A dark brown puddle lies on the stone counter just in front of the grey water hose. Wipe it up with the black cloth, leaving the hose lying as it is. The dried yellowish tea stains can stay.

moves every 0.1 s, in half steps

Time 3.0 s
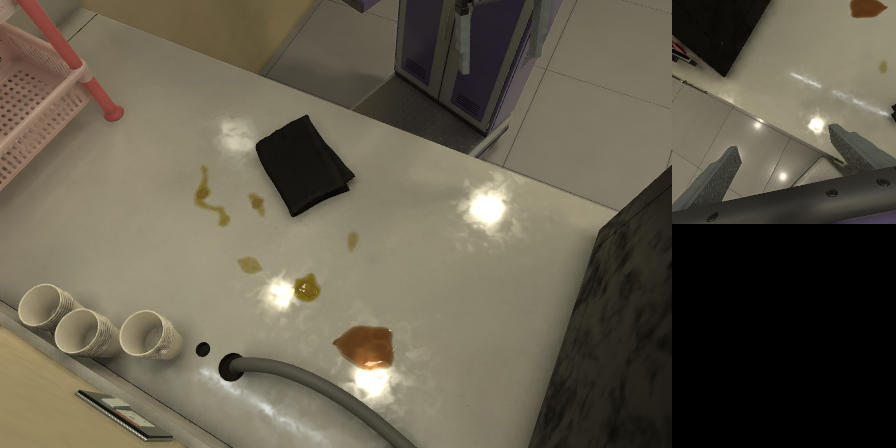C564 R558650393512592462402504480110e582631485

R499498502
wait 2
Re501498503
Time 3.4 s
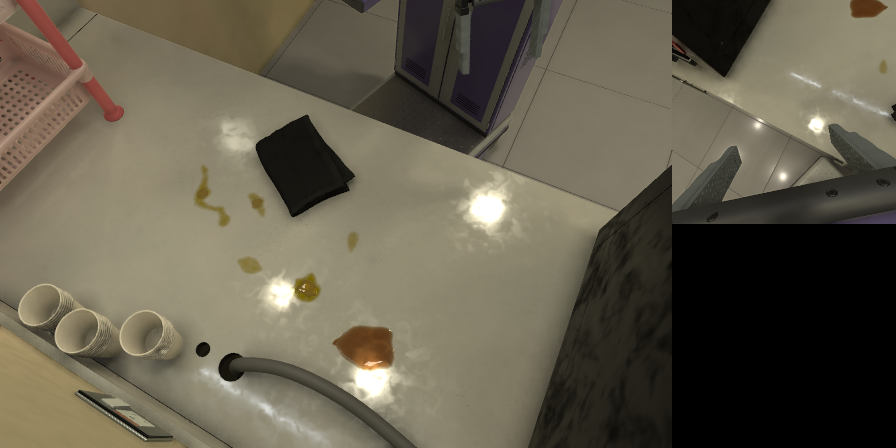C564 R558650393512592462402504480110e582631485

Re501496503
R499500502e501496503
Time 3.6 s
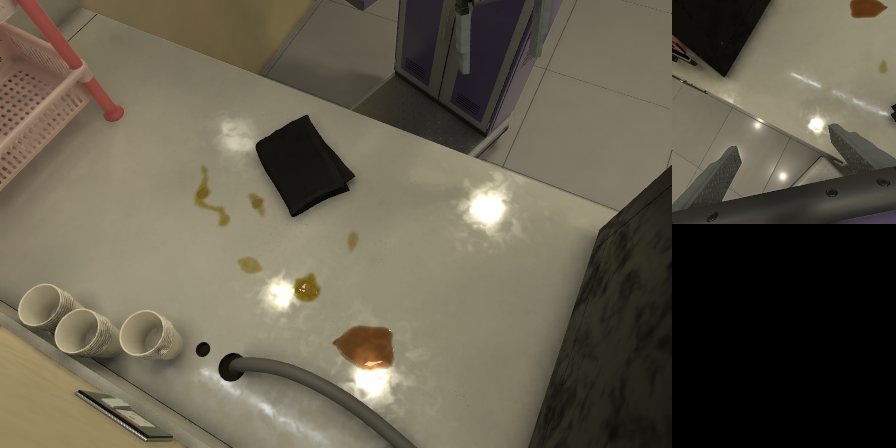C564 R558650393512592462402504480110e582631485

Re501496503
Re501496503
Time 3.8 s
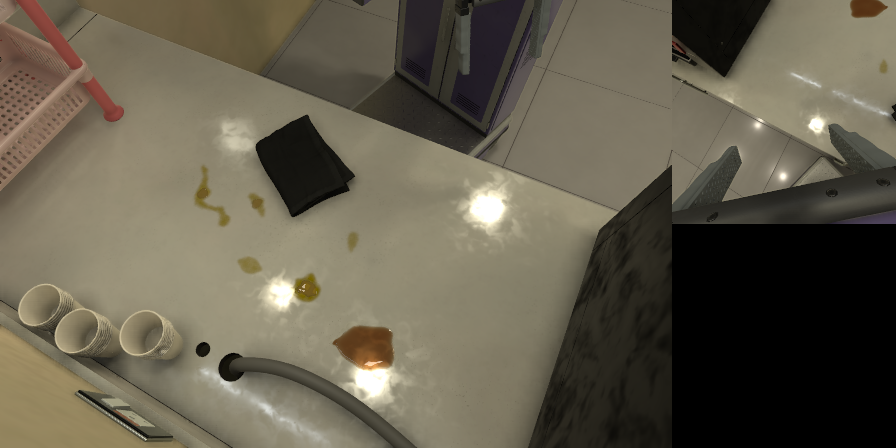C564 R558650393512592462402504480110e582630485

Re501494506
Re500492507
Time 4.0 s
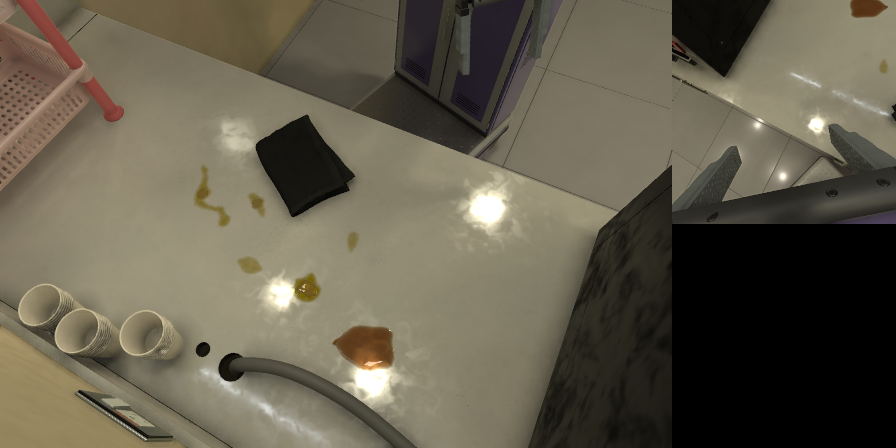C564 R558650393512592462402504480110e582630486

Re500492507
Re501492506
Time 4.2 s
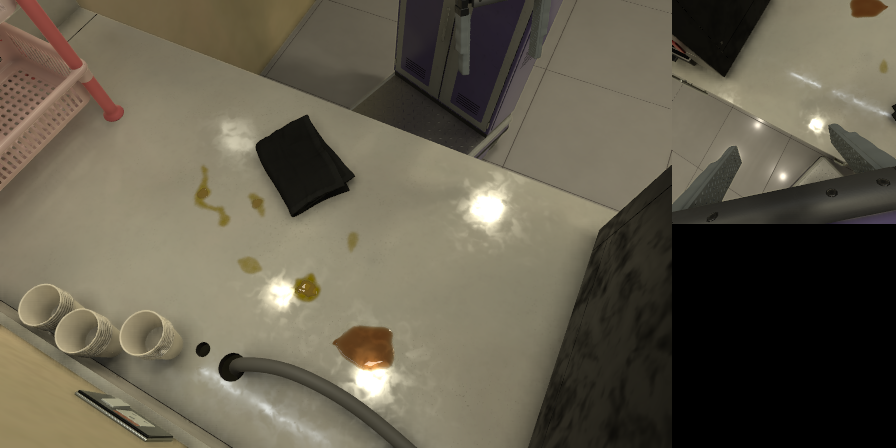C564 R558650393512592462402504480110e582629486

Re499490504
Re498498503
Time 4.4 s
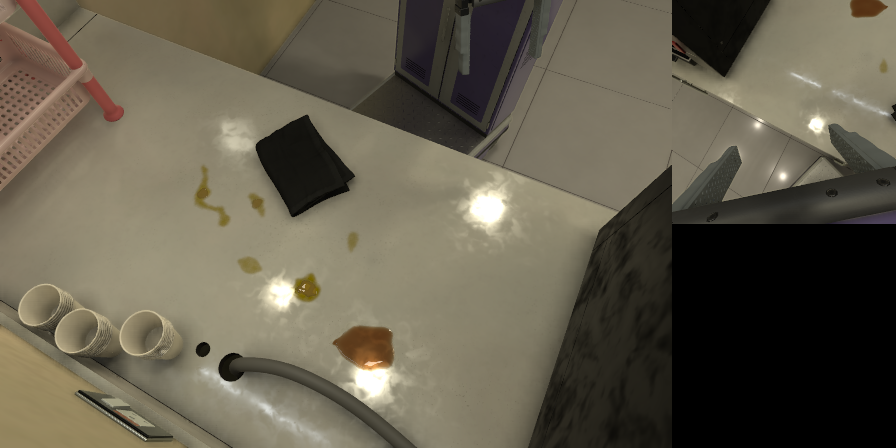C564 R558650393512592462402504480110e582628487

Re498494506
Re497490508
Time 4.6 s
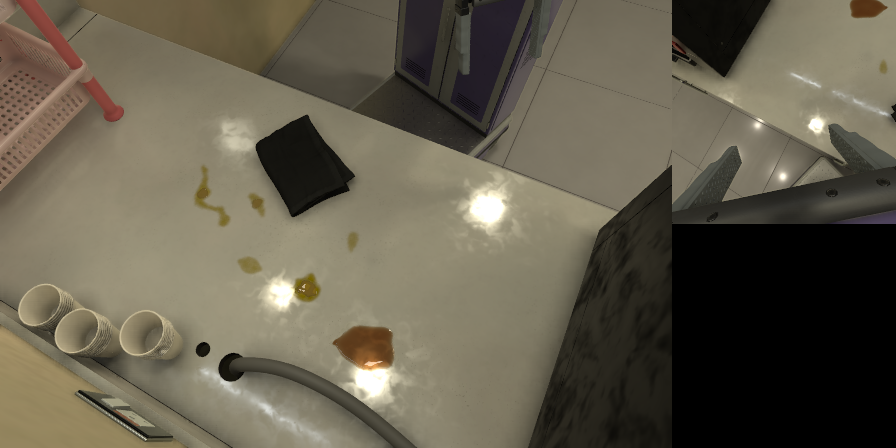C564 R558650393512592462402504480110e582627487

Re496490509
Re496490507
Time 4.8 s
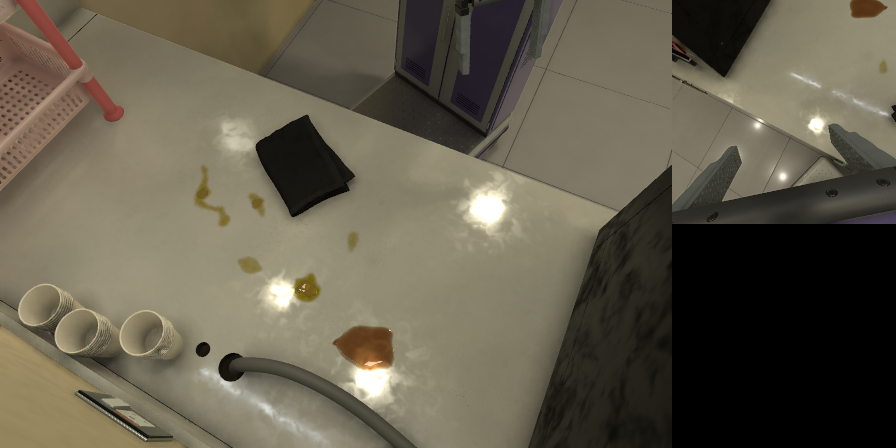C564 R558650393512592462402504480110e582626488

Re496490507
Re496492507
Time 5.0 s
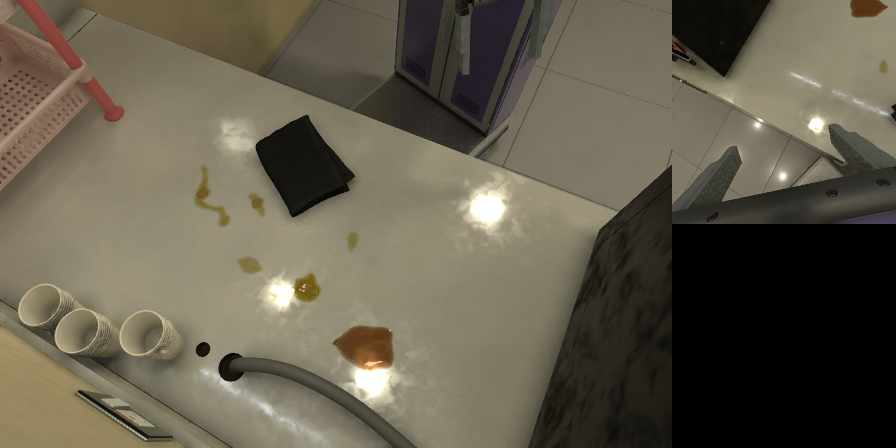C564 R558650393512592462402504480110e581625489

Re496492507
Re496492507
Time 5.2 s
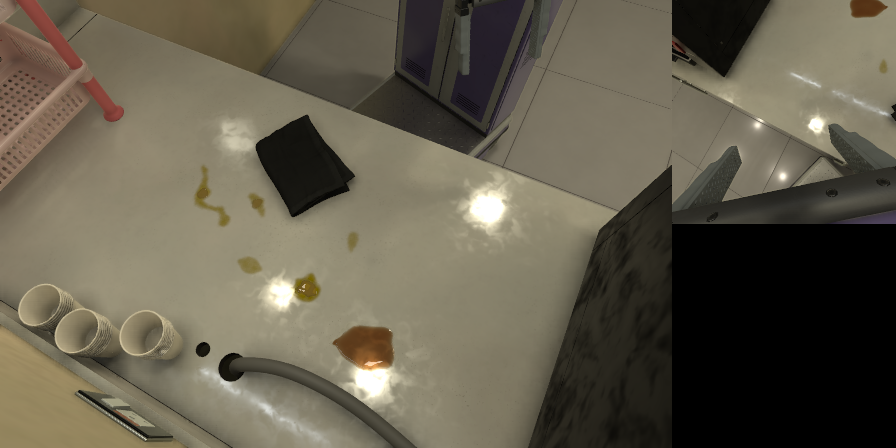C564 R558650393512592462402504480110e581624490

Re494492506
Re493490507
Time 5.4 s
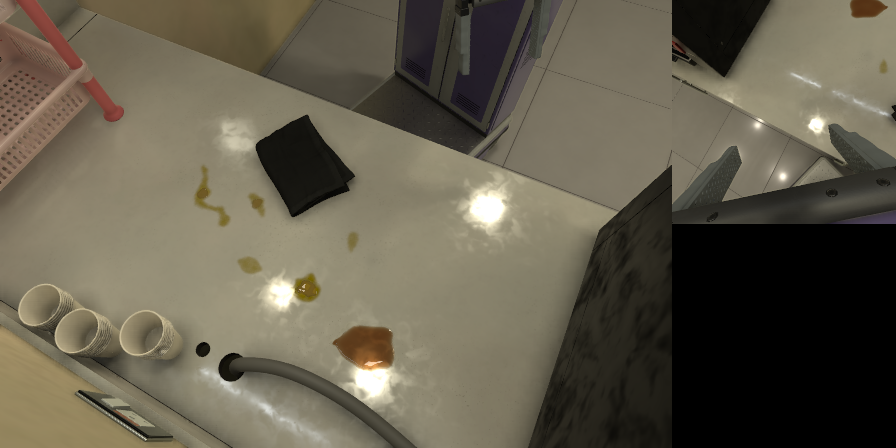C564 R558650393512592462402504480110e580623490

Re492490509
Re492490509
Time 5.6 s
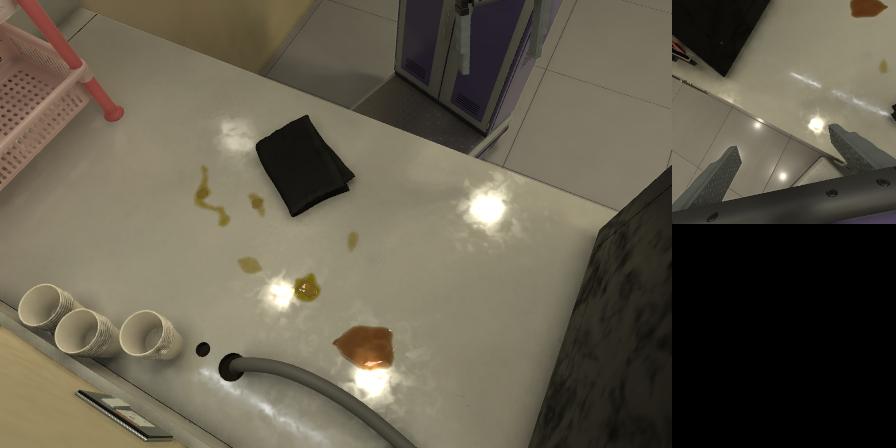C564 R558650393512592462402504480110e579622491

Re492488509
Re490490508
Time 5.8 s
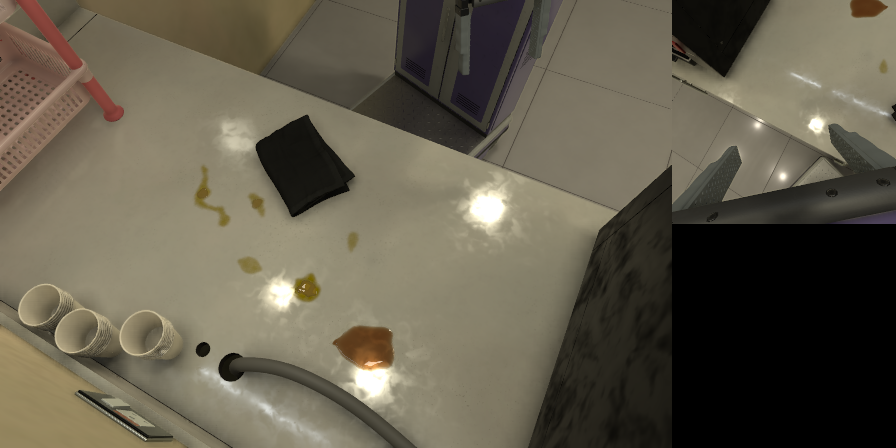C564 R558650393512592462402504480110e578621492

Re490488508
Re490490508
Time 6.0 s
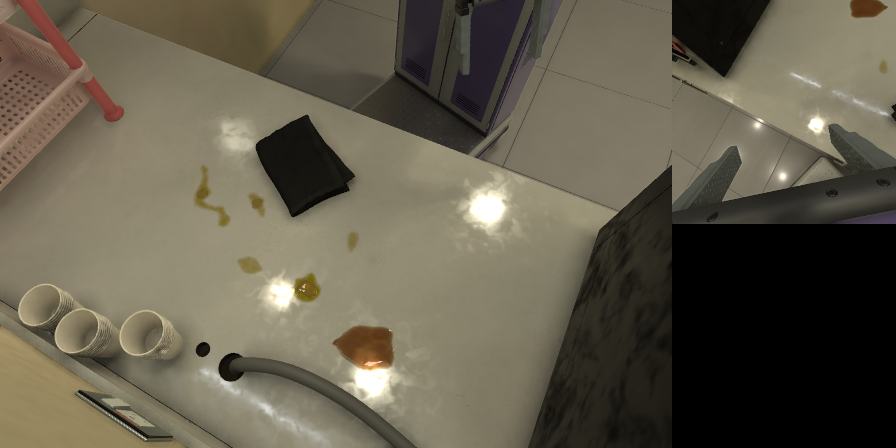C564 R558650393512592462402504480110e577619493

R497496501e493492507
Re494492506
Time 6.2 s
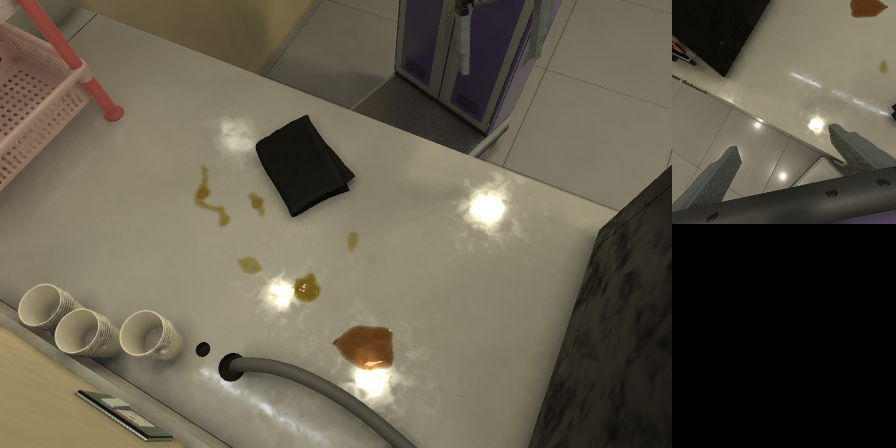C564 R558650393512592462402504480110e576619494

R499496502
Re498496503
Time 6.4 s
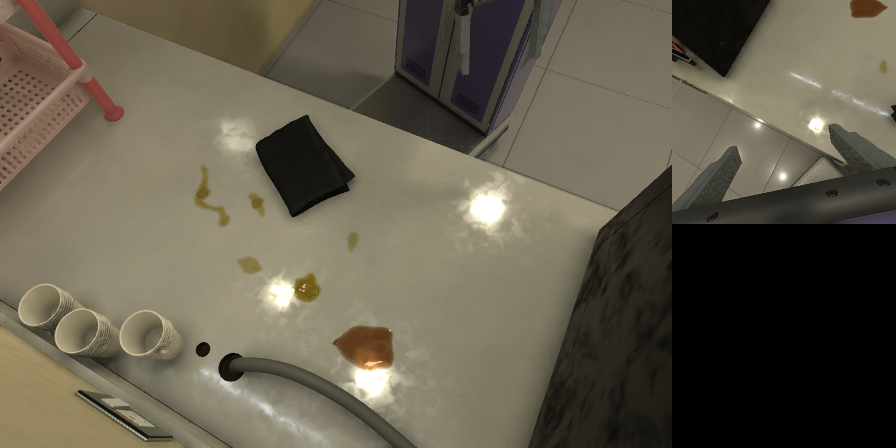C564 R558650393512592462402504480110e576618494

hold
Re499496502
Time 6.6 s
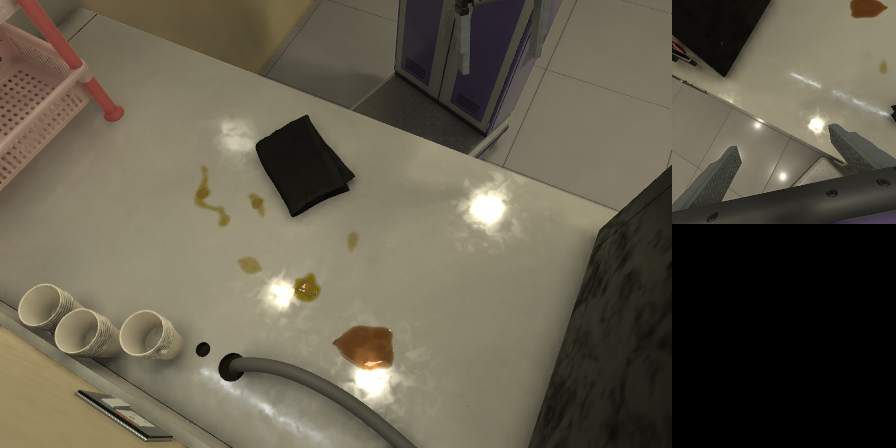C564 R558650393512592462402504480110e575618495

hold
hold
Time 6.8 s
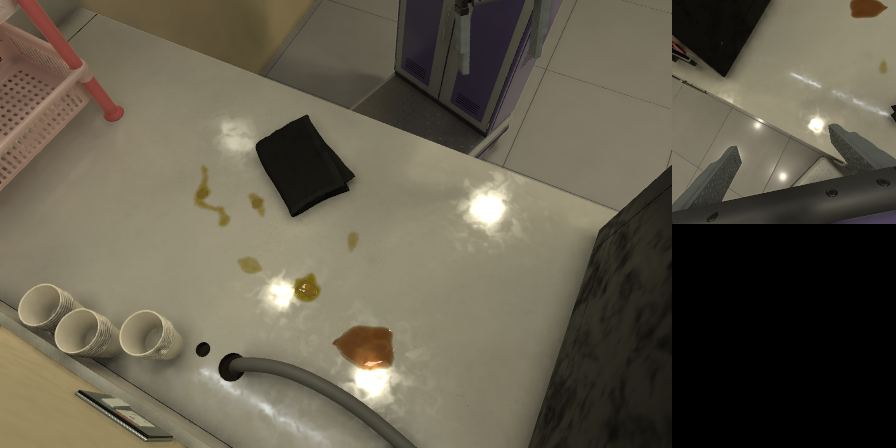C564 R558650393512592462402504480110e575617495

hold
R486502496499504502500
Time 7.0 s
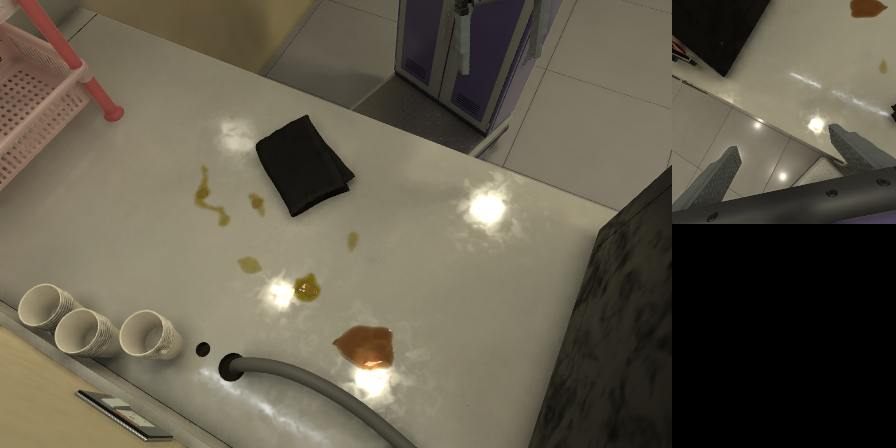C564 R558650393512592462402504480110e575617495

R472510488499510502500
R453522480498516503500
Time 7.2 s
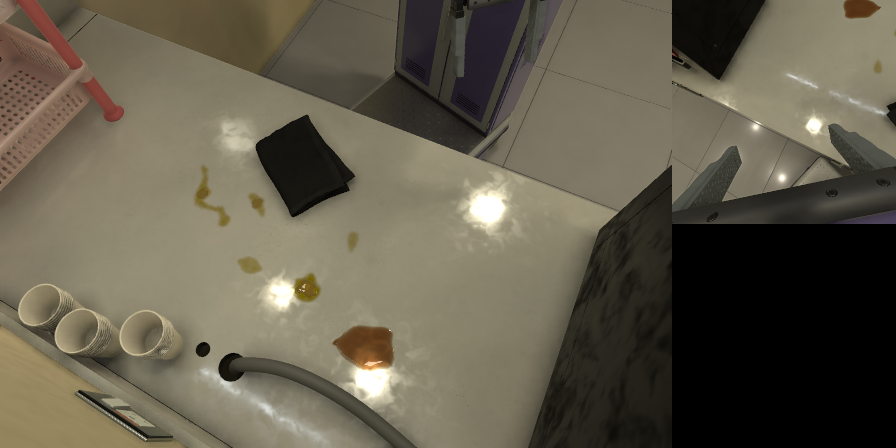C564 R555652391509592461401503483110e575619493

R436530477497522505497
R421536474496526507500
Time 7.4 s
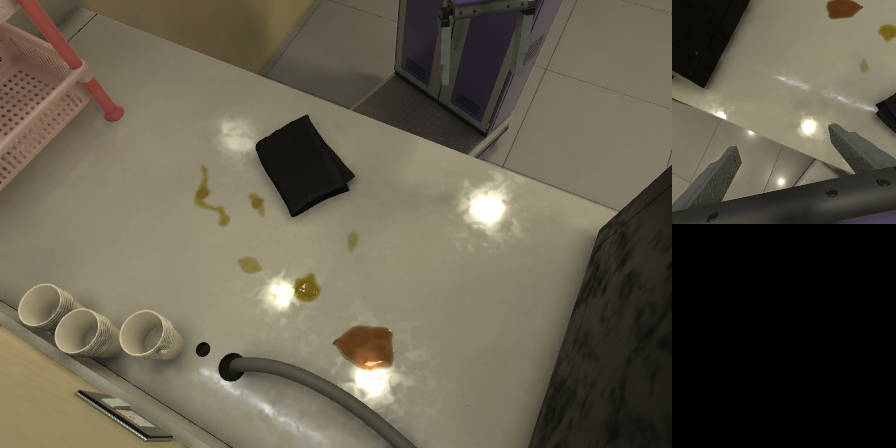C564 R549655389504591460400501492110e575622491

R411540471494528508495
R405542473492530509500
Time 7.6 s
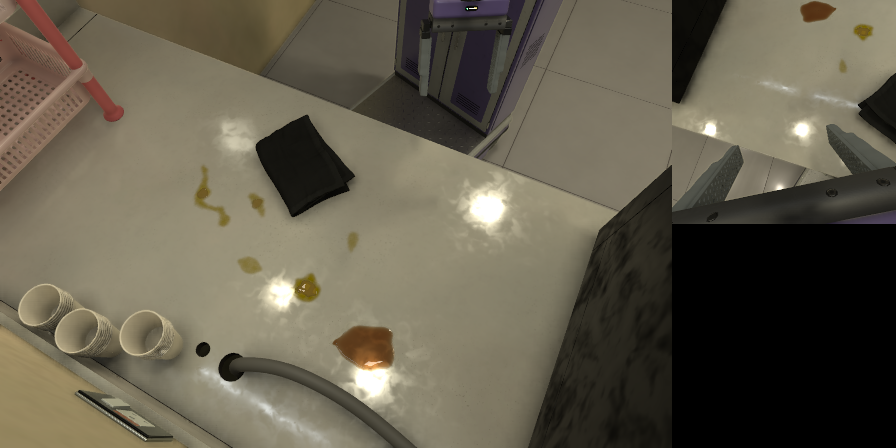C564 R539660385497591458400498502105e573626488

R403542476490532508500
R402542480490530508500
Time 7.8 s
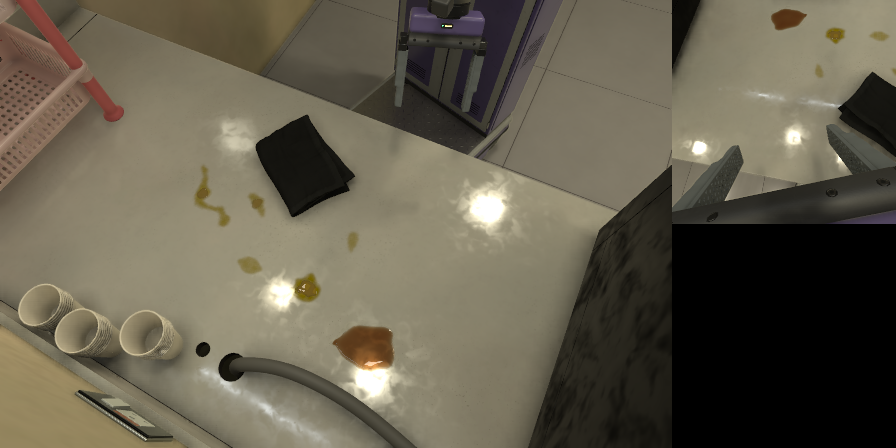C564 R528665382489589455401495514105e571631485

R400542484490528508497
R400540488488528507500
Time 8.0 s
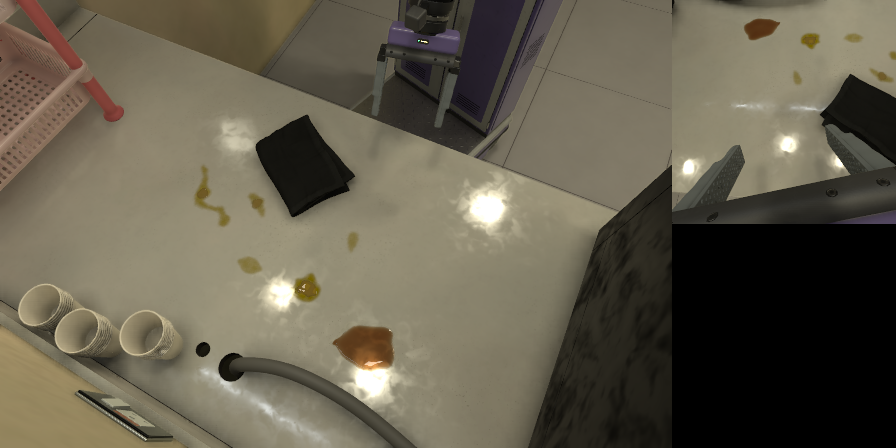C564 R518670380482587454403493525102e568637483

R400540491487528506500e466550494
R401538494487528506500e463550497
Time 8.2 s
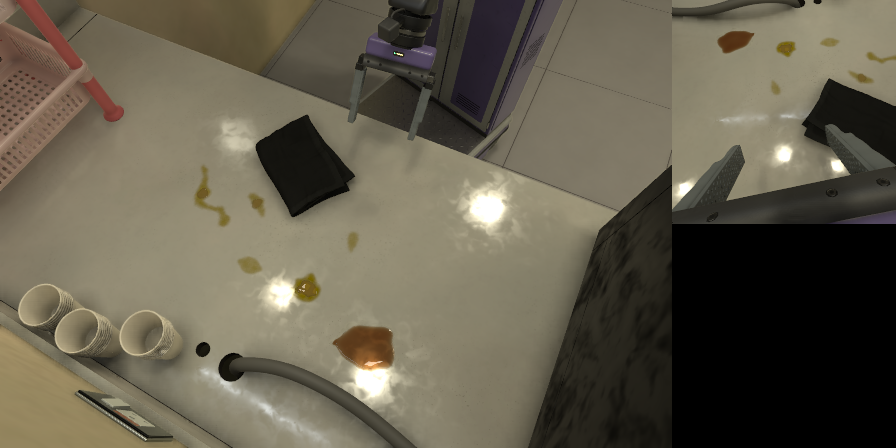C564 R507675379475584452407493536102e565642482

R401538496487526506497e466544497
R402538499484524506500
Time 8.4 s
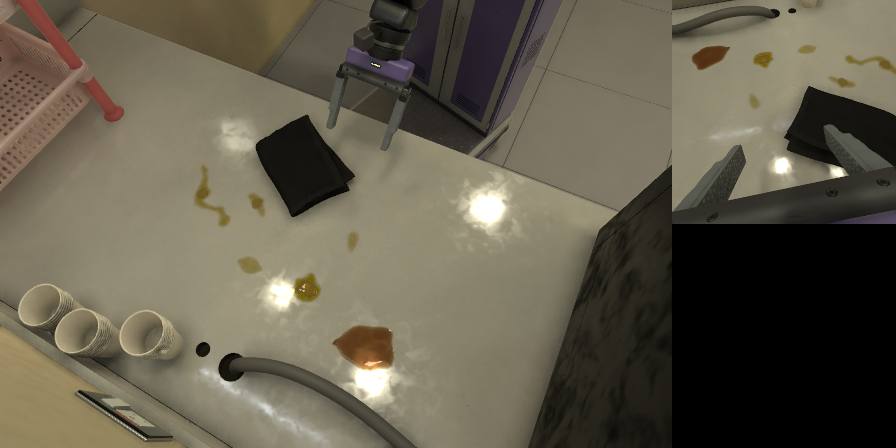C564 R496679378469581451411493546099e561647481

R401538504484524506500
R402536506485522504500
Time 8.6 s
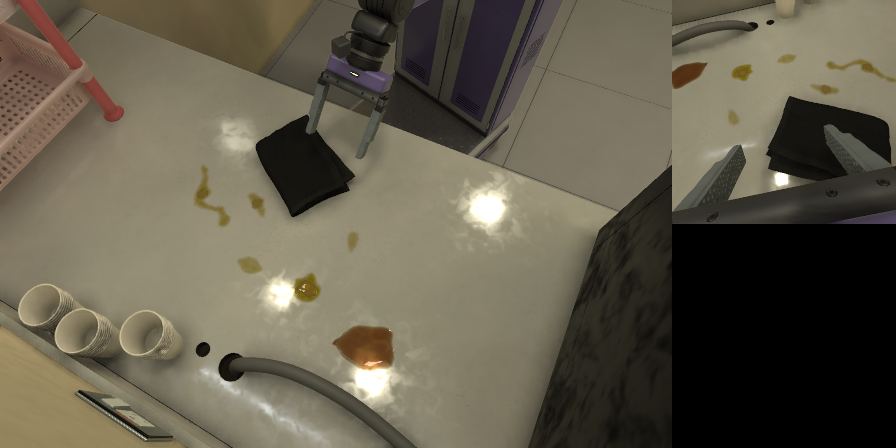C564 R485684378462577449416495554099e557651482

R406532507485522504497
R420528509488518504500
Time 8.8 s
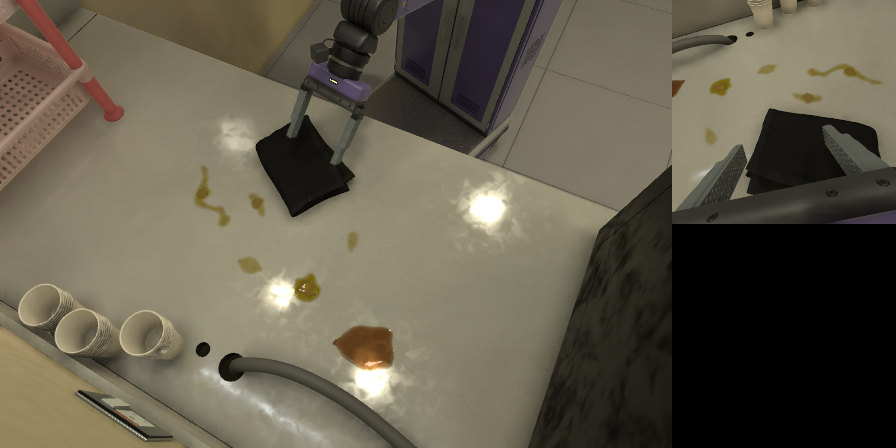C564 R474688379457574448421497561096e554654481

R435522507489514502500e479524503
R452516507491510503500
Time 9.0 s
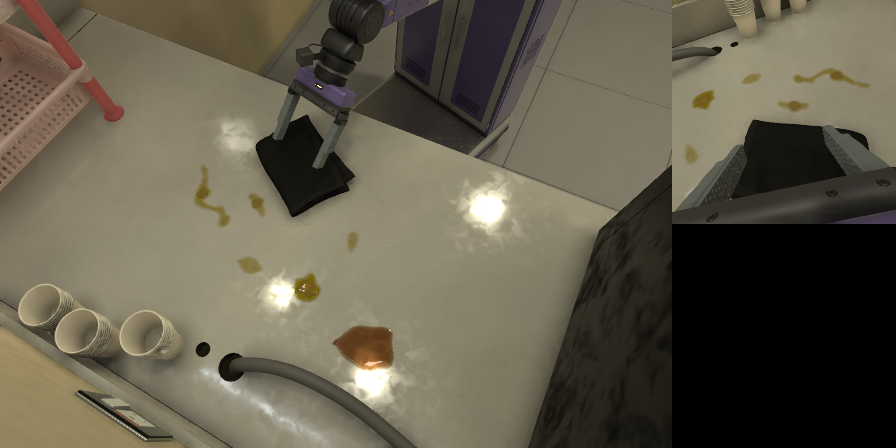C564 R467691380453571447424499566096e552657480

R469510506494506501500
R485504504497504501500
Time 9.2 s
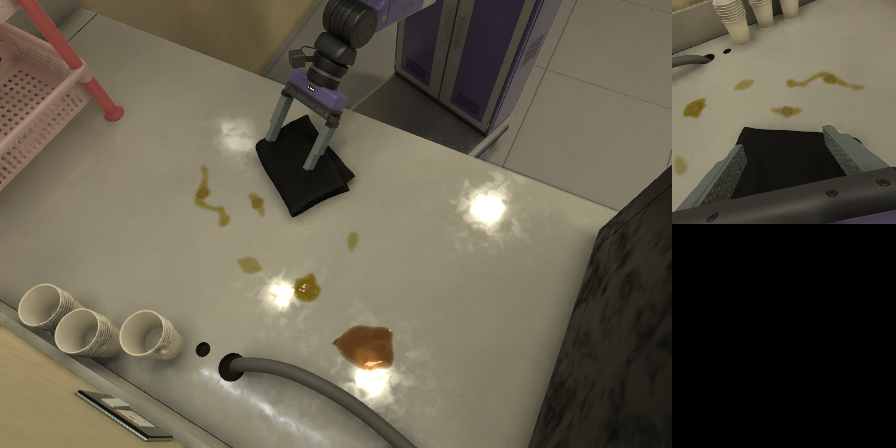C564 R463692380452569447426500567096e550658481

hold
R500498500
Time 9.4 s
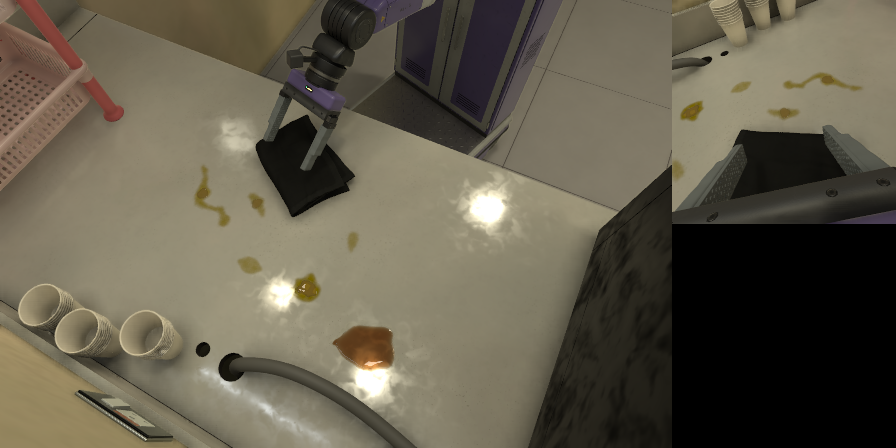C564 R462693380451569447427500568096e550658481

hold
hold
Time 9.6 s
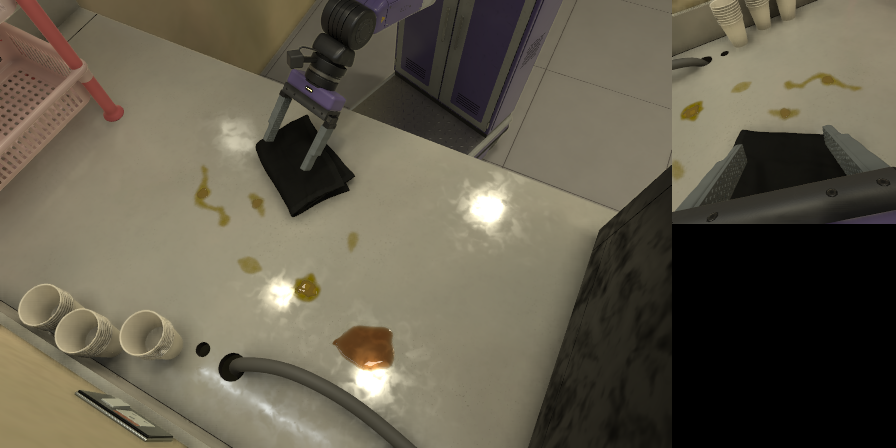C564 R462693380451569447427500568096e550658481

hold
R499496502
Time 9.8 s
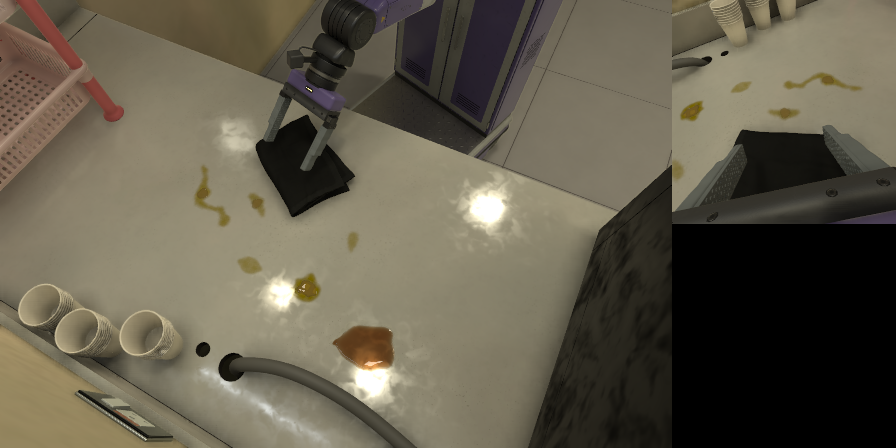C564 R462693380451569447427500568096e550658481

hold
hold
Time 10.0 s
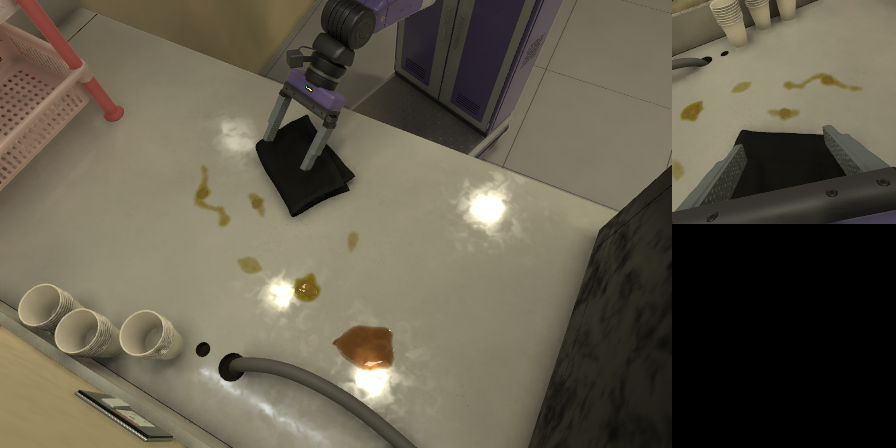C564 R462692380451569447427500568096e550658481

hold
R501508503
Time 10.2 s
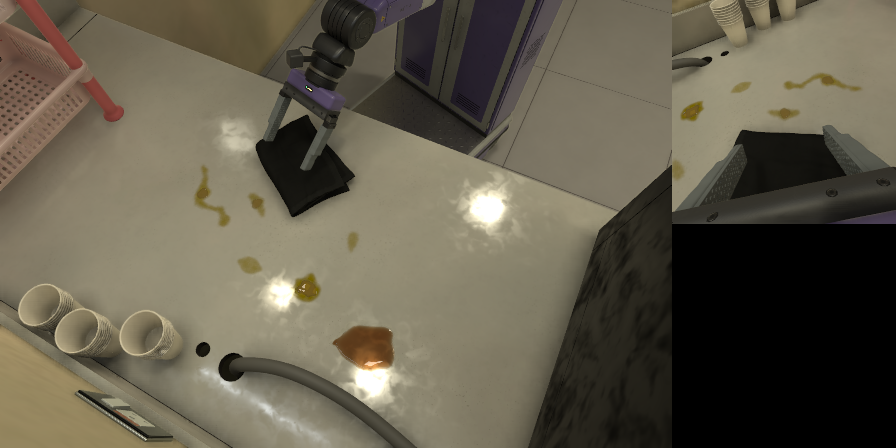C564 R462692380451569447427500568096e550658480

R501520503
R499534502
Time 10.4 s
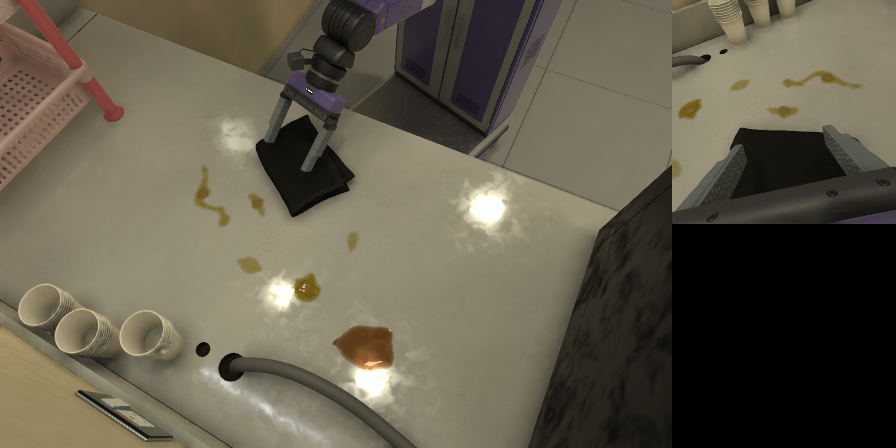C564 R462695380451569447427500568096e550658481

R498542503
R498540503
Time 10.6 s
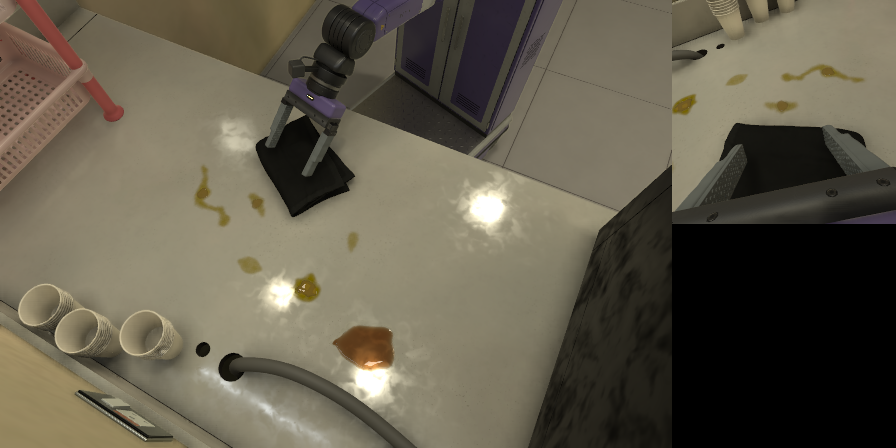C564 R462700380451569447427500568096e550658482

R499534502e492506509
R499524502
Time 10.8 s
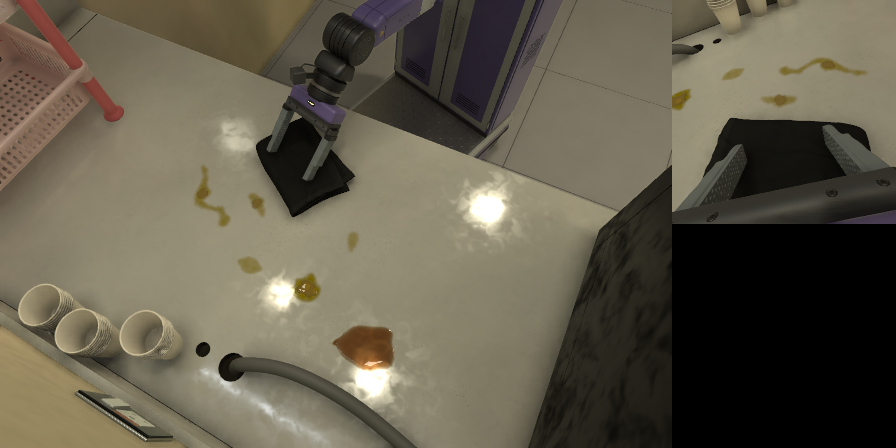C564 R462704381451569447427500568096e549659483

R501516503
R501508503
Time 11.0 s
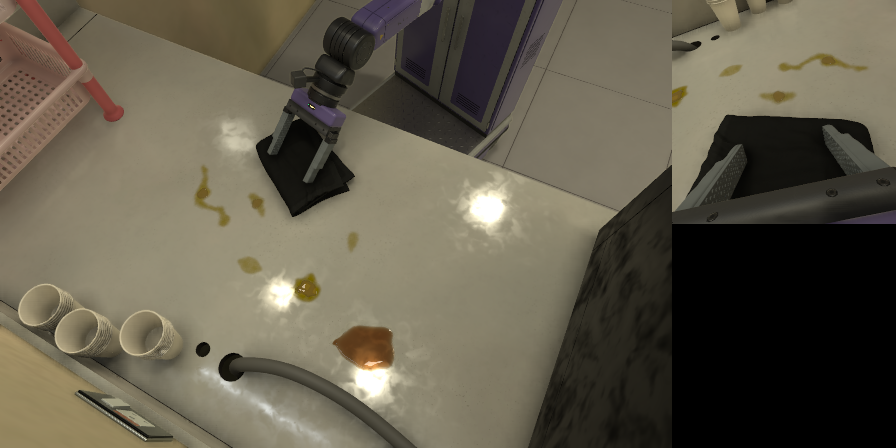C564 R462706381451569447427500568096e549659483

hold
hold
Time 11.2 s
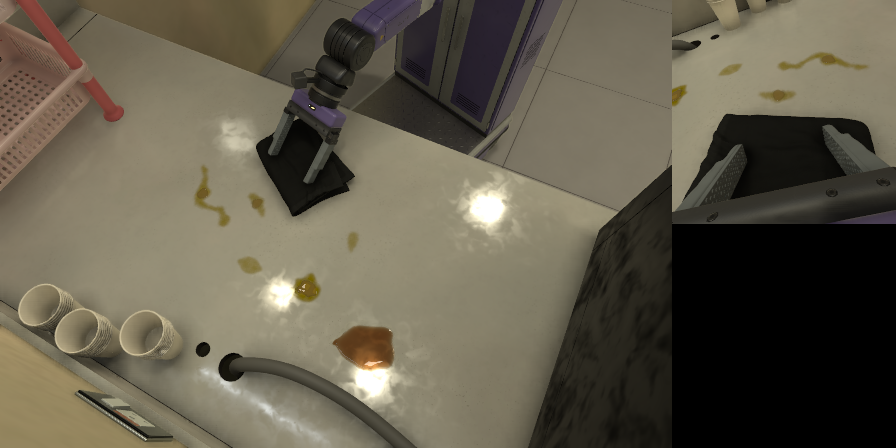C564 R462706381451569447427500568096e549659484

R501500503500500500490
R501500503500500500490
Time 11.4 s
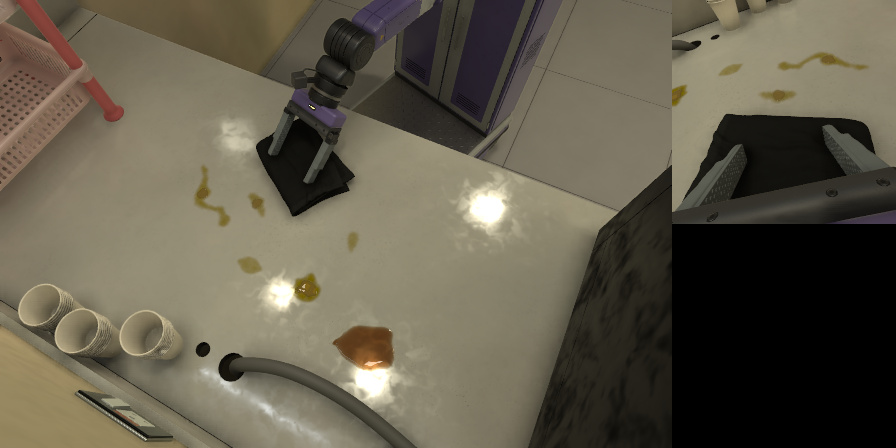C564 R462706381451569446427500568093e549659484

R501500503501500498490
R502500504501500498490
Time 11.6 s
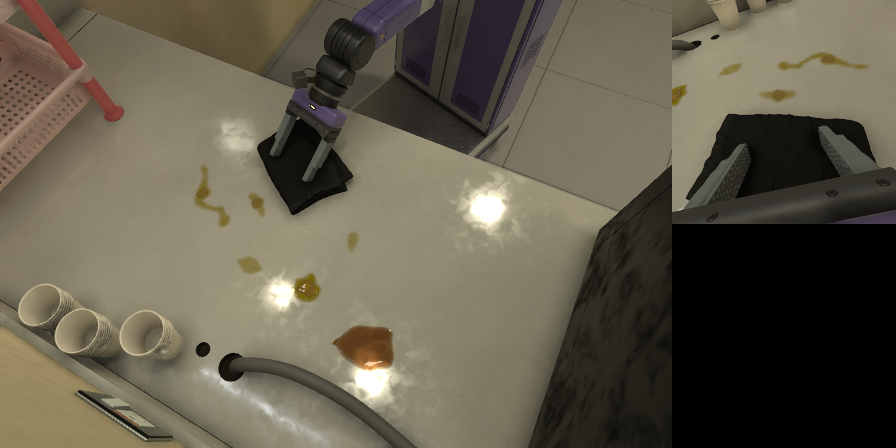C564 R462706381451569446427500568086e549659484

R502500504500500500490
R502500504500500500490
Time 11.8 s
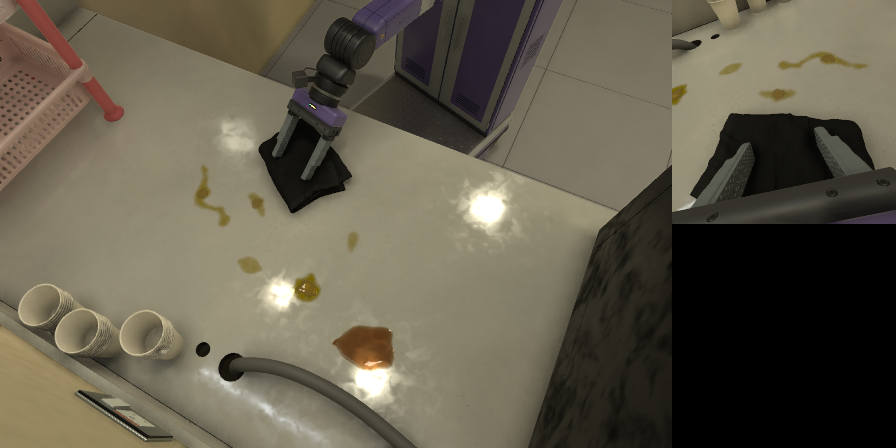C564 R463706381451569446427500568076e549658484

R502502504503500499490
R501500503503500499490
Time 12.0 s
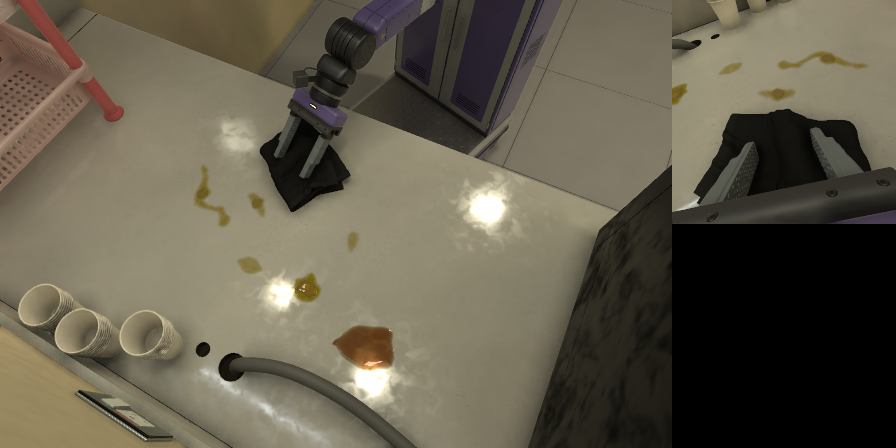C564 R463706381451569447427500568066e550658484

R501500503500500500490
R501500503500500500490
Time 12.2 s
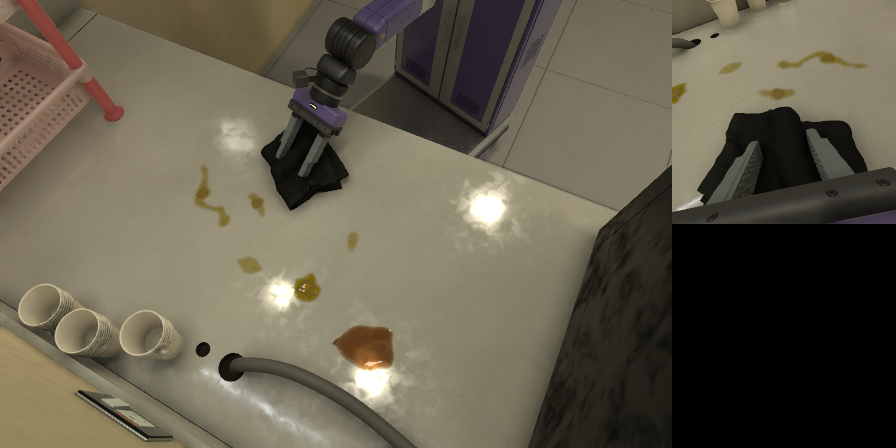C564 R463706381451569447426500568057e550658484

R502500501501500498490
R500500500501500498490
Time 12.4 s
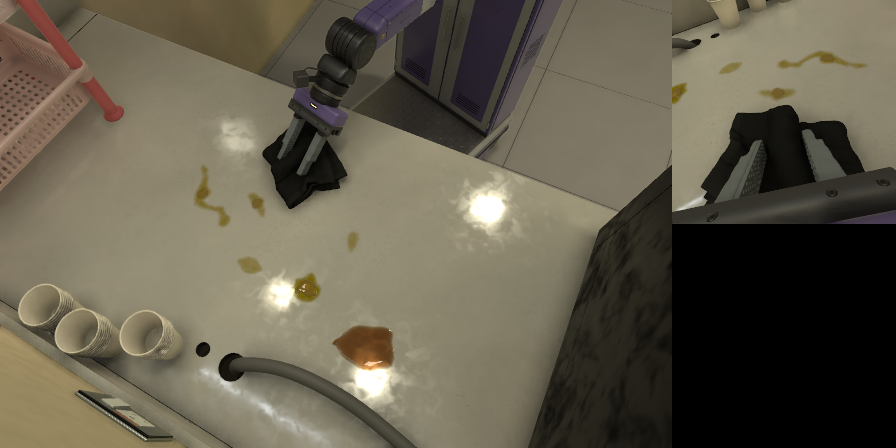C564 R463706382451569447427500568047e550658484

R499500502500500500490
R499500502500500500490
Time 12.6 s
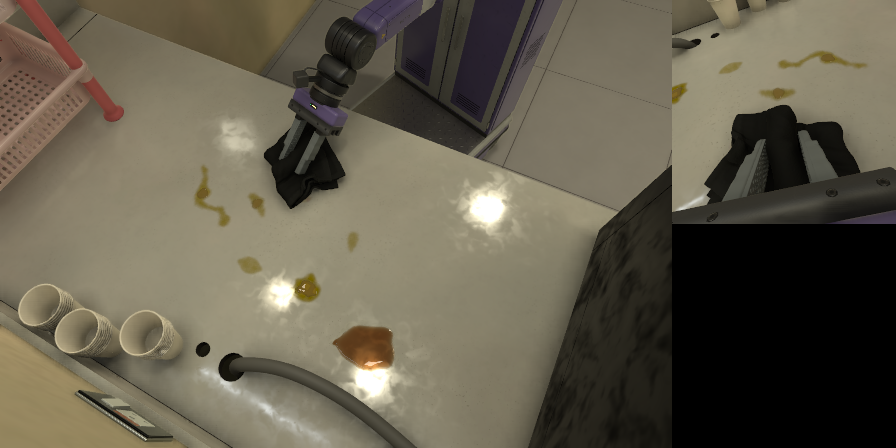C564 R463706382451569447426500568037e550658484

R499500502500500500490
R500500500500500500490
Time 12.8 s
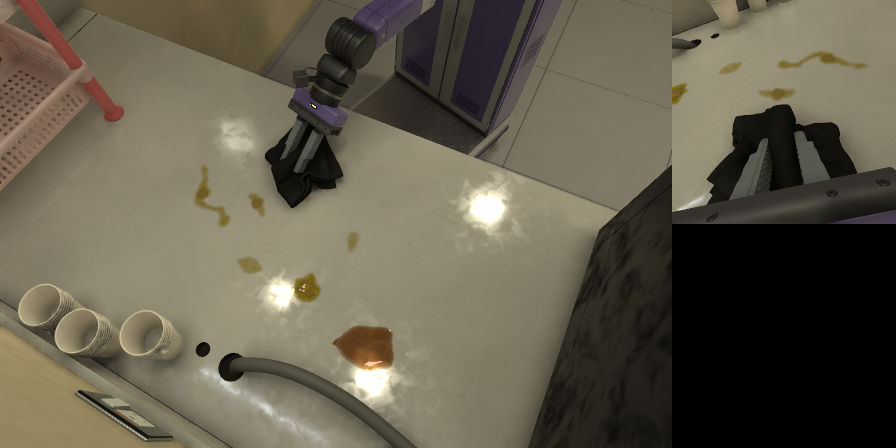C564 R463706382451569447426500568029e550658484

R502502501500500500490
R501502503501500498490
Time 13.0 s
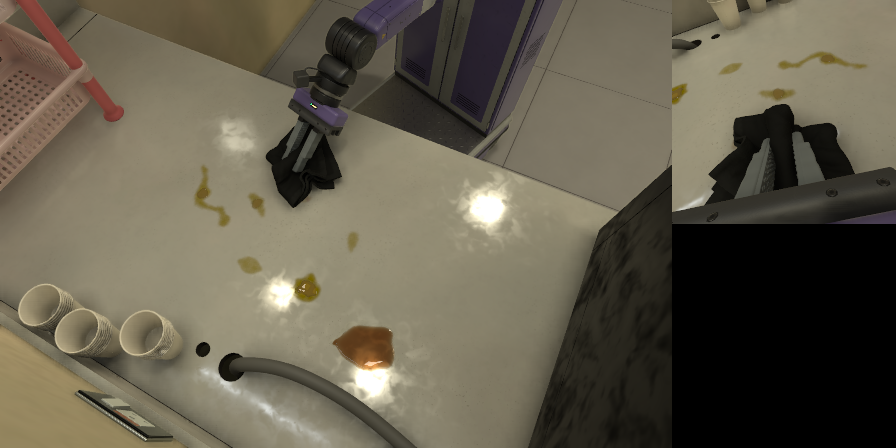C564 R463706381450568447427500568022e550658484

R501500503501500498490
R499500502500500500490
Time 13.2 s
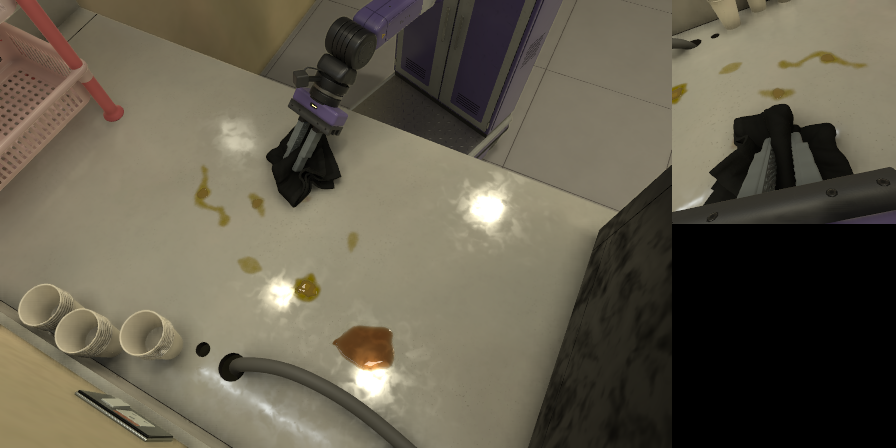C564 R463706382451569447427500568019e550658484

R500502500500500500490
R500502500501500498491
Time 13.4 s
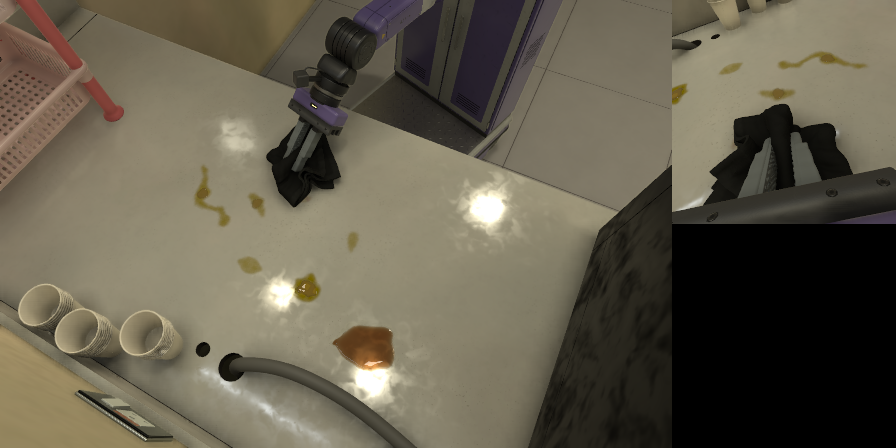C564 R463706381451569446427500568018e550658484

R499500502501500498491
R501500503500500500491
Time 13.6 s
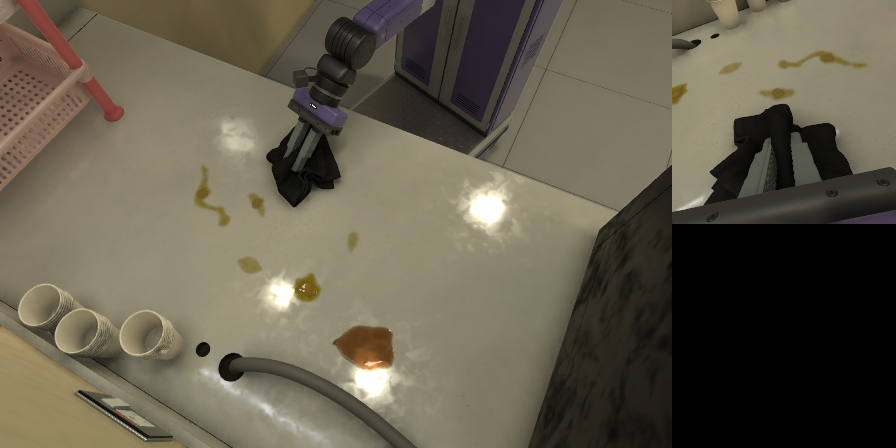C564 R463706382451569447427500568018e550658484

hold
hold
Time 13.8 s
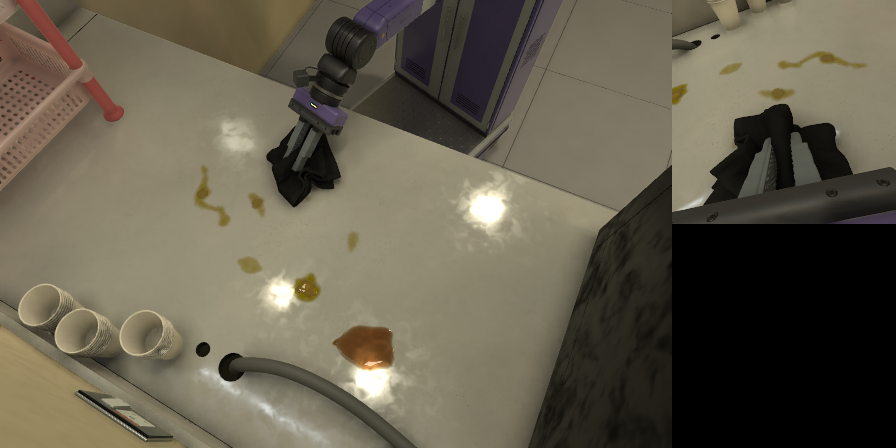C564 R463706382451568446427500568018e550658485

hold
R501486498
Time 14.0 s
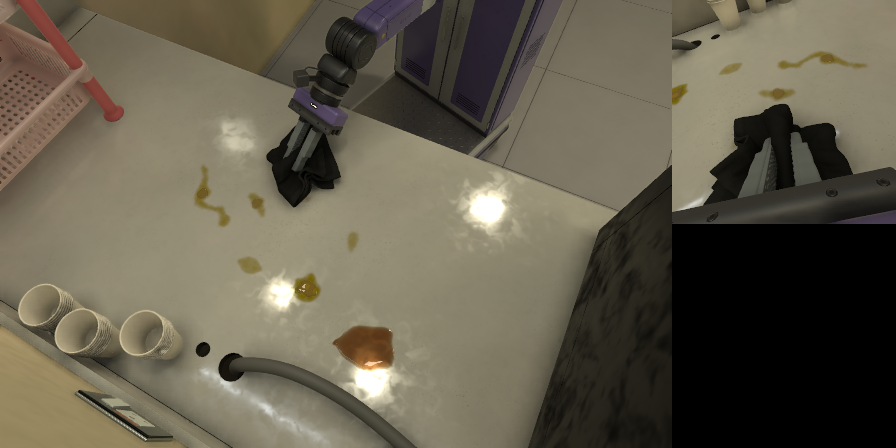C564 R463706382451568446427500568018e550658485

R502470489501498498500
R506456470500494500500
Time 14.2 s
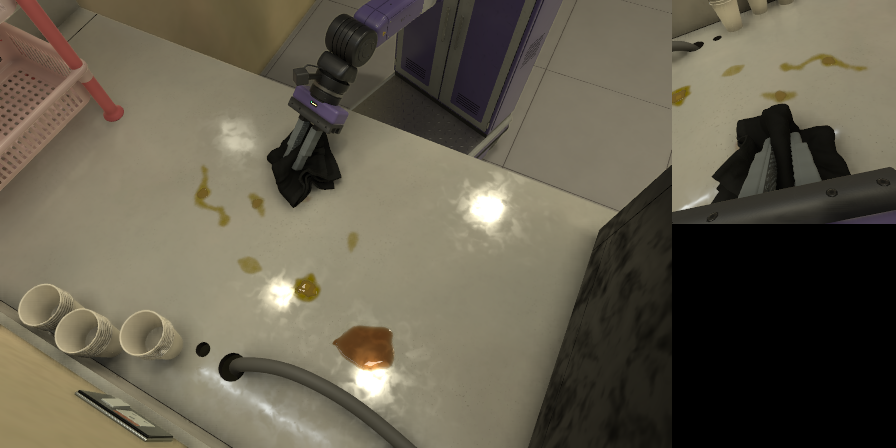C564 R463703381451569446426500568018e550658483

R511448447499490502500e483520467
R516454422498488503500e472528455
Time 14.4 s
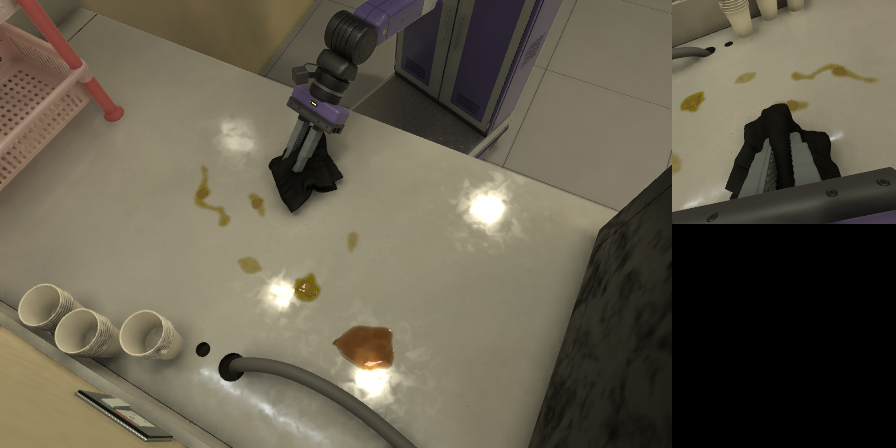C564 R465698375453569445424500565018e549660479

R520464405496484502500e465530445
R522476399496482502500e460530442
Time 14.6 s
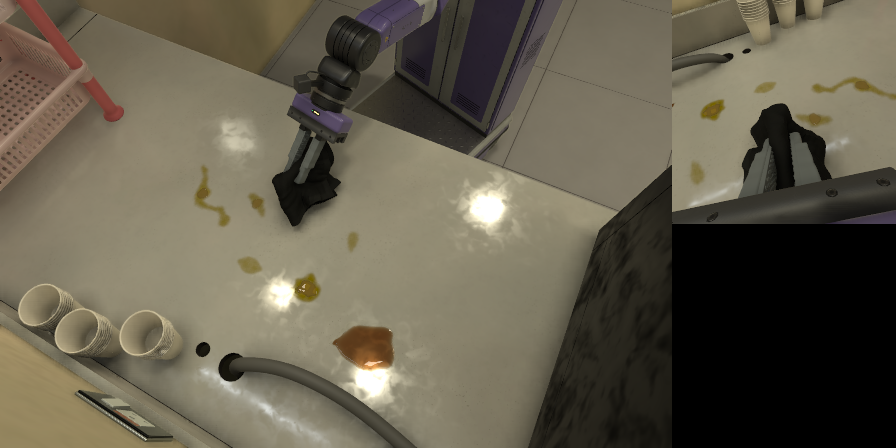C564 R467694364455568442421500561018e545663473

R523484397496482502500e457528442
R524490396494482501500e455526441
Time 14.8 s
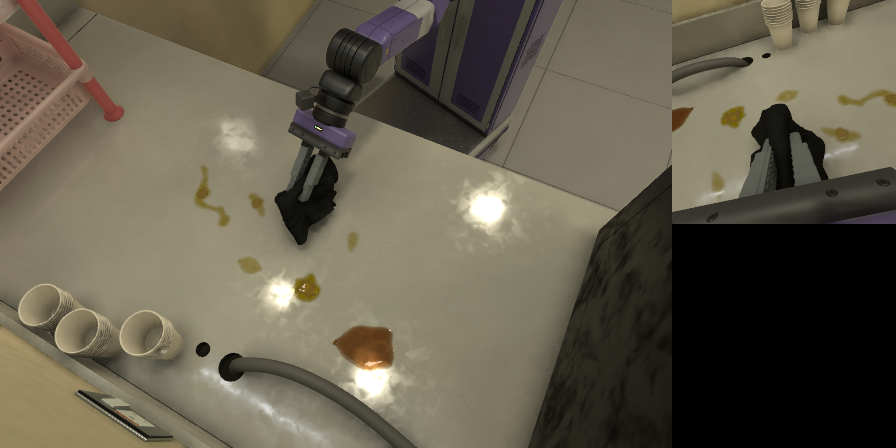C564 R469692353458567439417499556018e541666466

R524492396494480501500
R526496397494480501500
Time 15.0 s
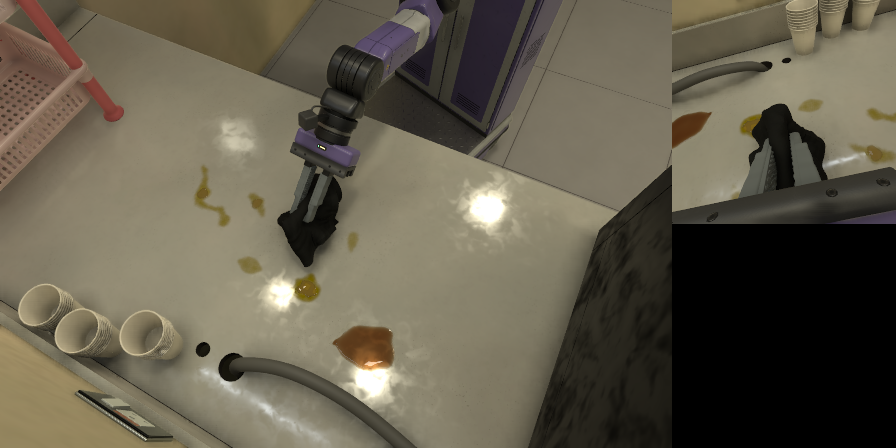C564 R472691341461566435414499551018e537668459

R526498397494482501500
R524500396494482501500
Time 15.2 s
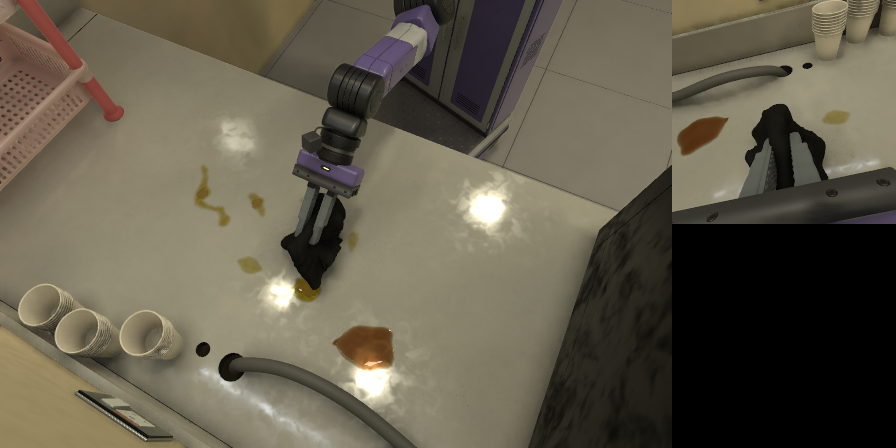C564 R475691330465565432411499546018e534668451

R525502394494480501500
R526506397494480501500
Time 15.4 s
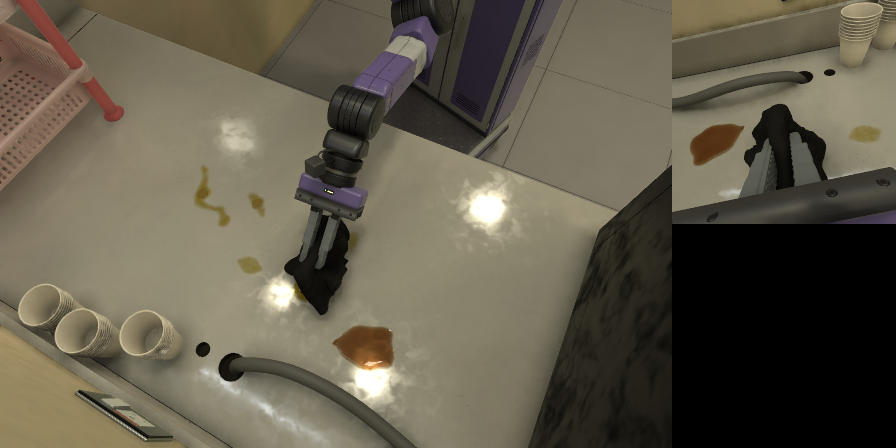C564 R477692318469564429408499540018e532666443

R525512399493482500500
R523520405493482500500e485478437
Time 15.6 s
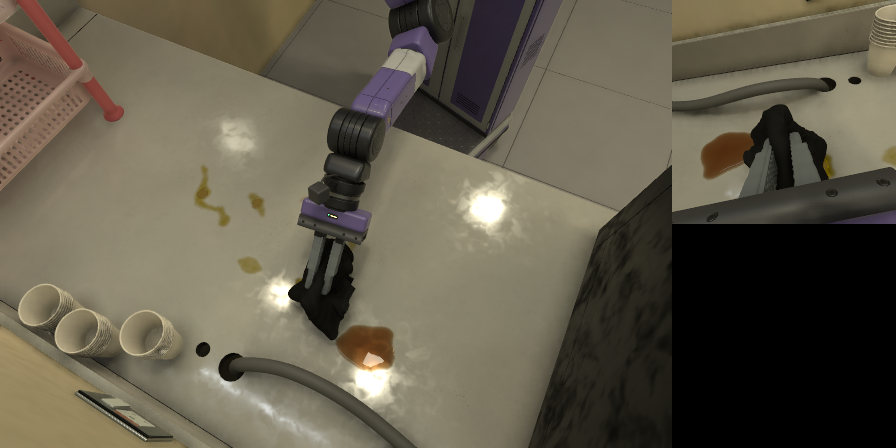C564 R480694307473562427406499534017e531664435

R521528415496484499500
R516534436496488499500
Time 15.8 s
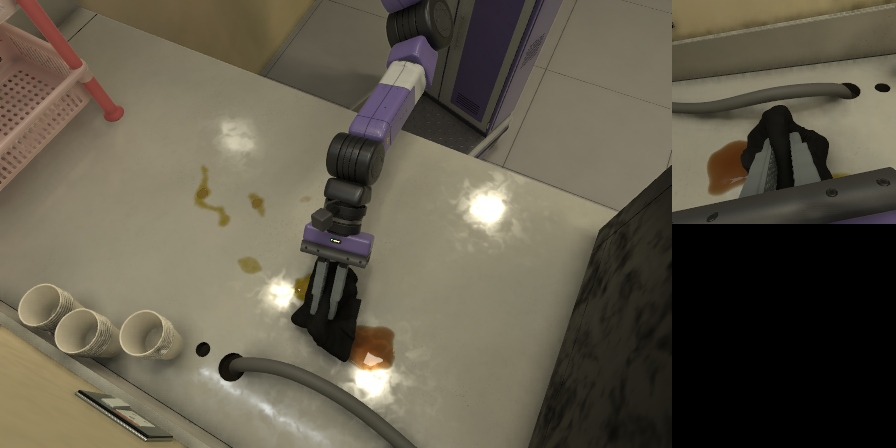C564 R482697297477561425404499529017e529661428

R512538457496490499500
R507534478
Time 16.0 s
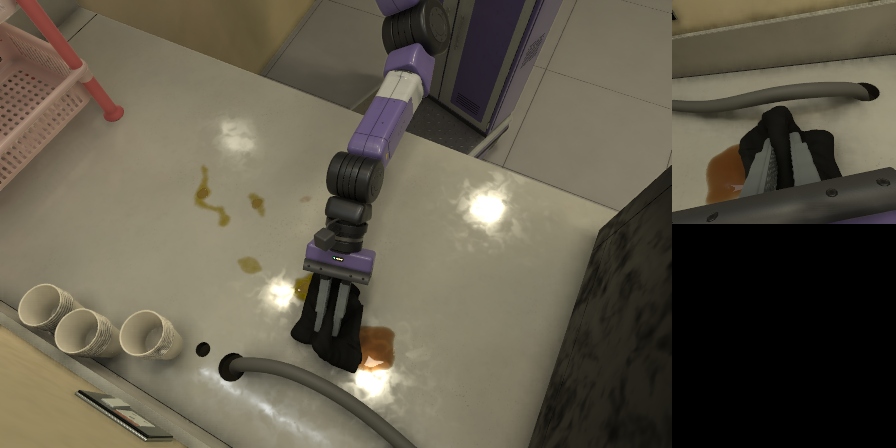C564 R483702292479561423403499525017e527661425

R504526493
R501514498
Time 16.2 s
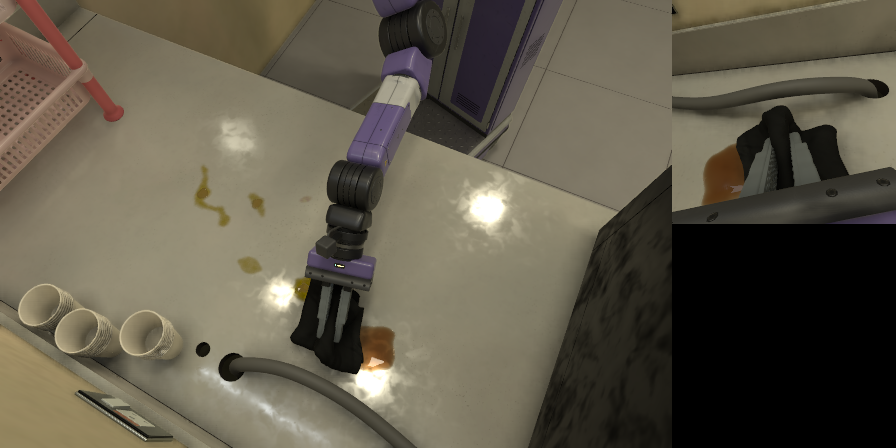C564 R484704291480560422403500525017e526661424

hold
hold
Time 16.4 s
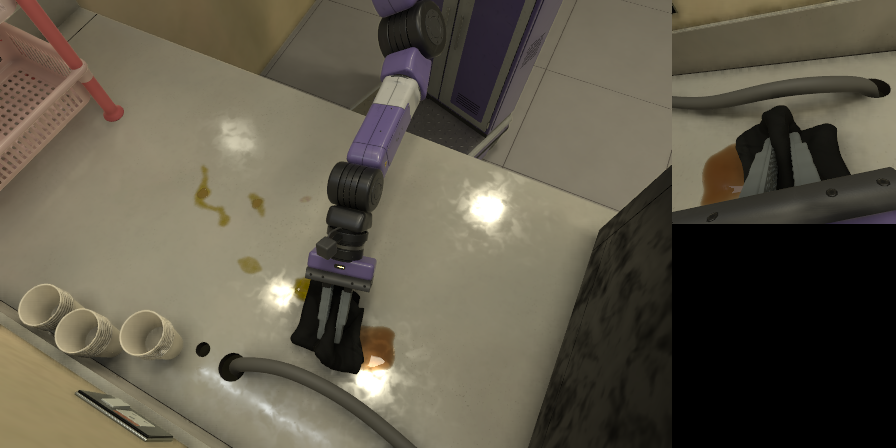C564 R484705291480560422403500525017e525661424

R508502498
R520500492
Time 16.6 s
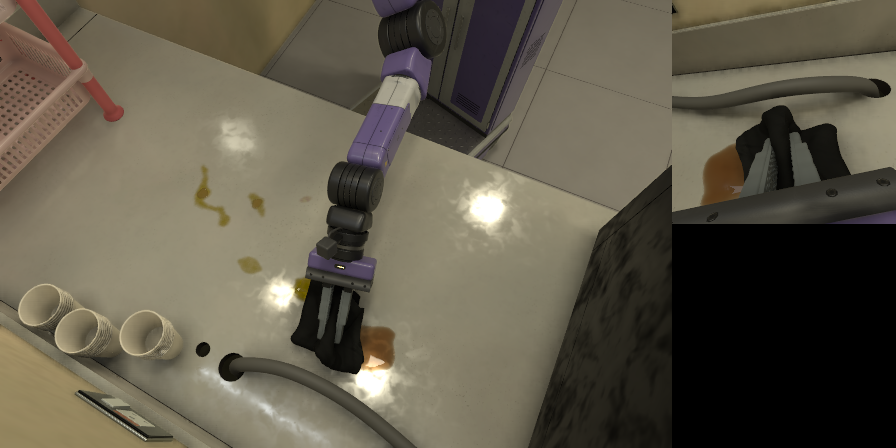C564 R484705291480560422403500525017e526661424

R534500485
R545500480
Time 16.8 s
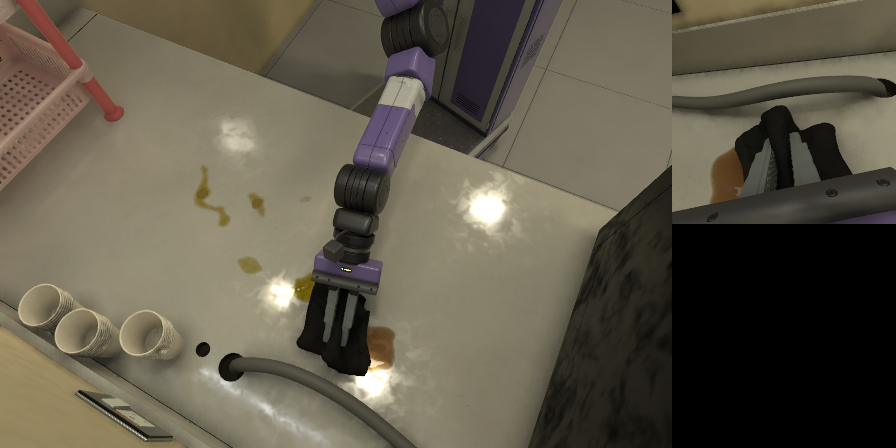C564 R487704289480560422403500525017e527659423

R550500476
R553500475
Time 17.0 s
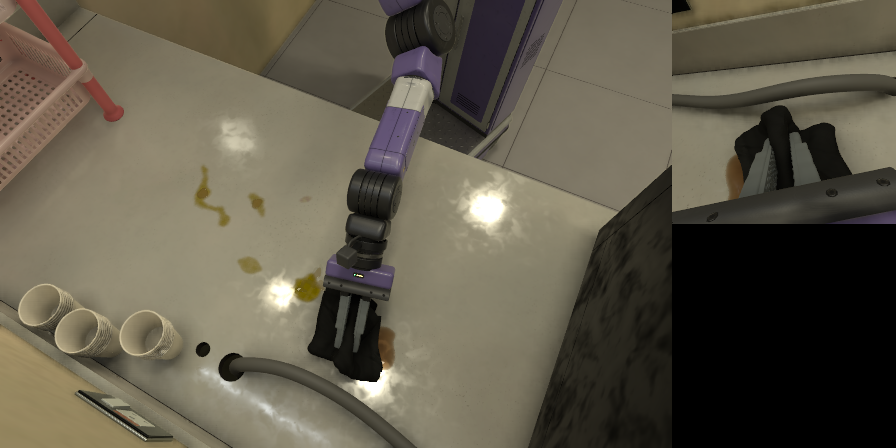C564 R492704286480560422403500525017e529657421

R552500477
R552502477e522470478
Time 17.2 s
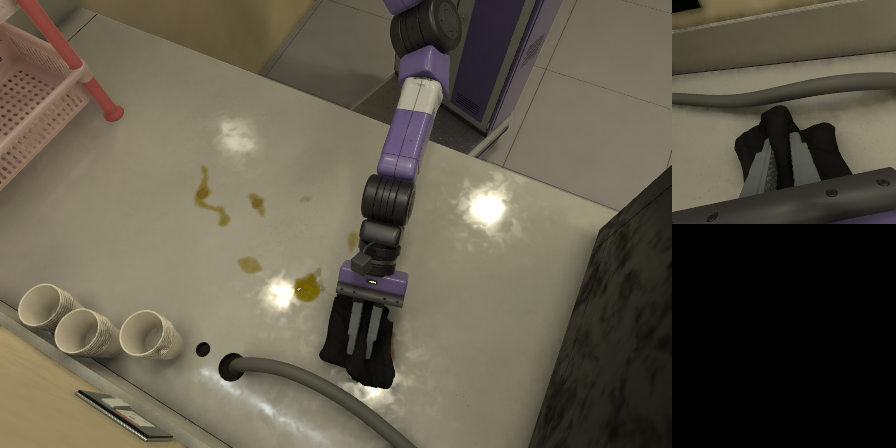C564 R498704283480560422403499525017e531654419

R553502475
R555500479
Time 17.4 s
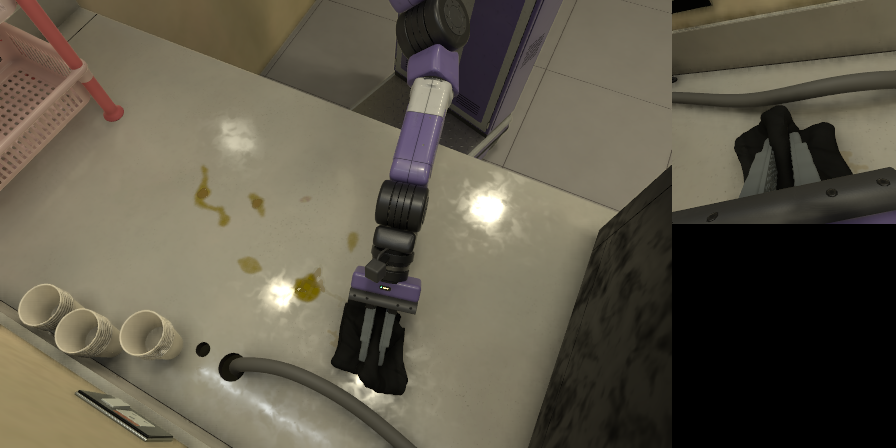C564 R503705281480560422403499525017e534651416

R554500495
R550500515
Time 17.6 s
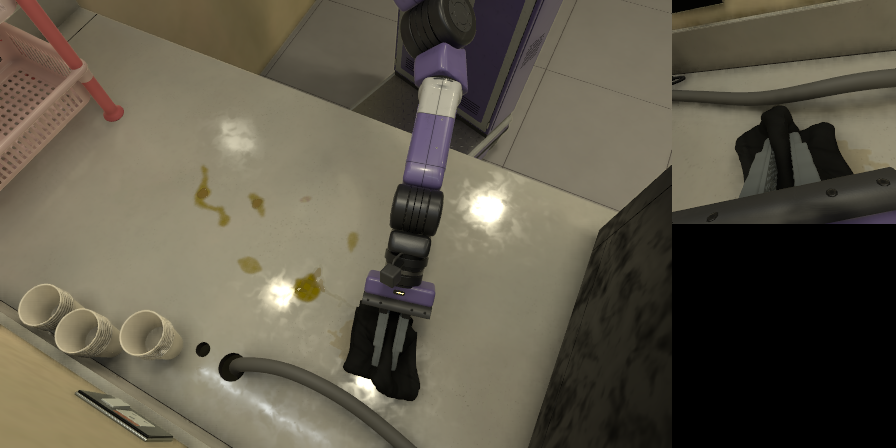C564 R508704280480560422403499525017e535648416

R532500536
R504502551
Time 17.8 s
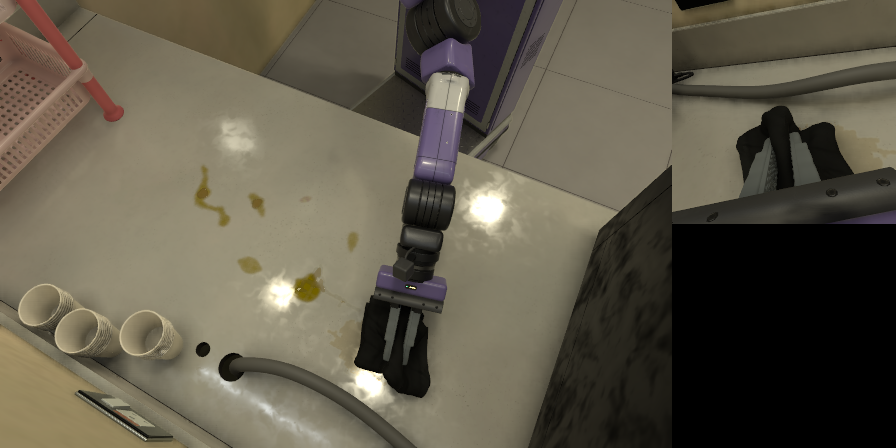C564 R512704283480560422403500525017e538650419

R474502550
R451500541
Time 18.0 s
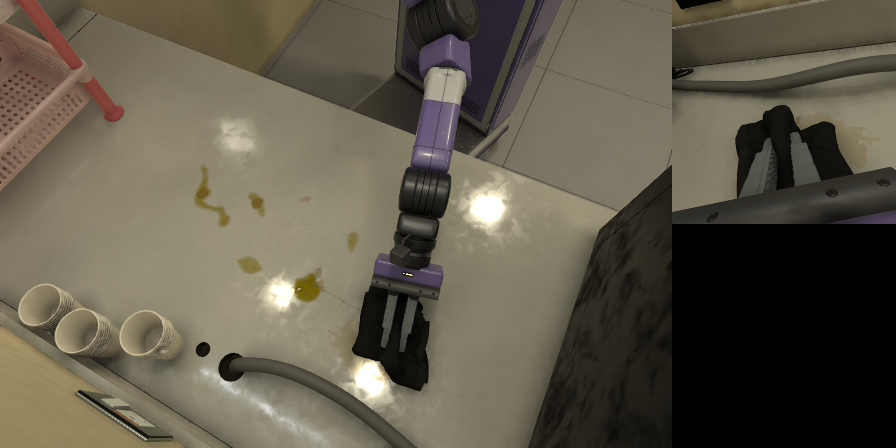C564 R510704288480560422403500525017e538654425

R439500536
R434498533
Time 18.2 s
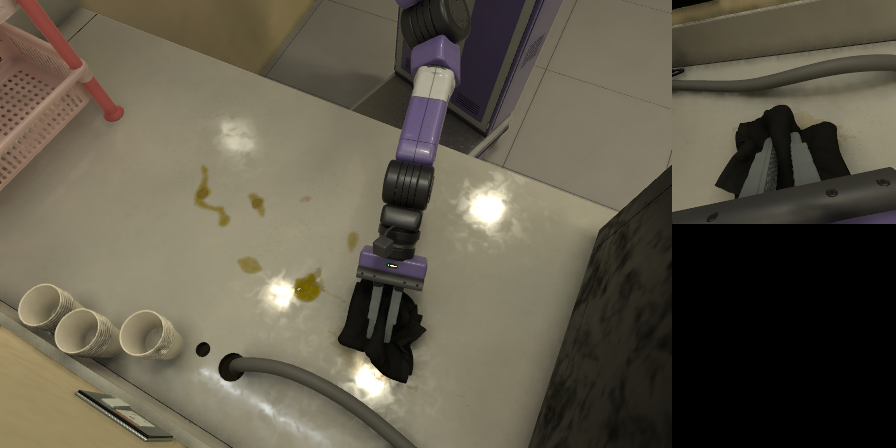C564 R503705292480560422403500524017e535658428

R433498525
R438498509e473514497
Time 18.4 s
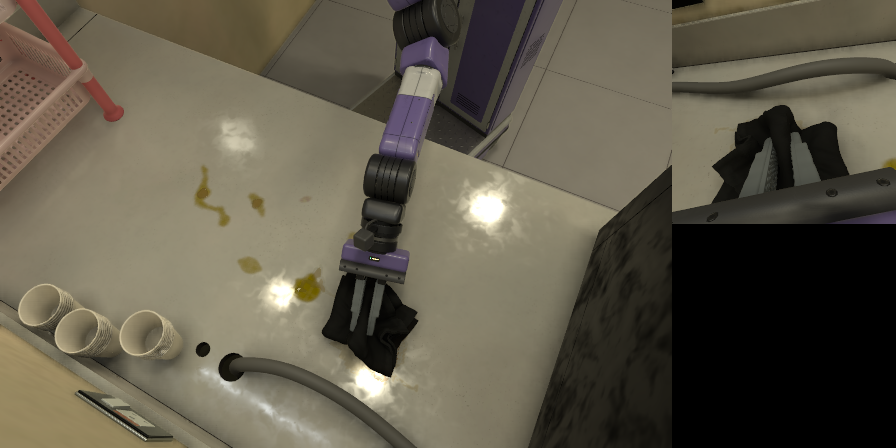C564 R496705294480560423403500525017e532661430

R470498480e490490472
R508498455e502468453
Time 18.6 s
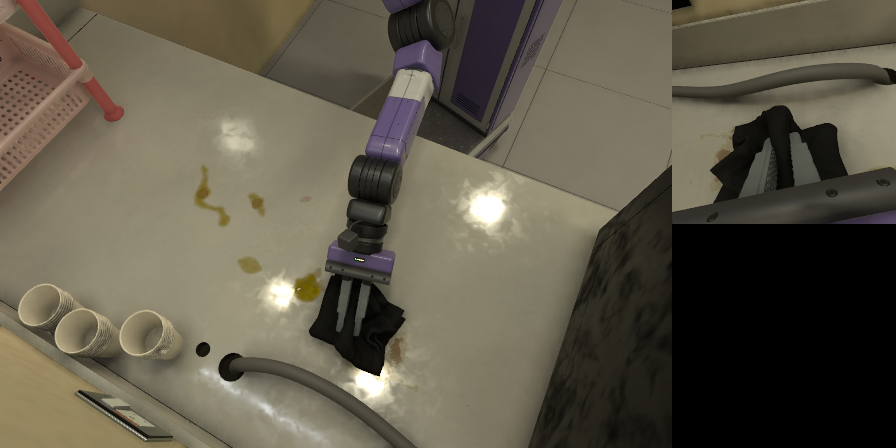C564 R492705293481560423403500524017e530660427

R543496450e516460455
R564496459e523460465
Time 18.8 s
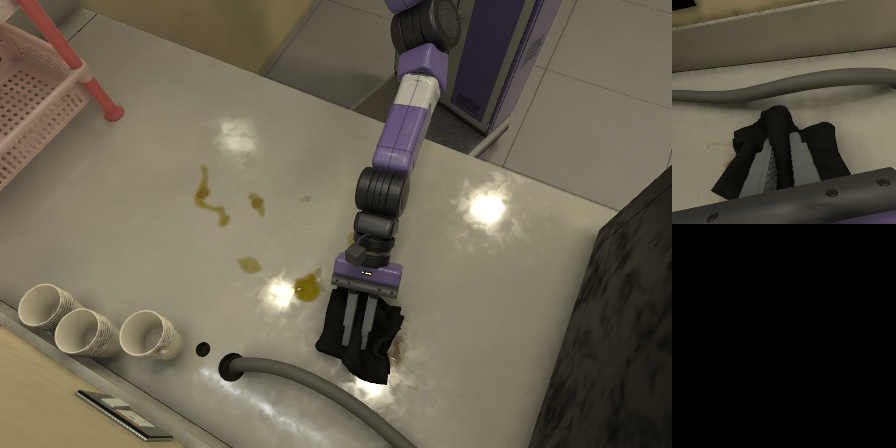C564 R496705287480560423403500525017e532656422

R572498464
R573498470
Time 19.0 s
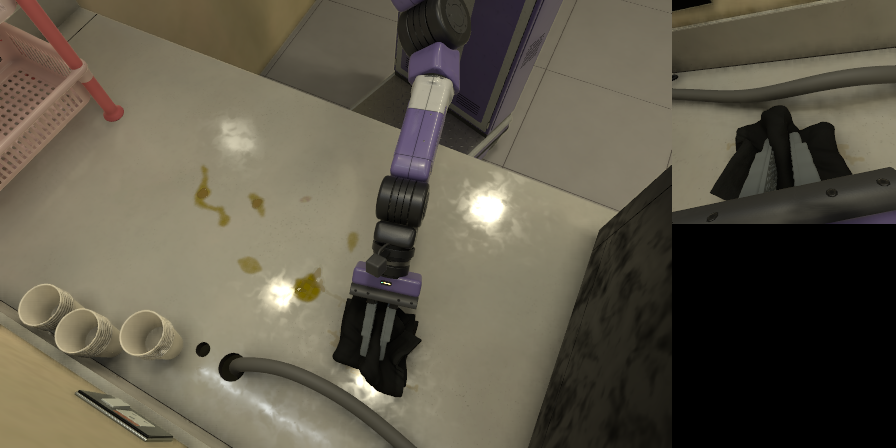C564 R504705282480560423403500525017e535651418

R565496493
R545496518
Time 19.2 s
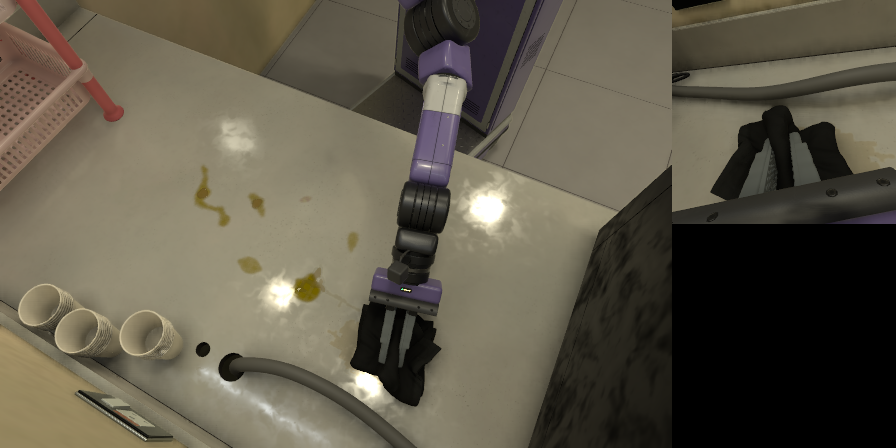C564 R511705281480560423403500525017e537648417

R497498537
R452498543
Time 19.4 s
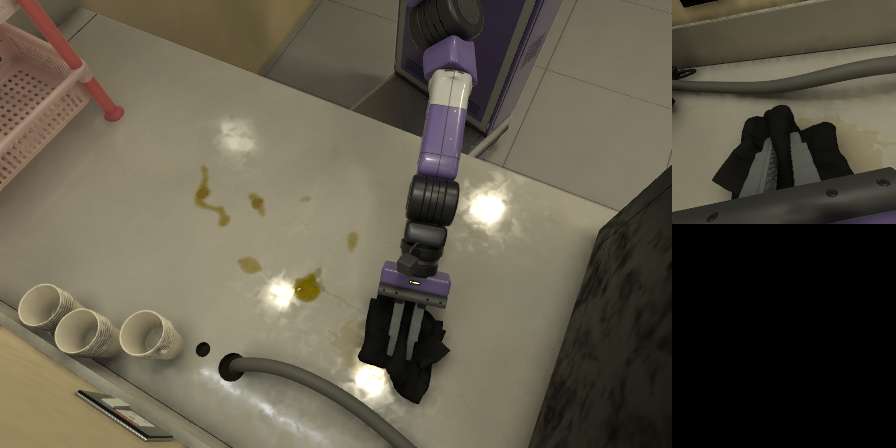C564 R512705285480560423403500525017e539650421

R431498543
R426498539
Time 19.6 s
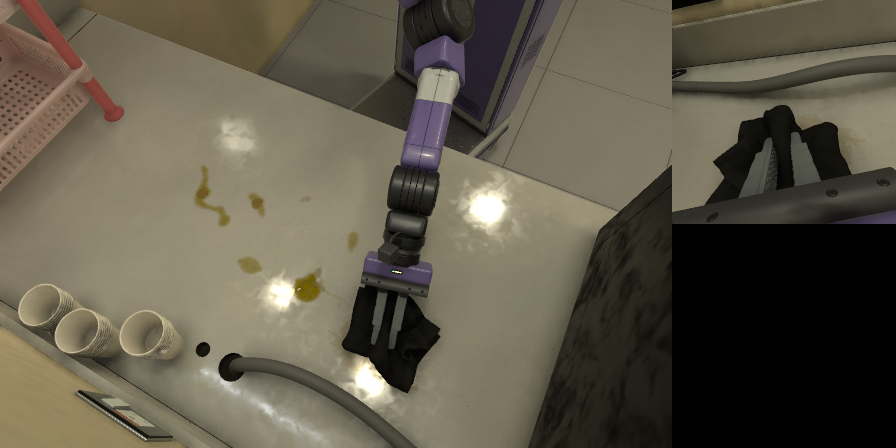C564 R505705289480560422403500525017e536656425

R428498539
R433496535e473530523
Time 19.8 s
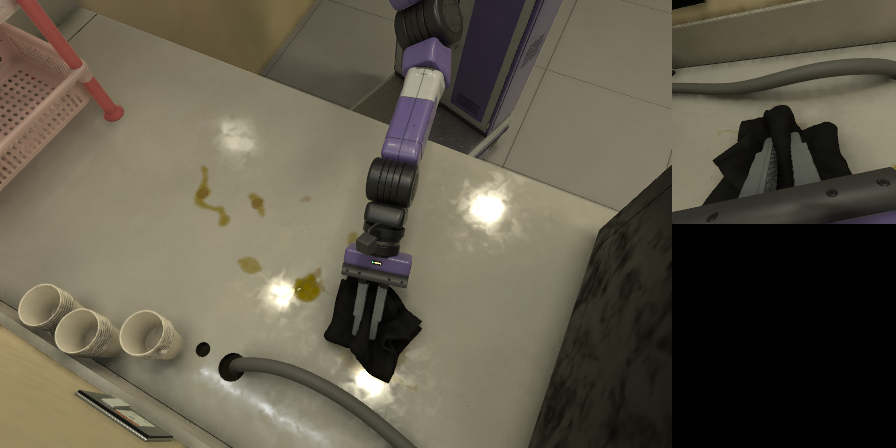C564 R497705293481560422403500524017e532660429

R446496526e479522517
R462498520e483516510
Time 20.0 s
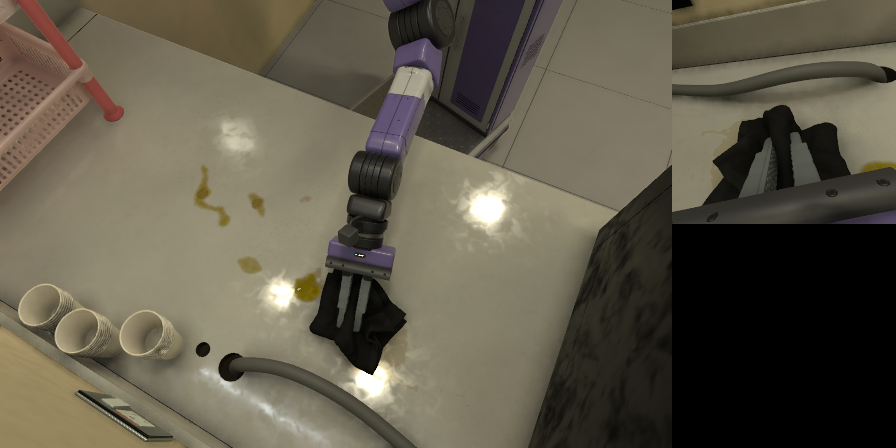C564 R491705296481560422403500524017e530662431

R481498511
hold
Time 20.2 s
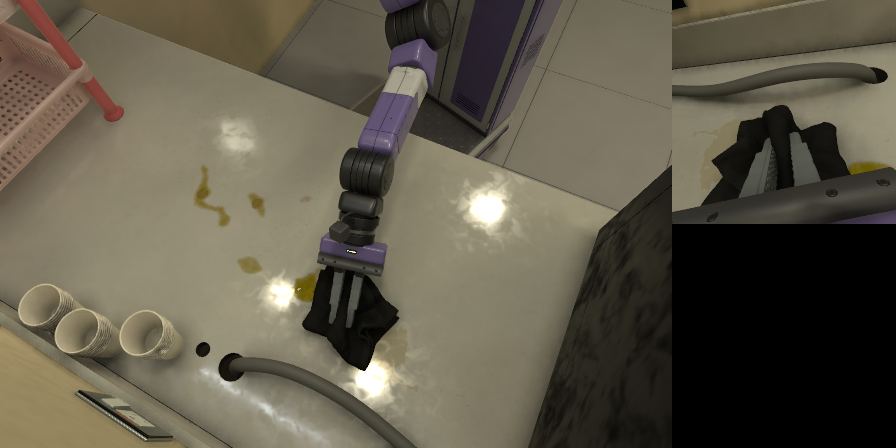C564 R489705297481560422403500524017e529663431

R499498502
hold
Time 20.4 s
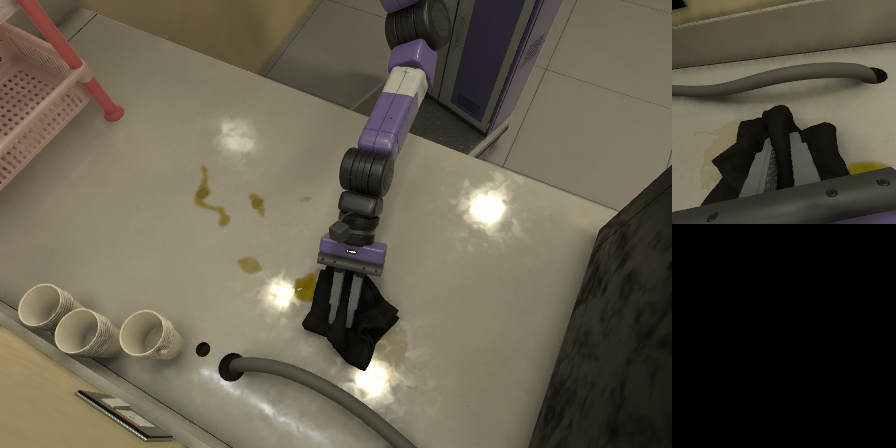C564 R489705297480560423403500525017e529663431

hold
hold
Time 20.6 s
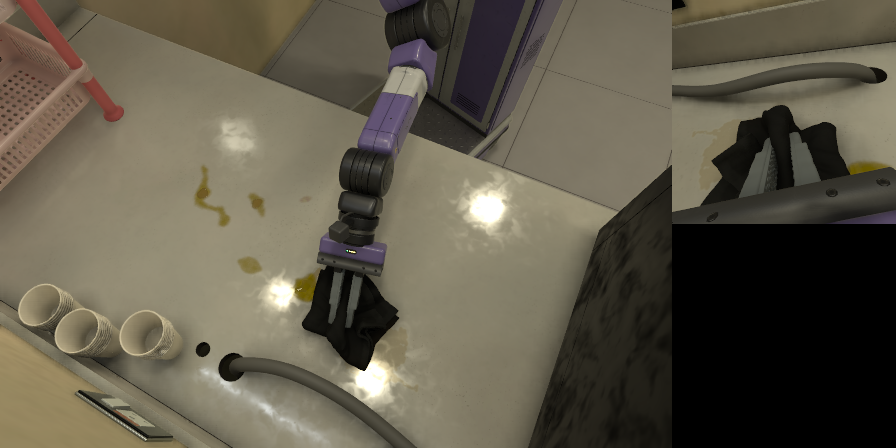C564 R489705297480560423403500525017e529663431

R498480506
R494464516500502500500
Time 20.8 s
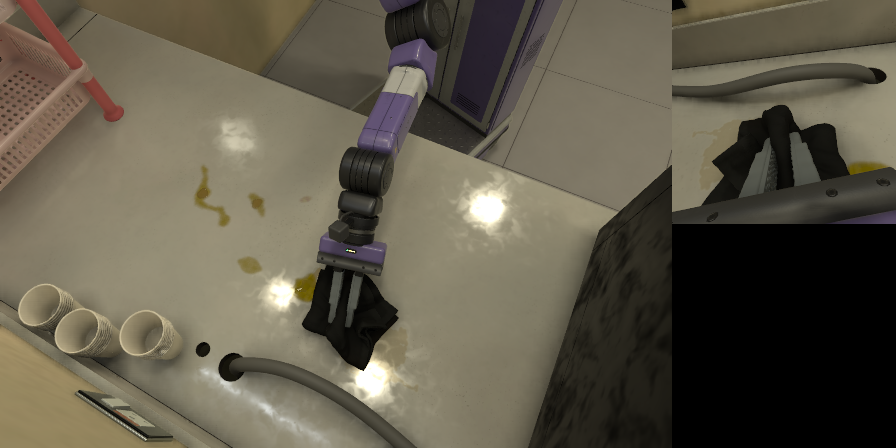C564 R488703298480560423403500525017e529664432

R488452540501506498500
R481448567503510499500
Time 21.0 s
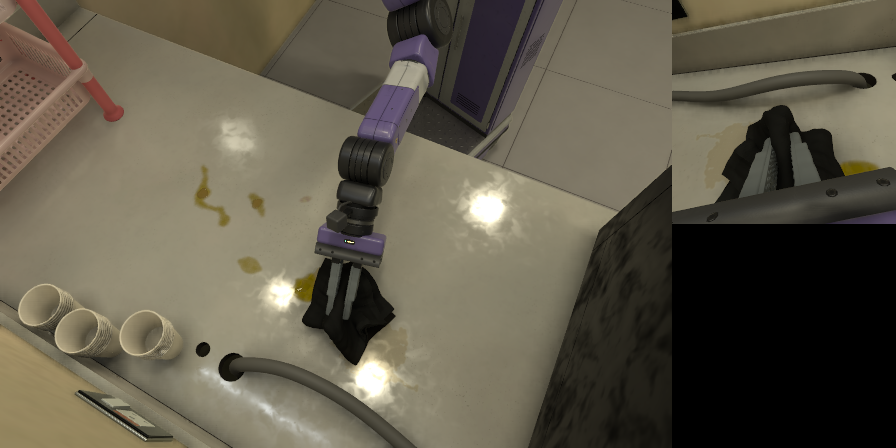C564 R487699302479560423404501527017e530664434

R474458589504514501500e519512558
R469472600506518499500e517514564
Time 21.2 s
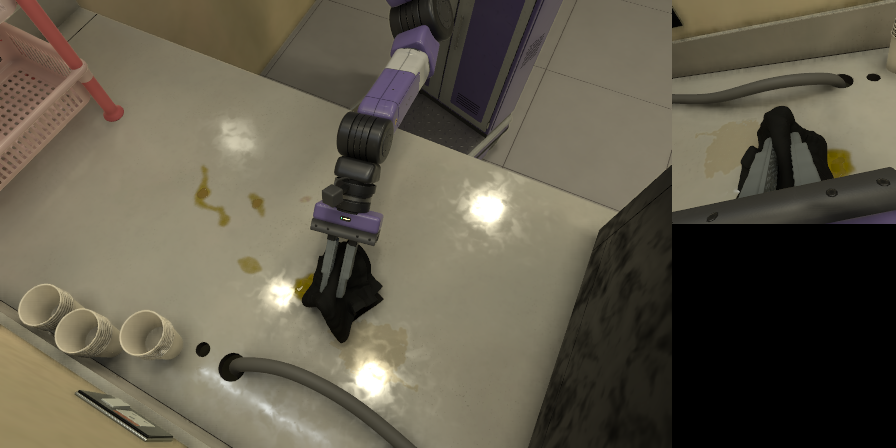C564 R485694311475561425405500531017e532666441

R466482605504518498500e514516569
R465488606506520499500e514512569
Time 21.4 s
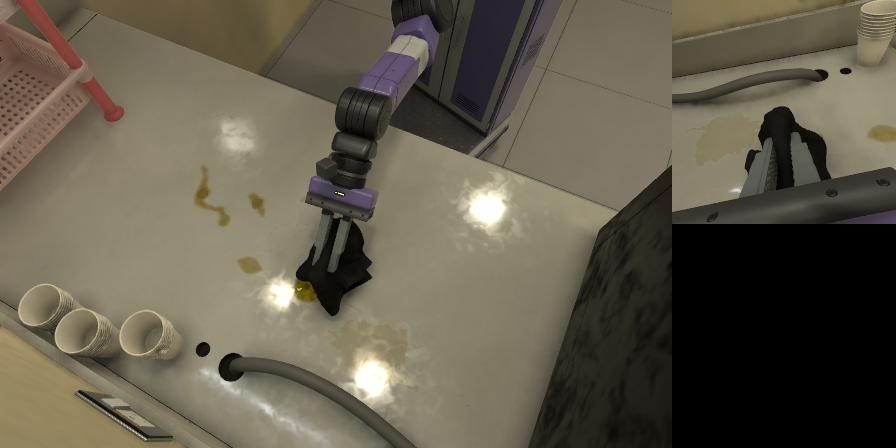C564 R481692322471562427407501537017e533668449

R466492608506520499500e516504569
R466496608506520499500e525498567
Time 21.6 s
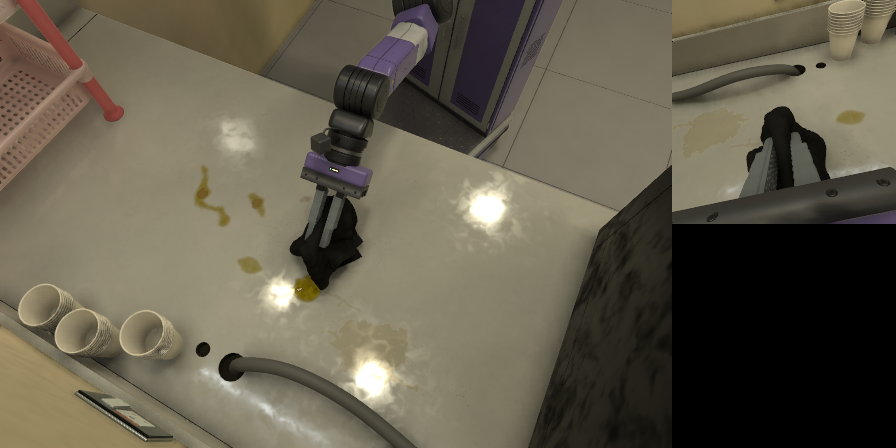C564 R478691334467564431410500544017e534669457

R466500608504520498500
R466502608506520499500
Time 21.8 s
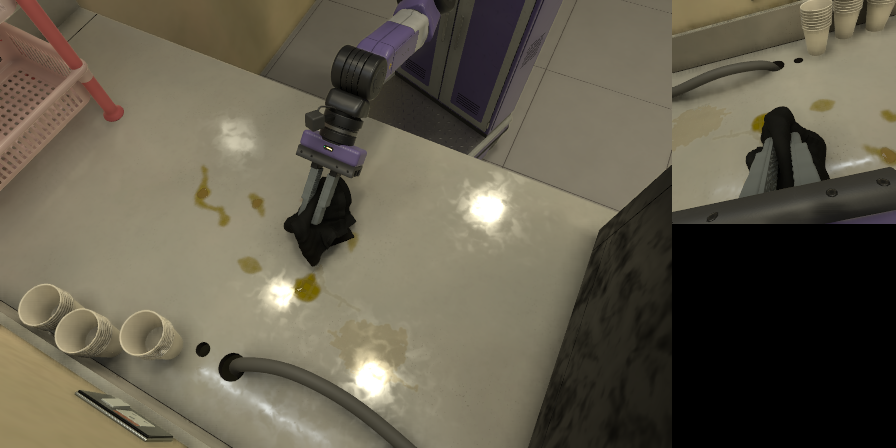C564 R474691345463565433413501550017e537668464

R466504608506522499500
R466508608505522496500
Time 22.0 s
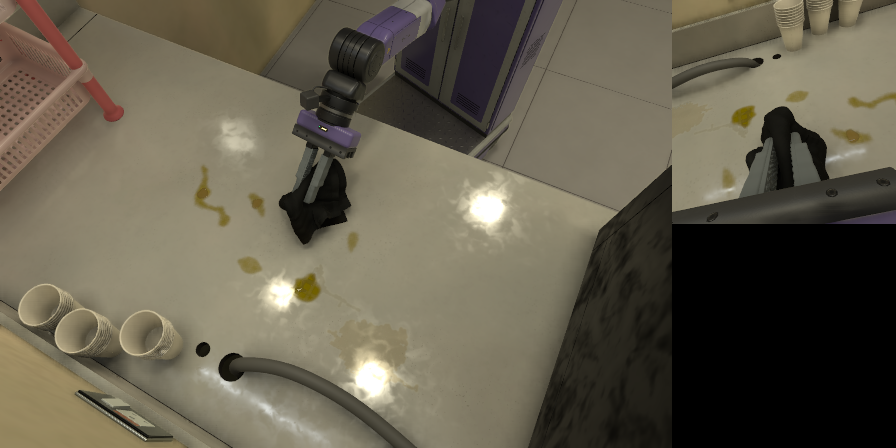C564 R471691357458566437417500556017e541666471

R468516606505520496500e535472555
R470526598506518499500e542462545
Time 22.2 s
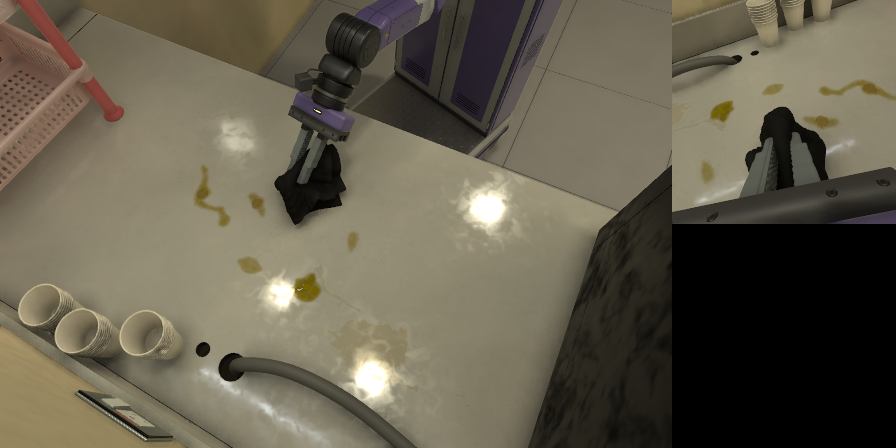C564 R467693368455567441421501561017e545663477

R476536578504516501500e550456526
R483542558503512499500e535468516
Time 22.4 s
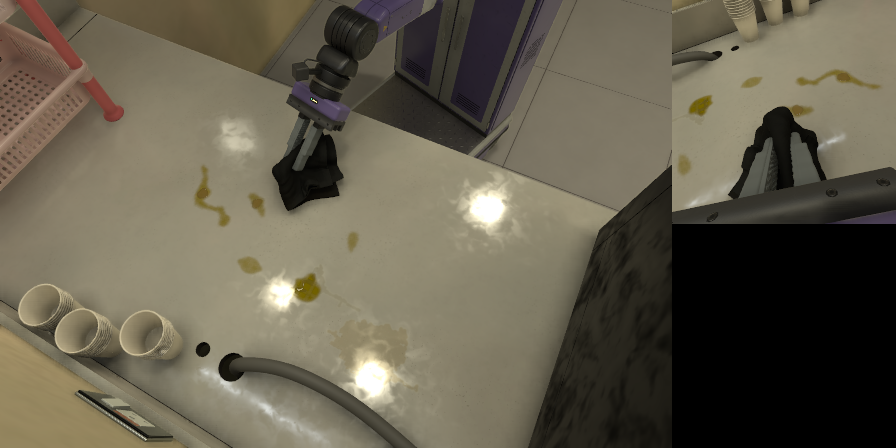C564 R464697377452568445424500565017e550658481

R489538534
R494530516501504498500
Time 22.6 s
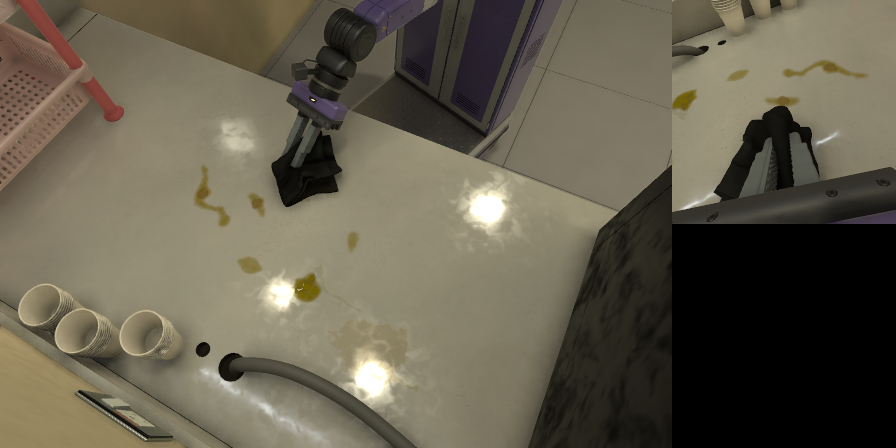C564 R463701381451569446426500567017e551657483

R498516506
hold
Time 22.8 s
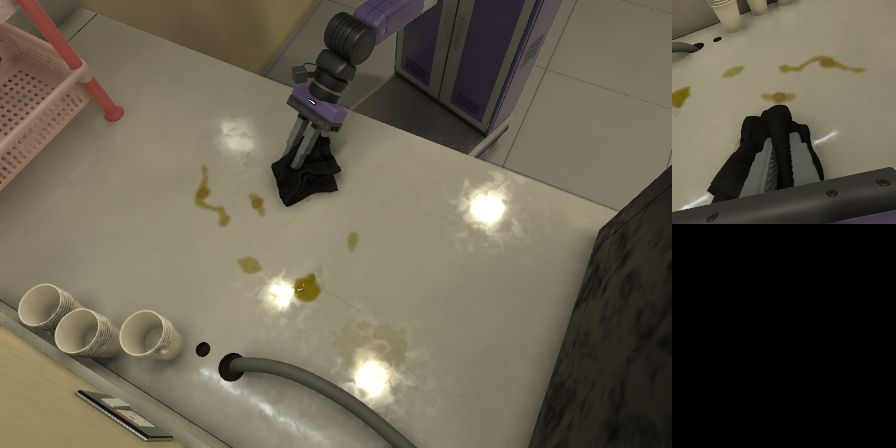C564 R463703382451569446426500568017e552657483

hold
hold
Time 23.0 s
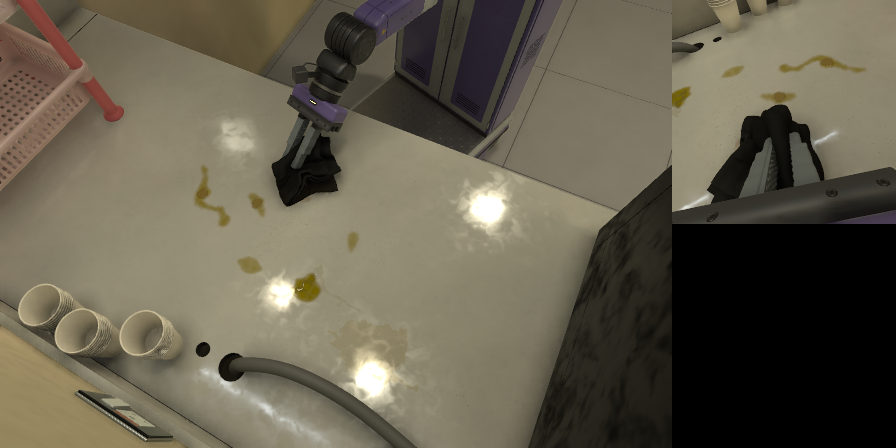C564 R463703382451569446426500568017e552657483

hold
hold
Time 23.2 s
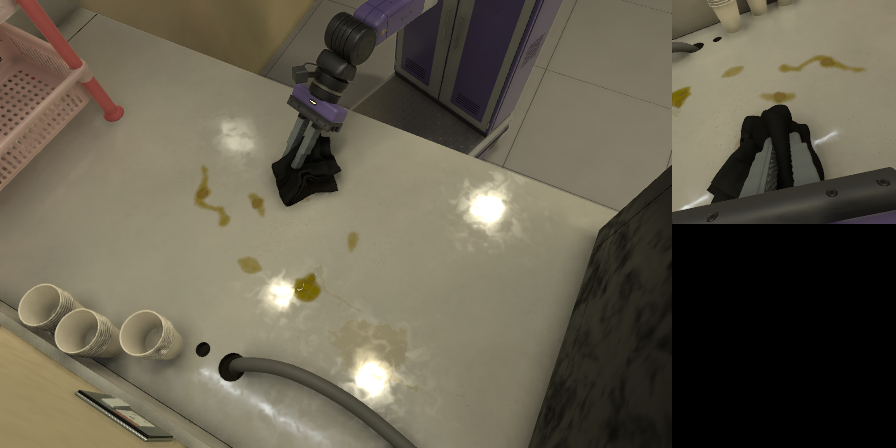C564 R463703382451569446426500568017e552657483

R500500500502500501540
R500498500500500500540
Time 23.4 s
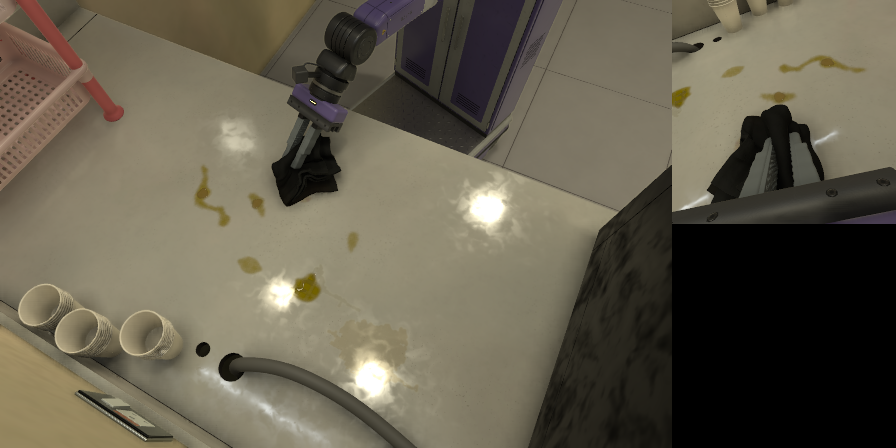C564 R463703382451569447426500568017e552657483

R499498502501500498540
R500494500501500498540
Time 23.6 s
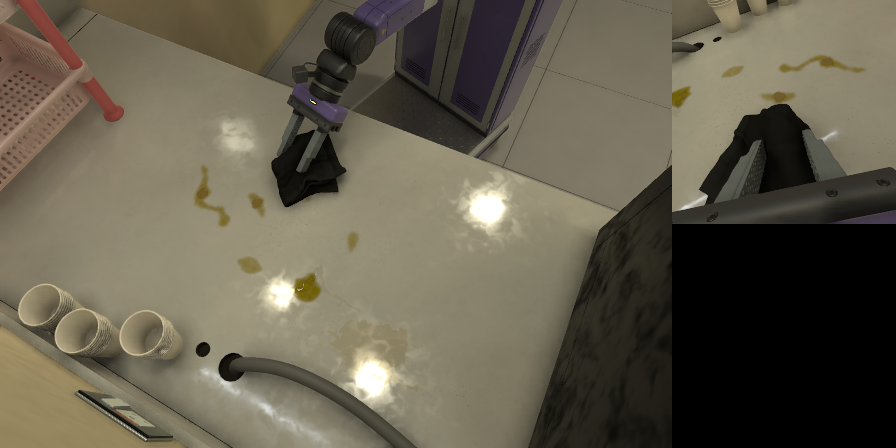C564 R463703382451569447426500568057e552657483

R500486500500500500528
R499478502
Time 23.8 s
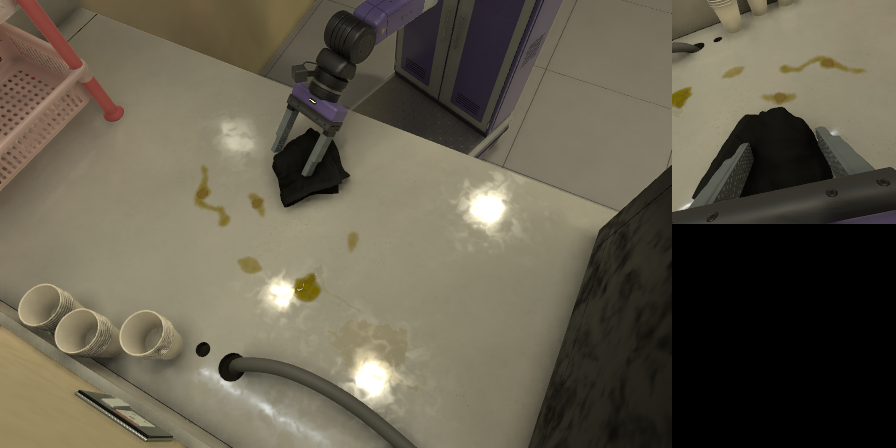C564 R463702382451569447426500568085e552657483

R500464507
R503452514
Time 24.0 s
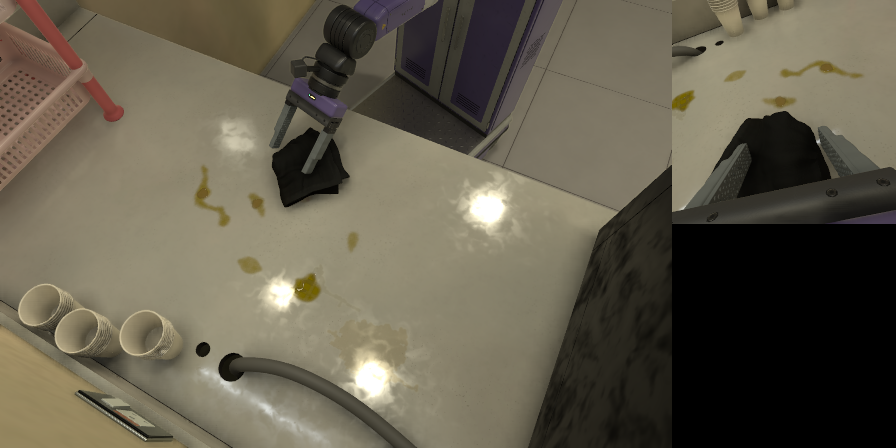C564 R463699382451569447426500568085e553656482

R506448523
R509448530e514482519
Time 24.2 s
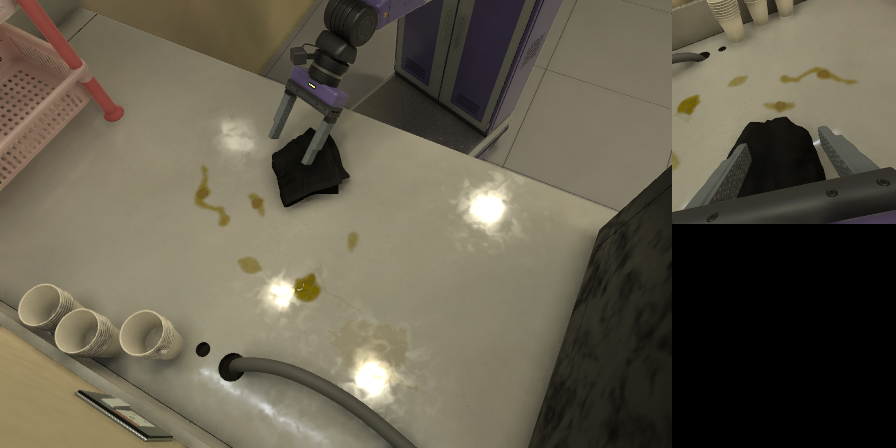C564 R464693385451569447426500568085e554654483

R507458526e511486519
R504472519e508488513
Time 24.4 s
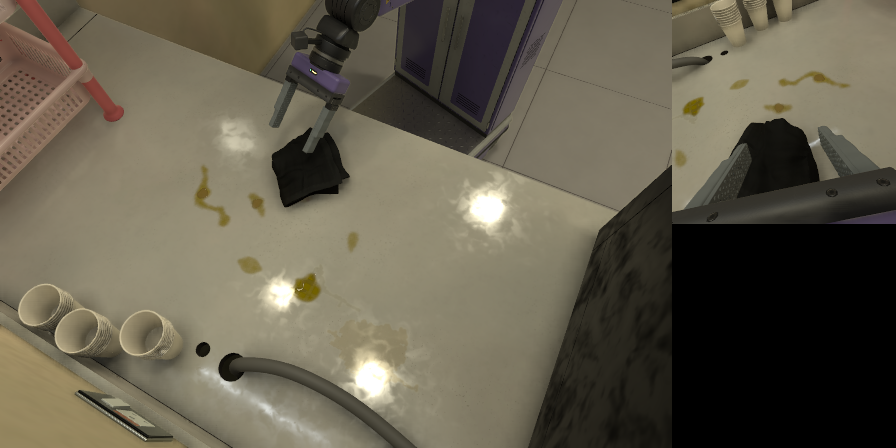C564 R465688388451569447426500568085e556652486

R501484510e506494506
R499494504e501498503
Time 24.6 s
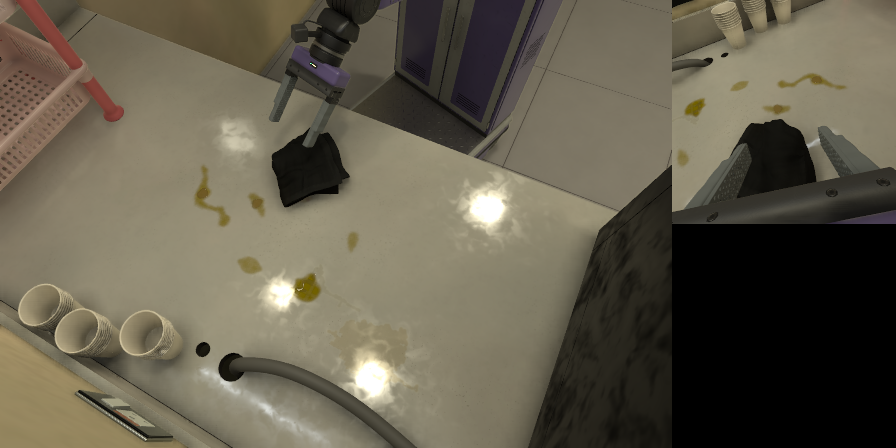C564 R465686389451569447426500568085e556652486

hold
hold
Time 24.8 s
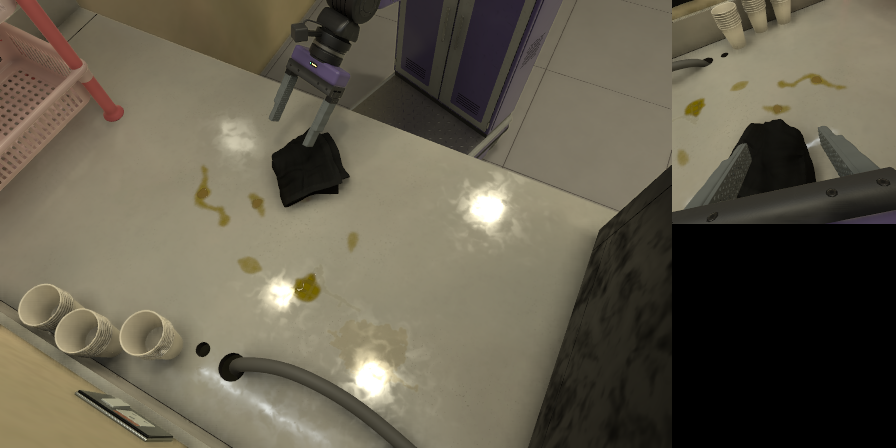C564 R465686389451569447426500568085e556652487

hold
hold
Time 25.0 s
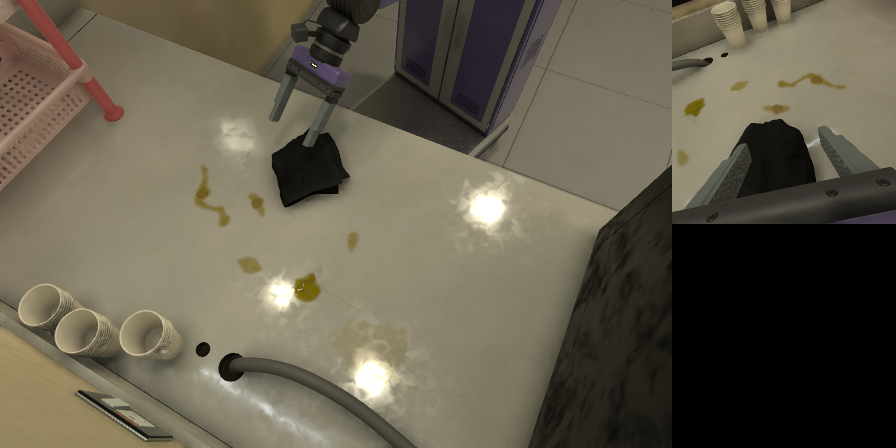C564 R465687389451569447426500568085e556652487

hold
hold
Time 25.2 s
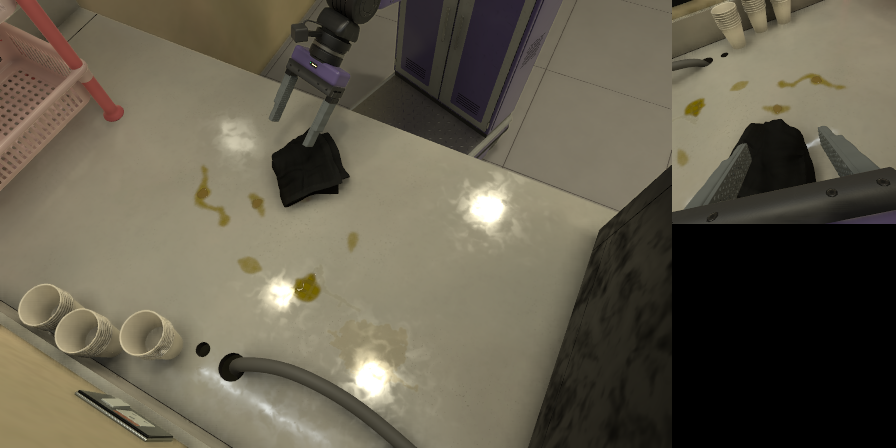C564 R465687389451569447426500568085e556652487

hold
hold
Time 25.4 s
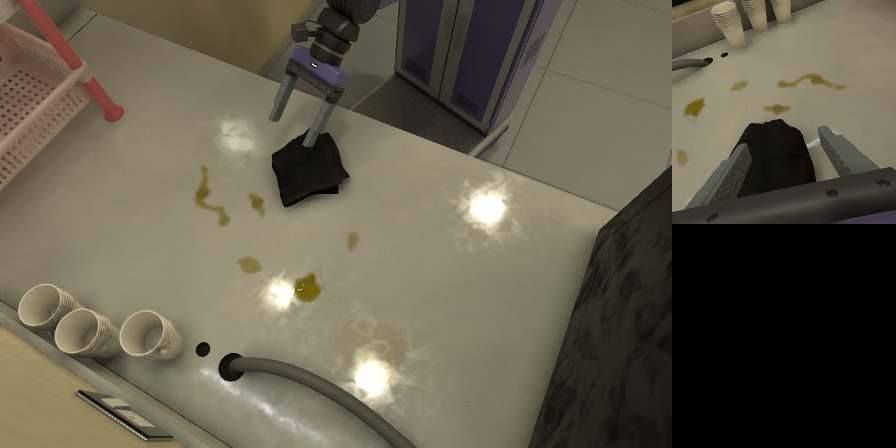C564 R465687389451569447426500568085e556652487

hold
hold
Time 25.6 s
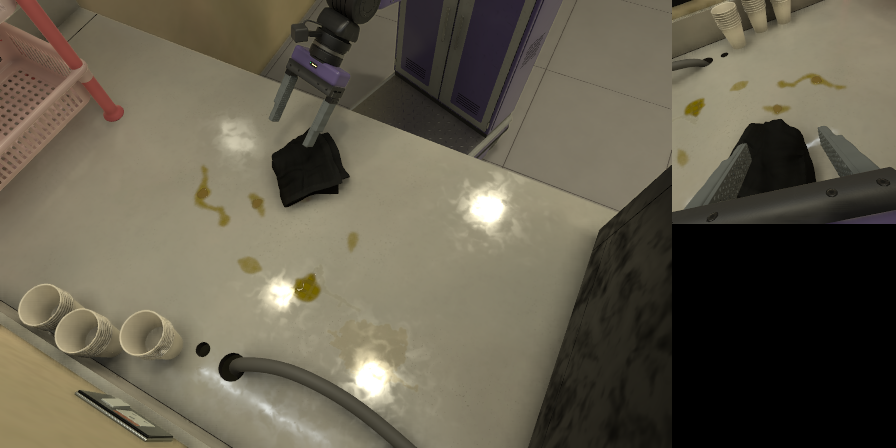C564 R465687389451569447426500568085e556652487

hold
hold
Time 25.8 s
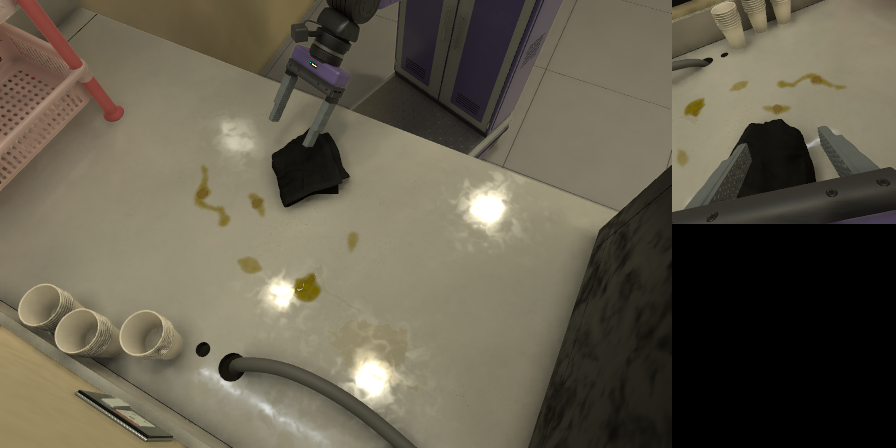C564 R465687389451569447426500568085e556652487

hold
hold
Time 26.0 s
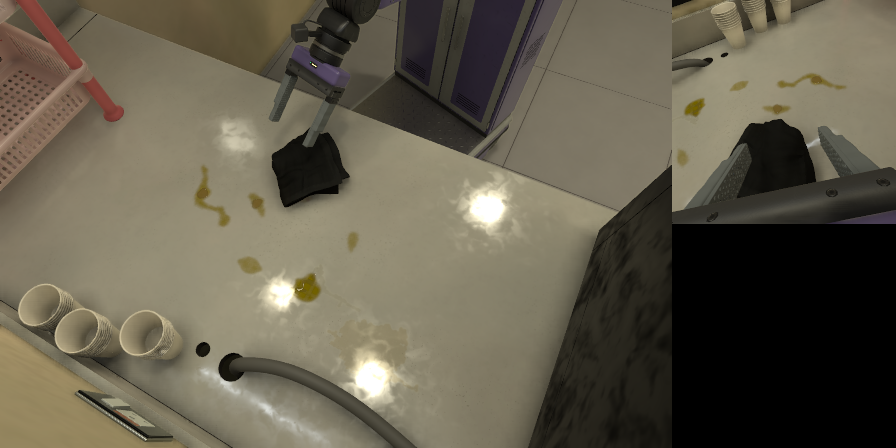C564 R465687389451569447426500568085e556652487

done
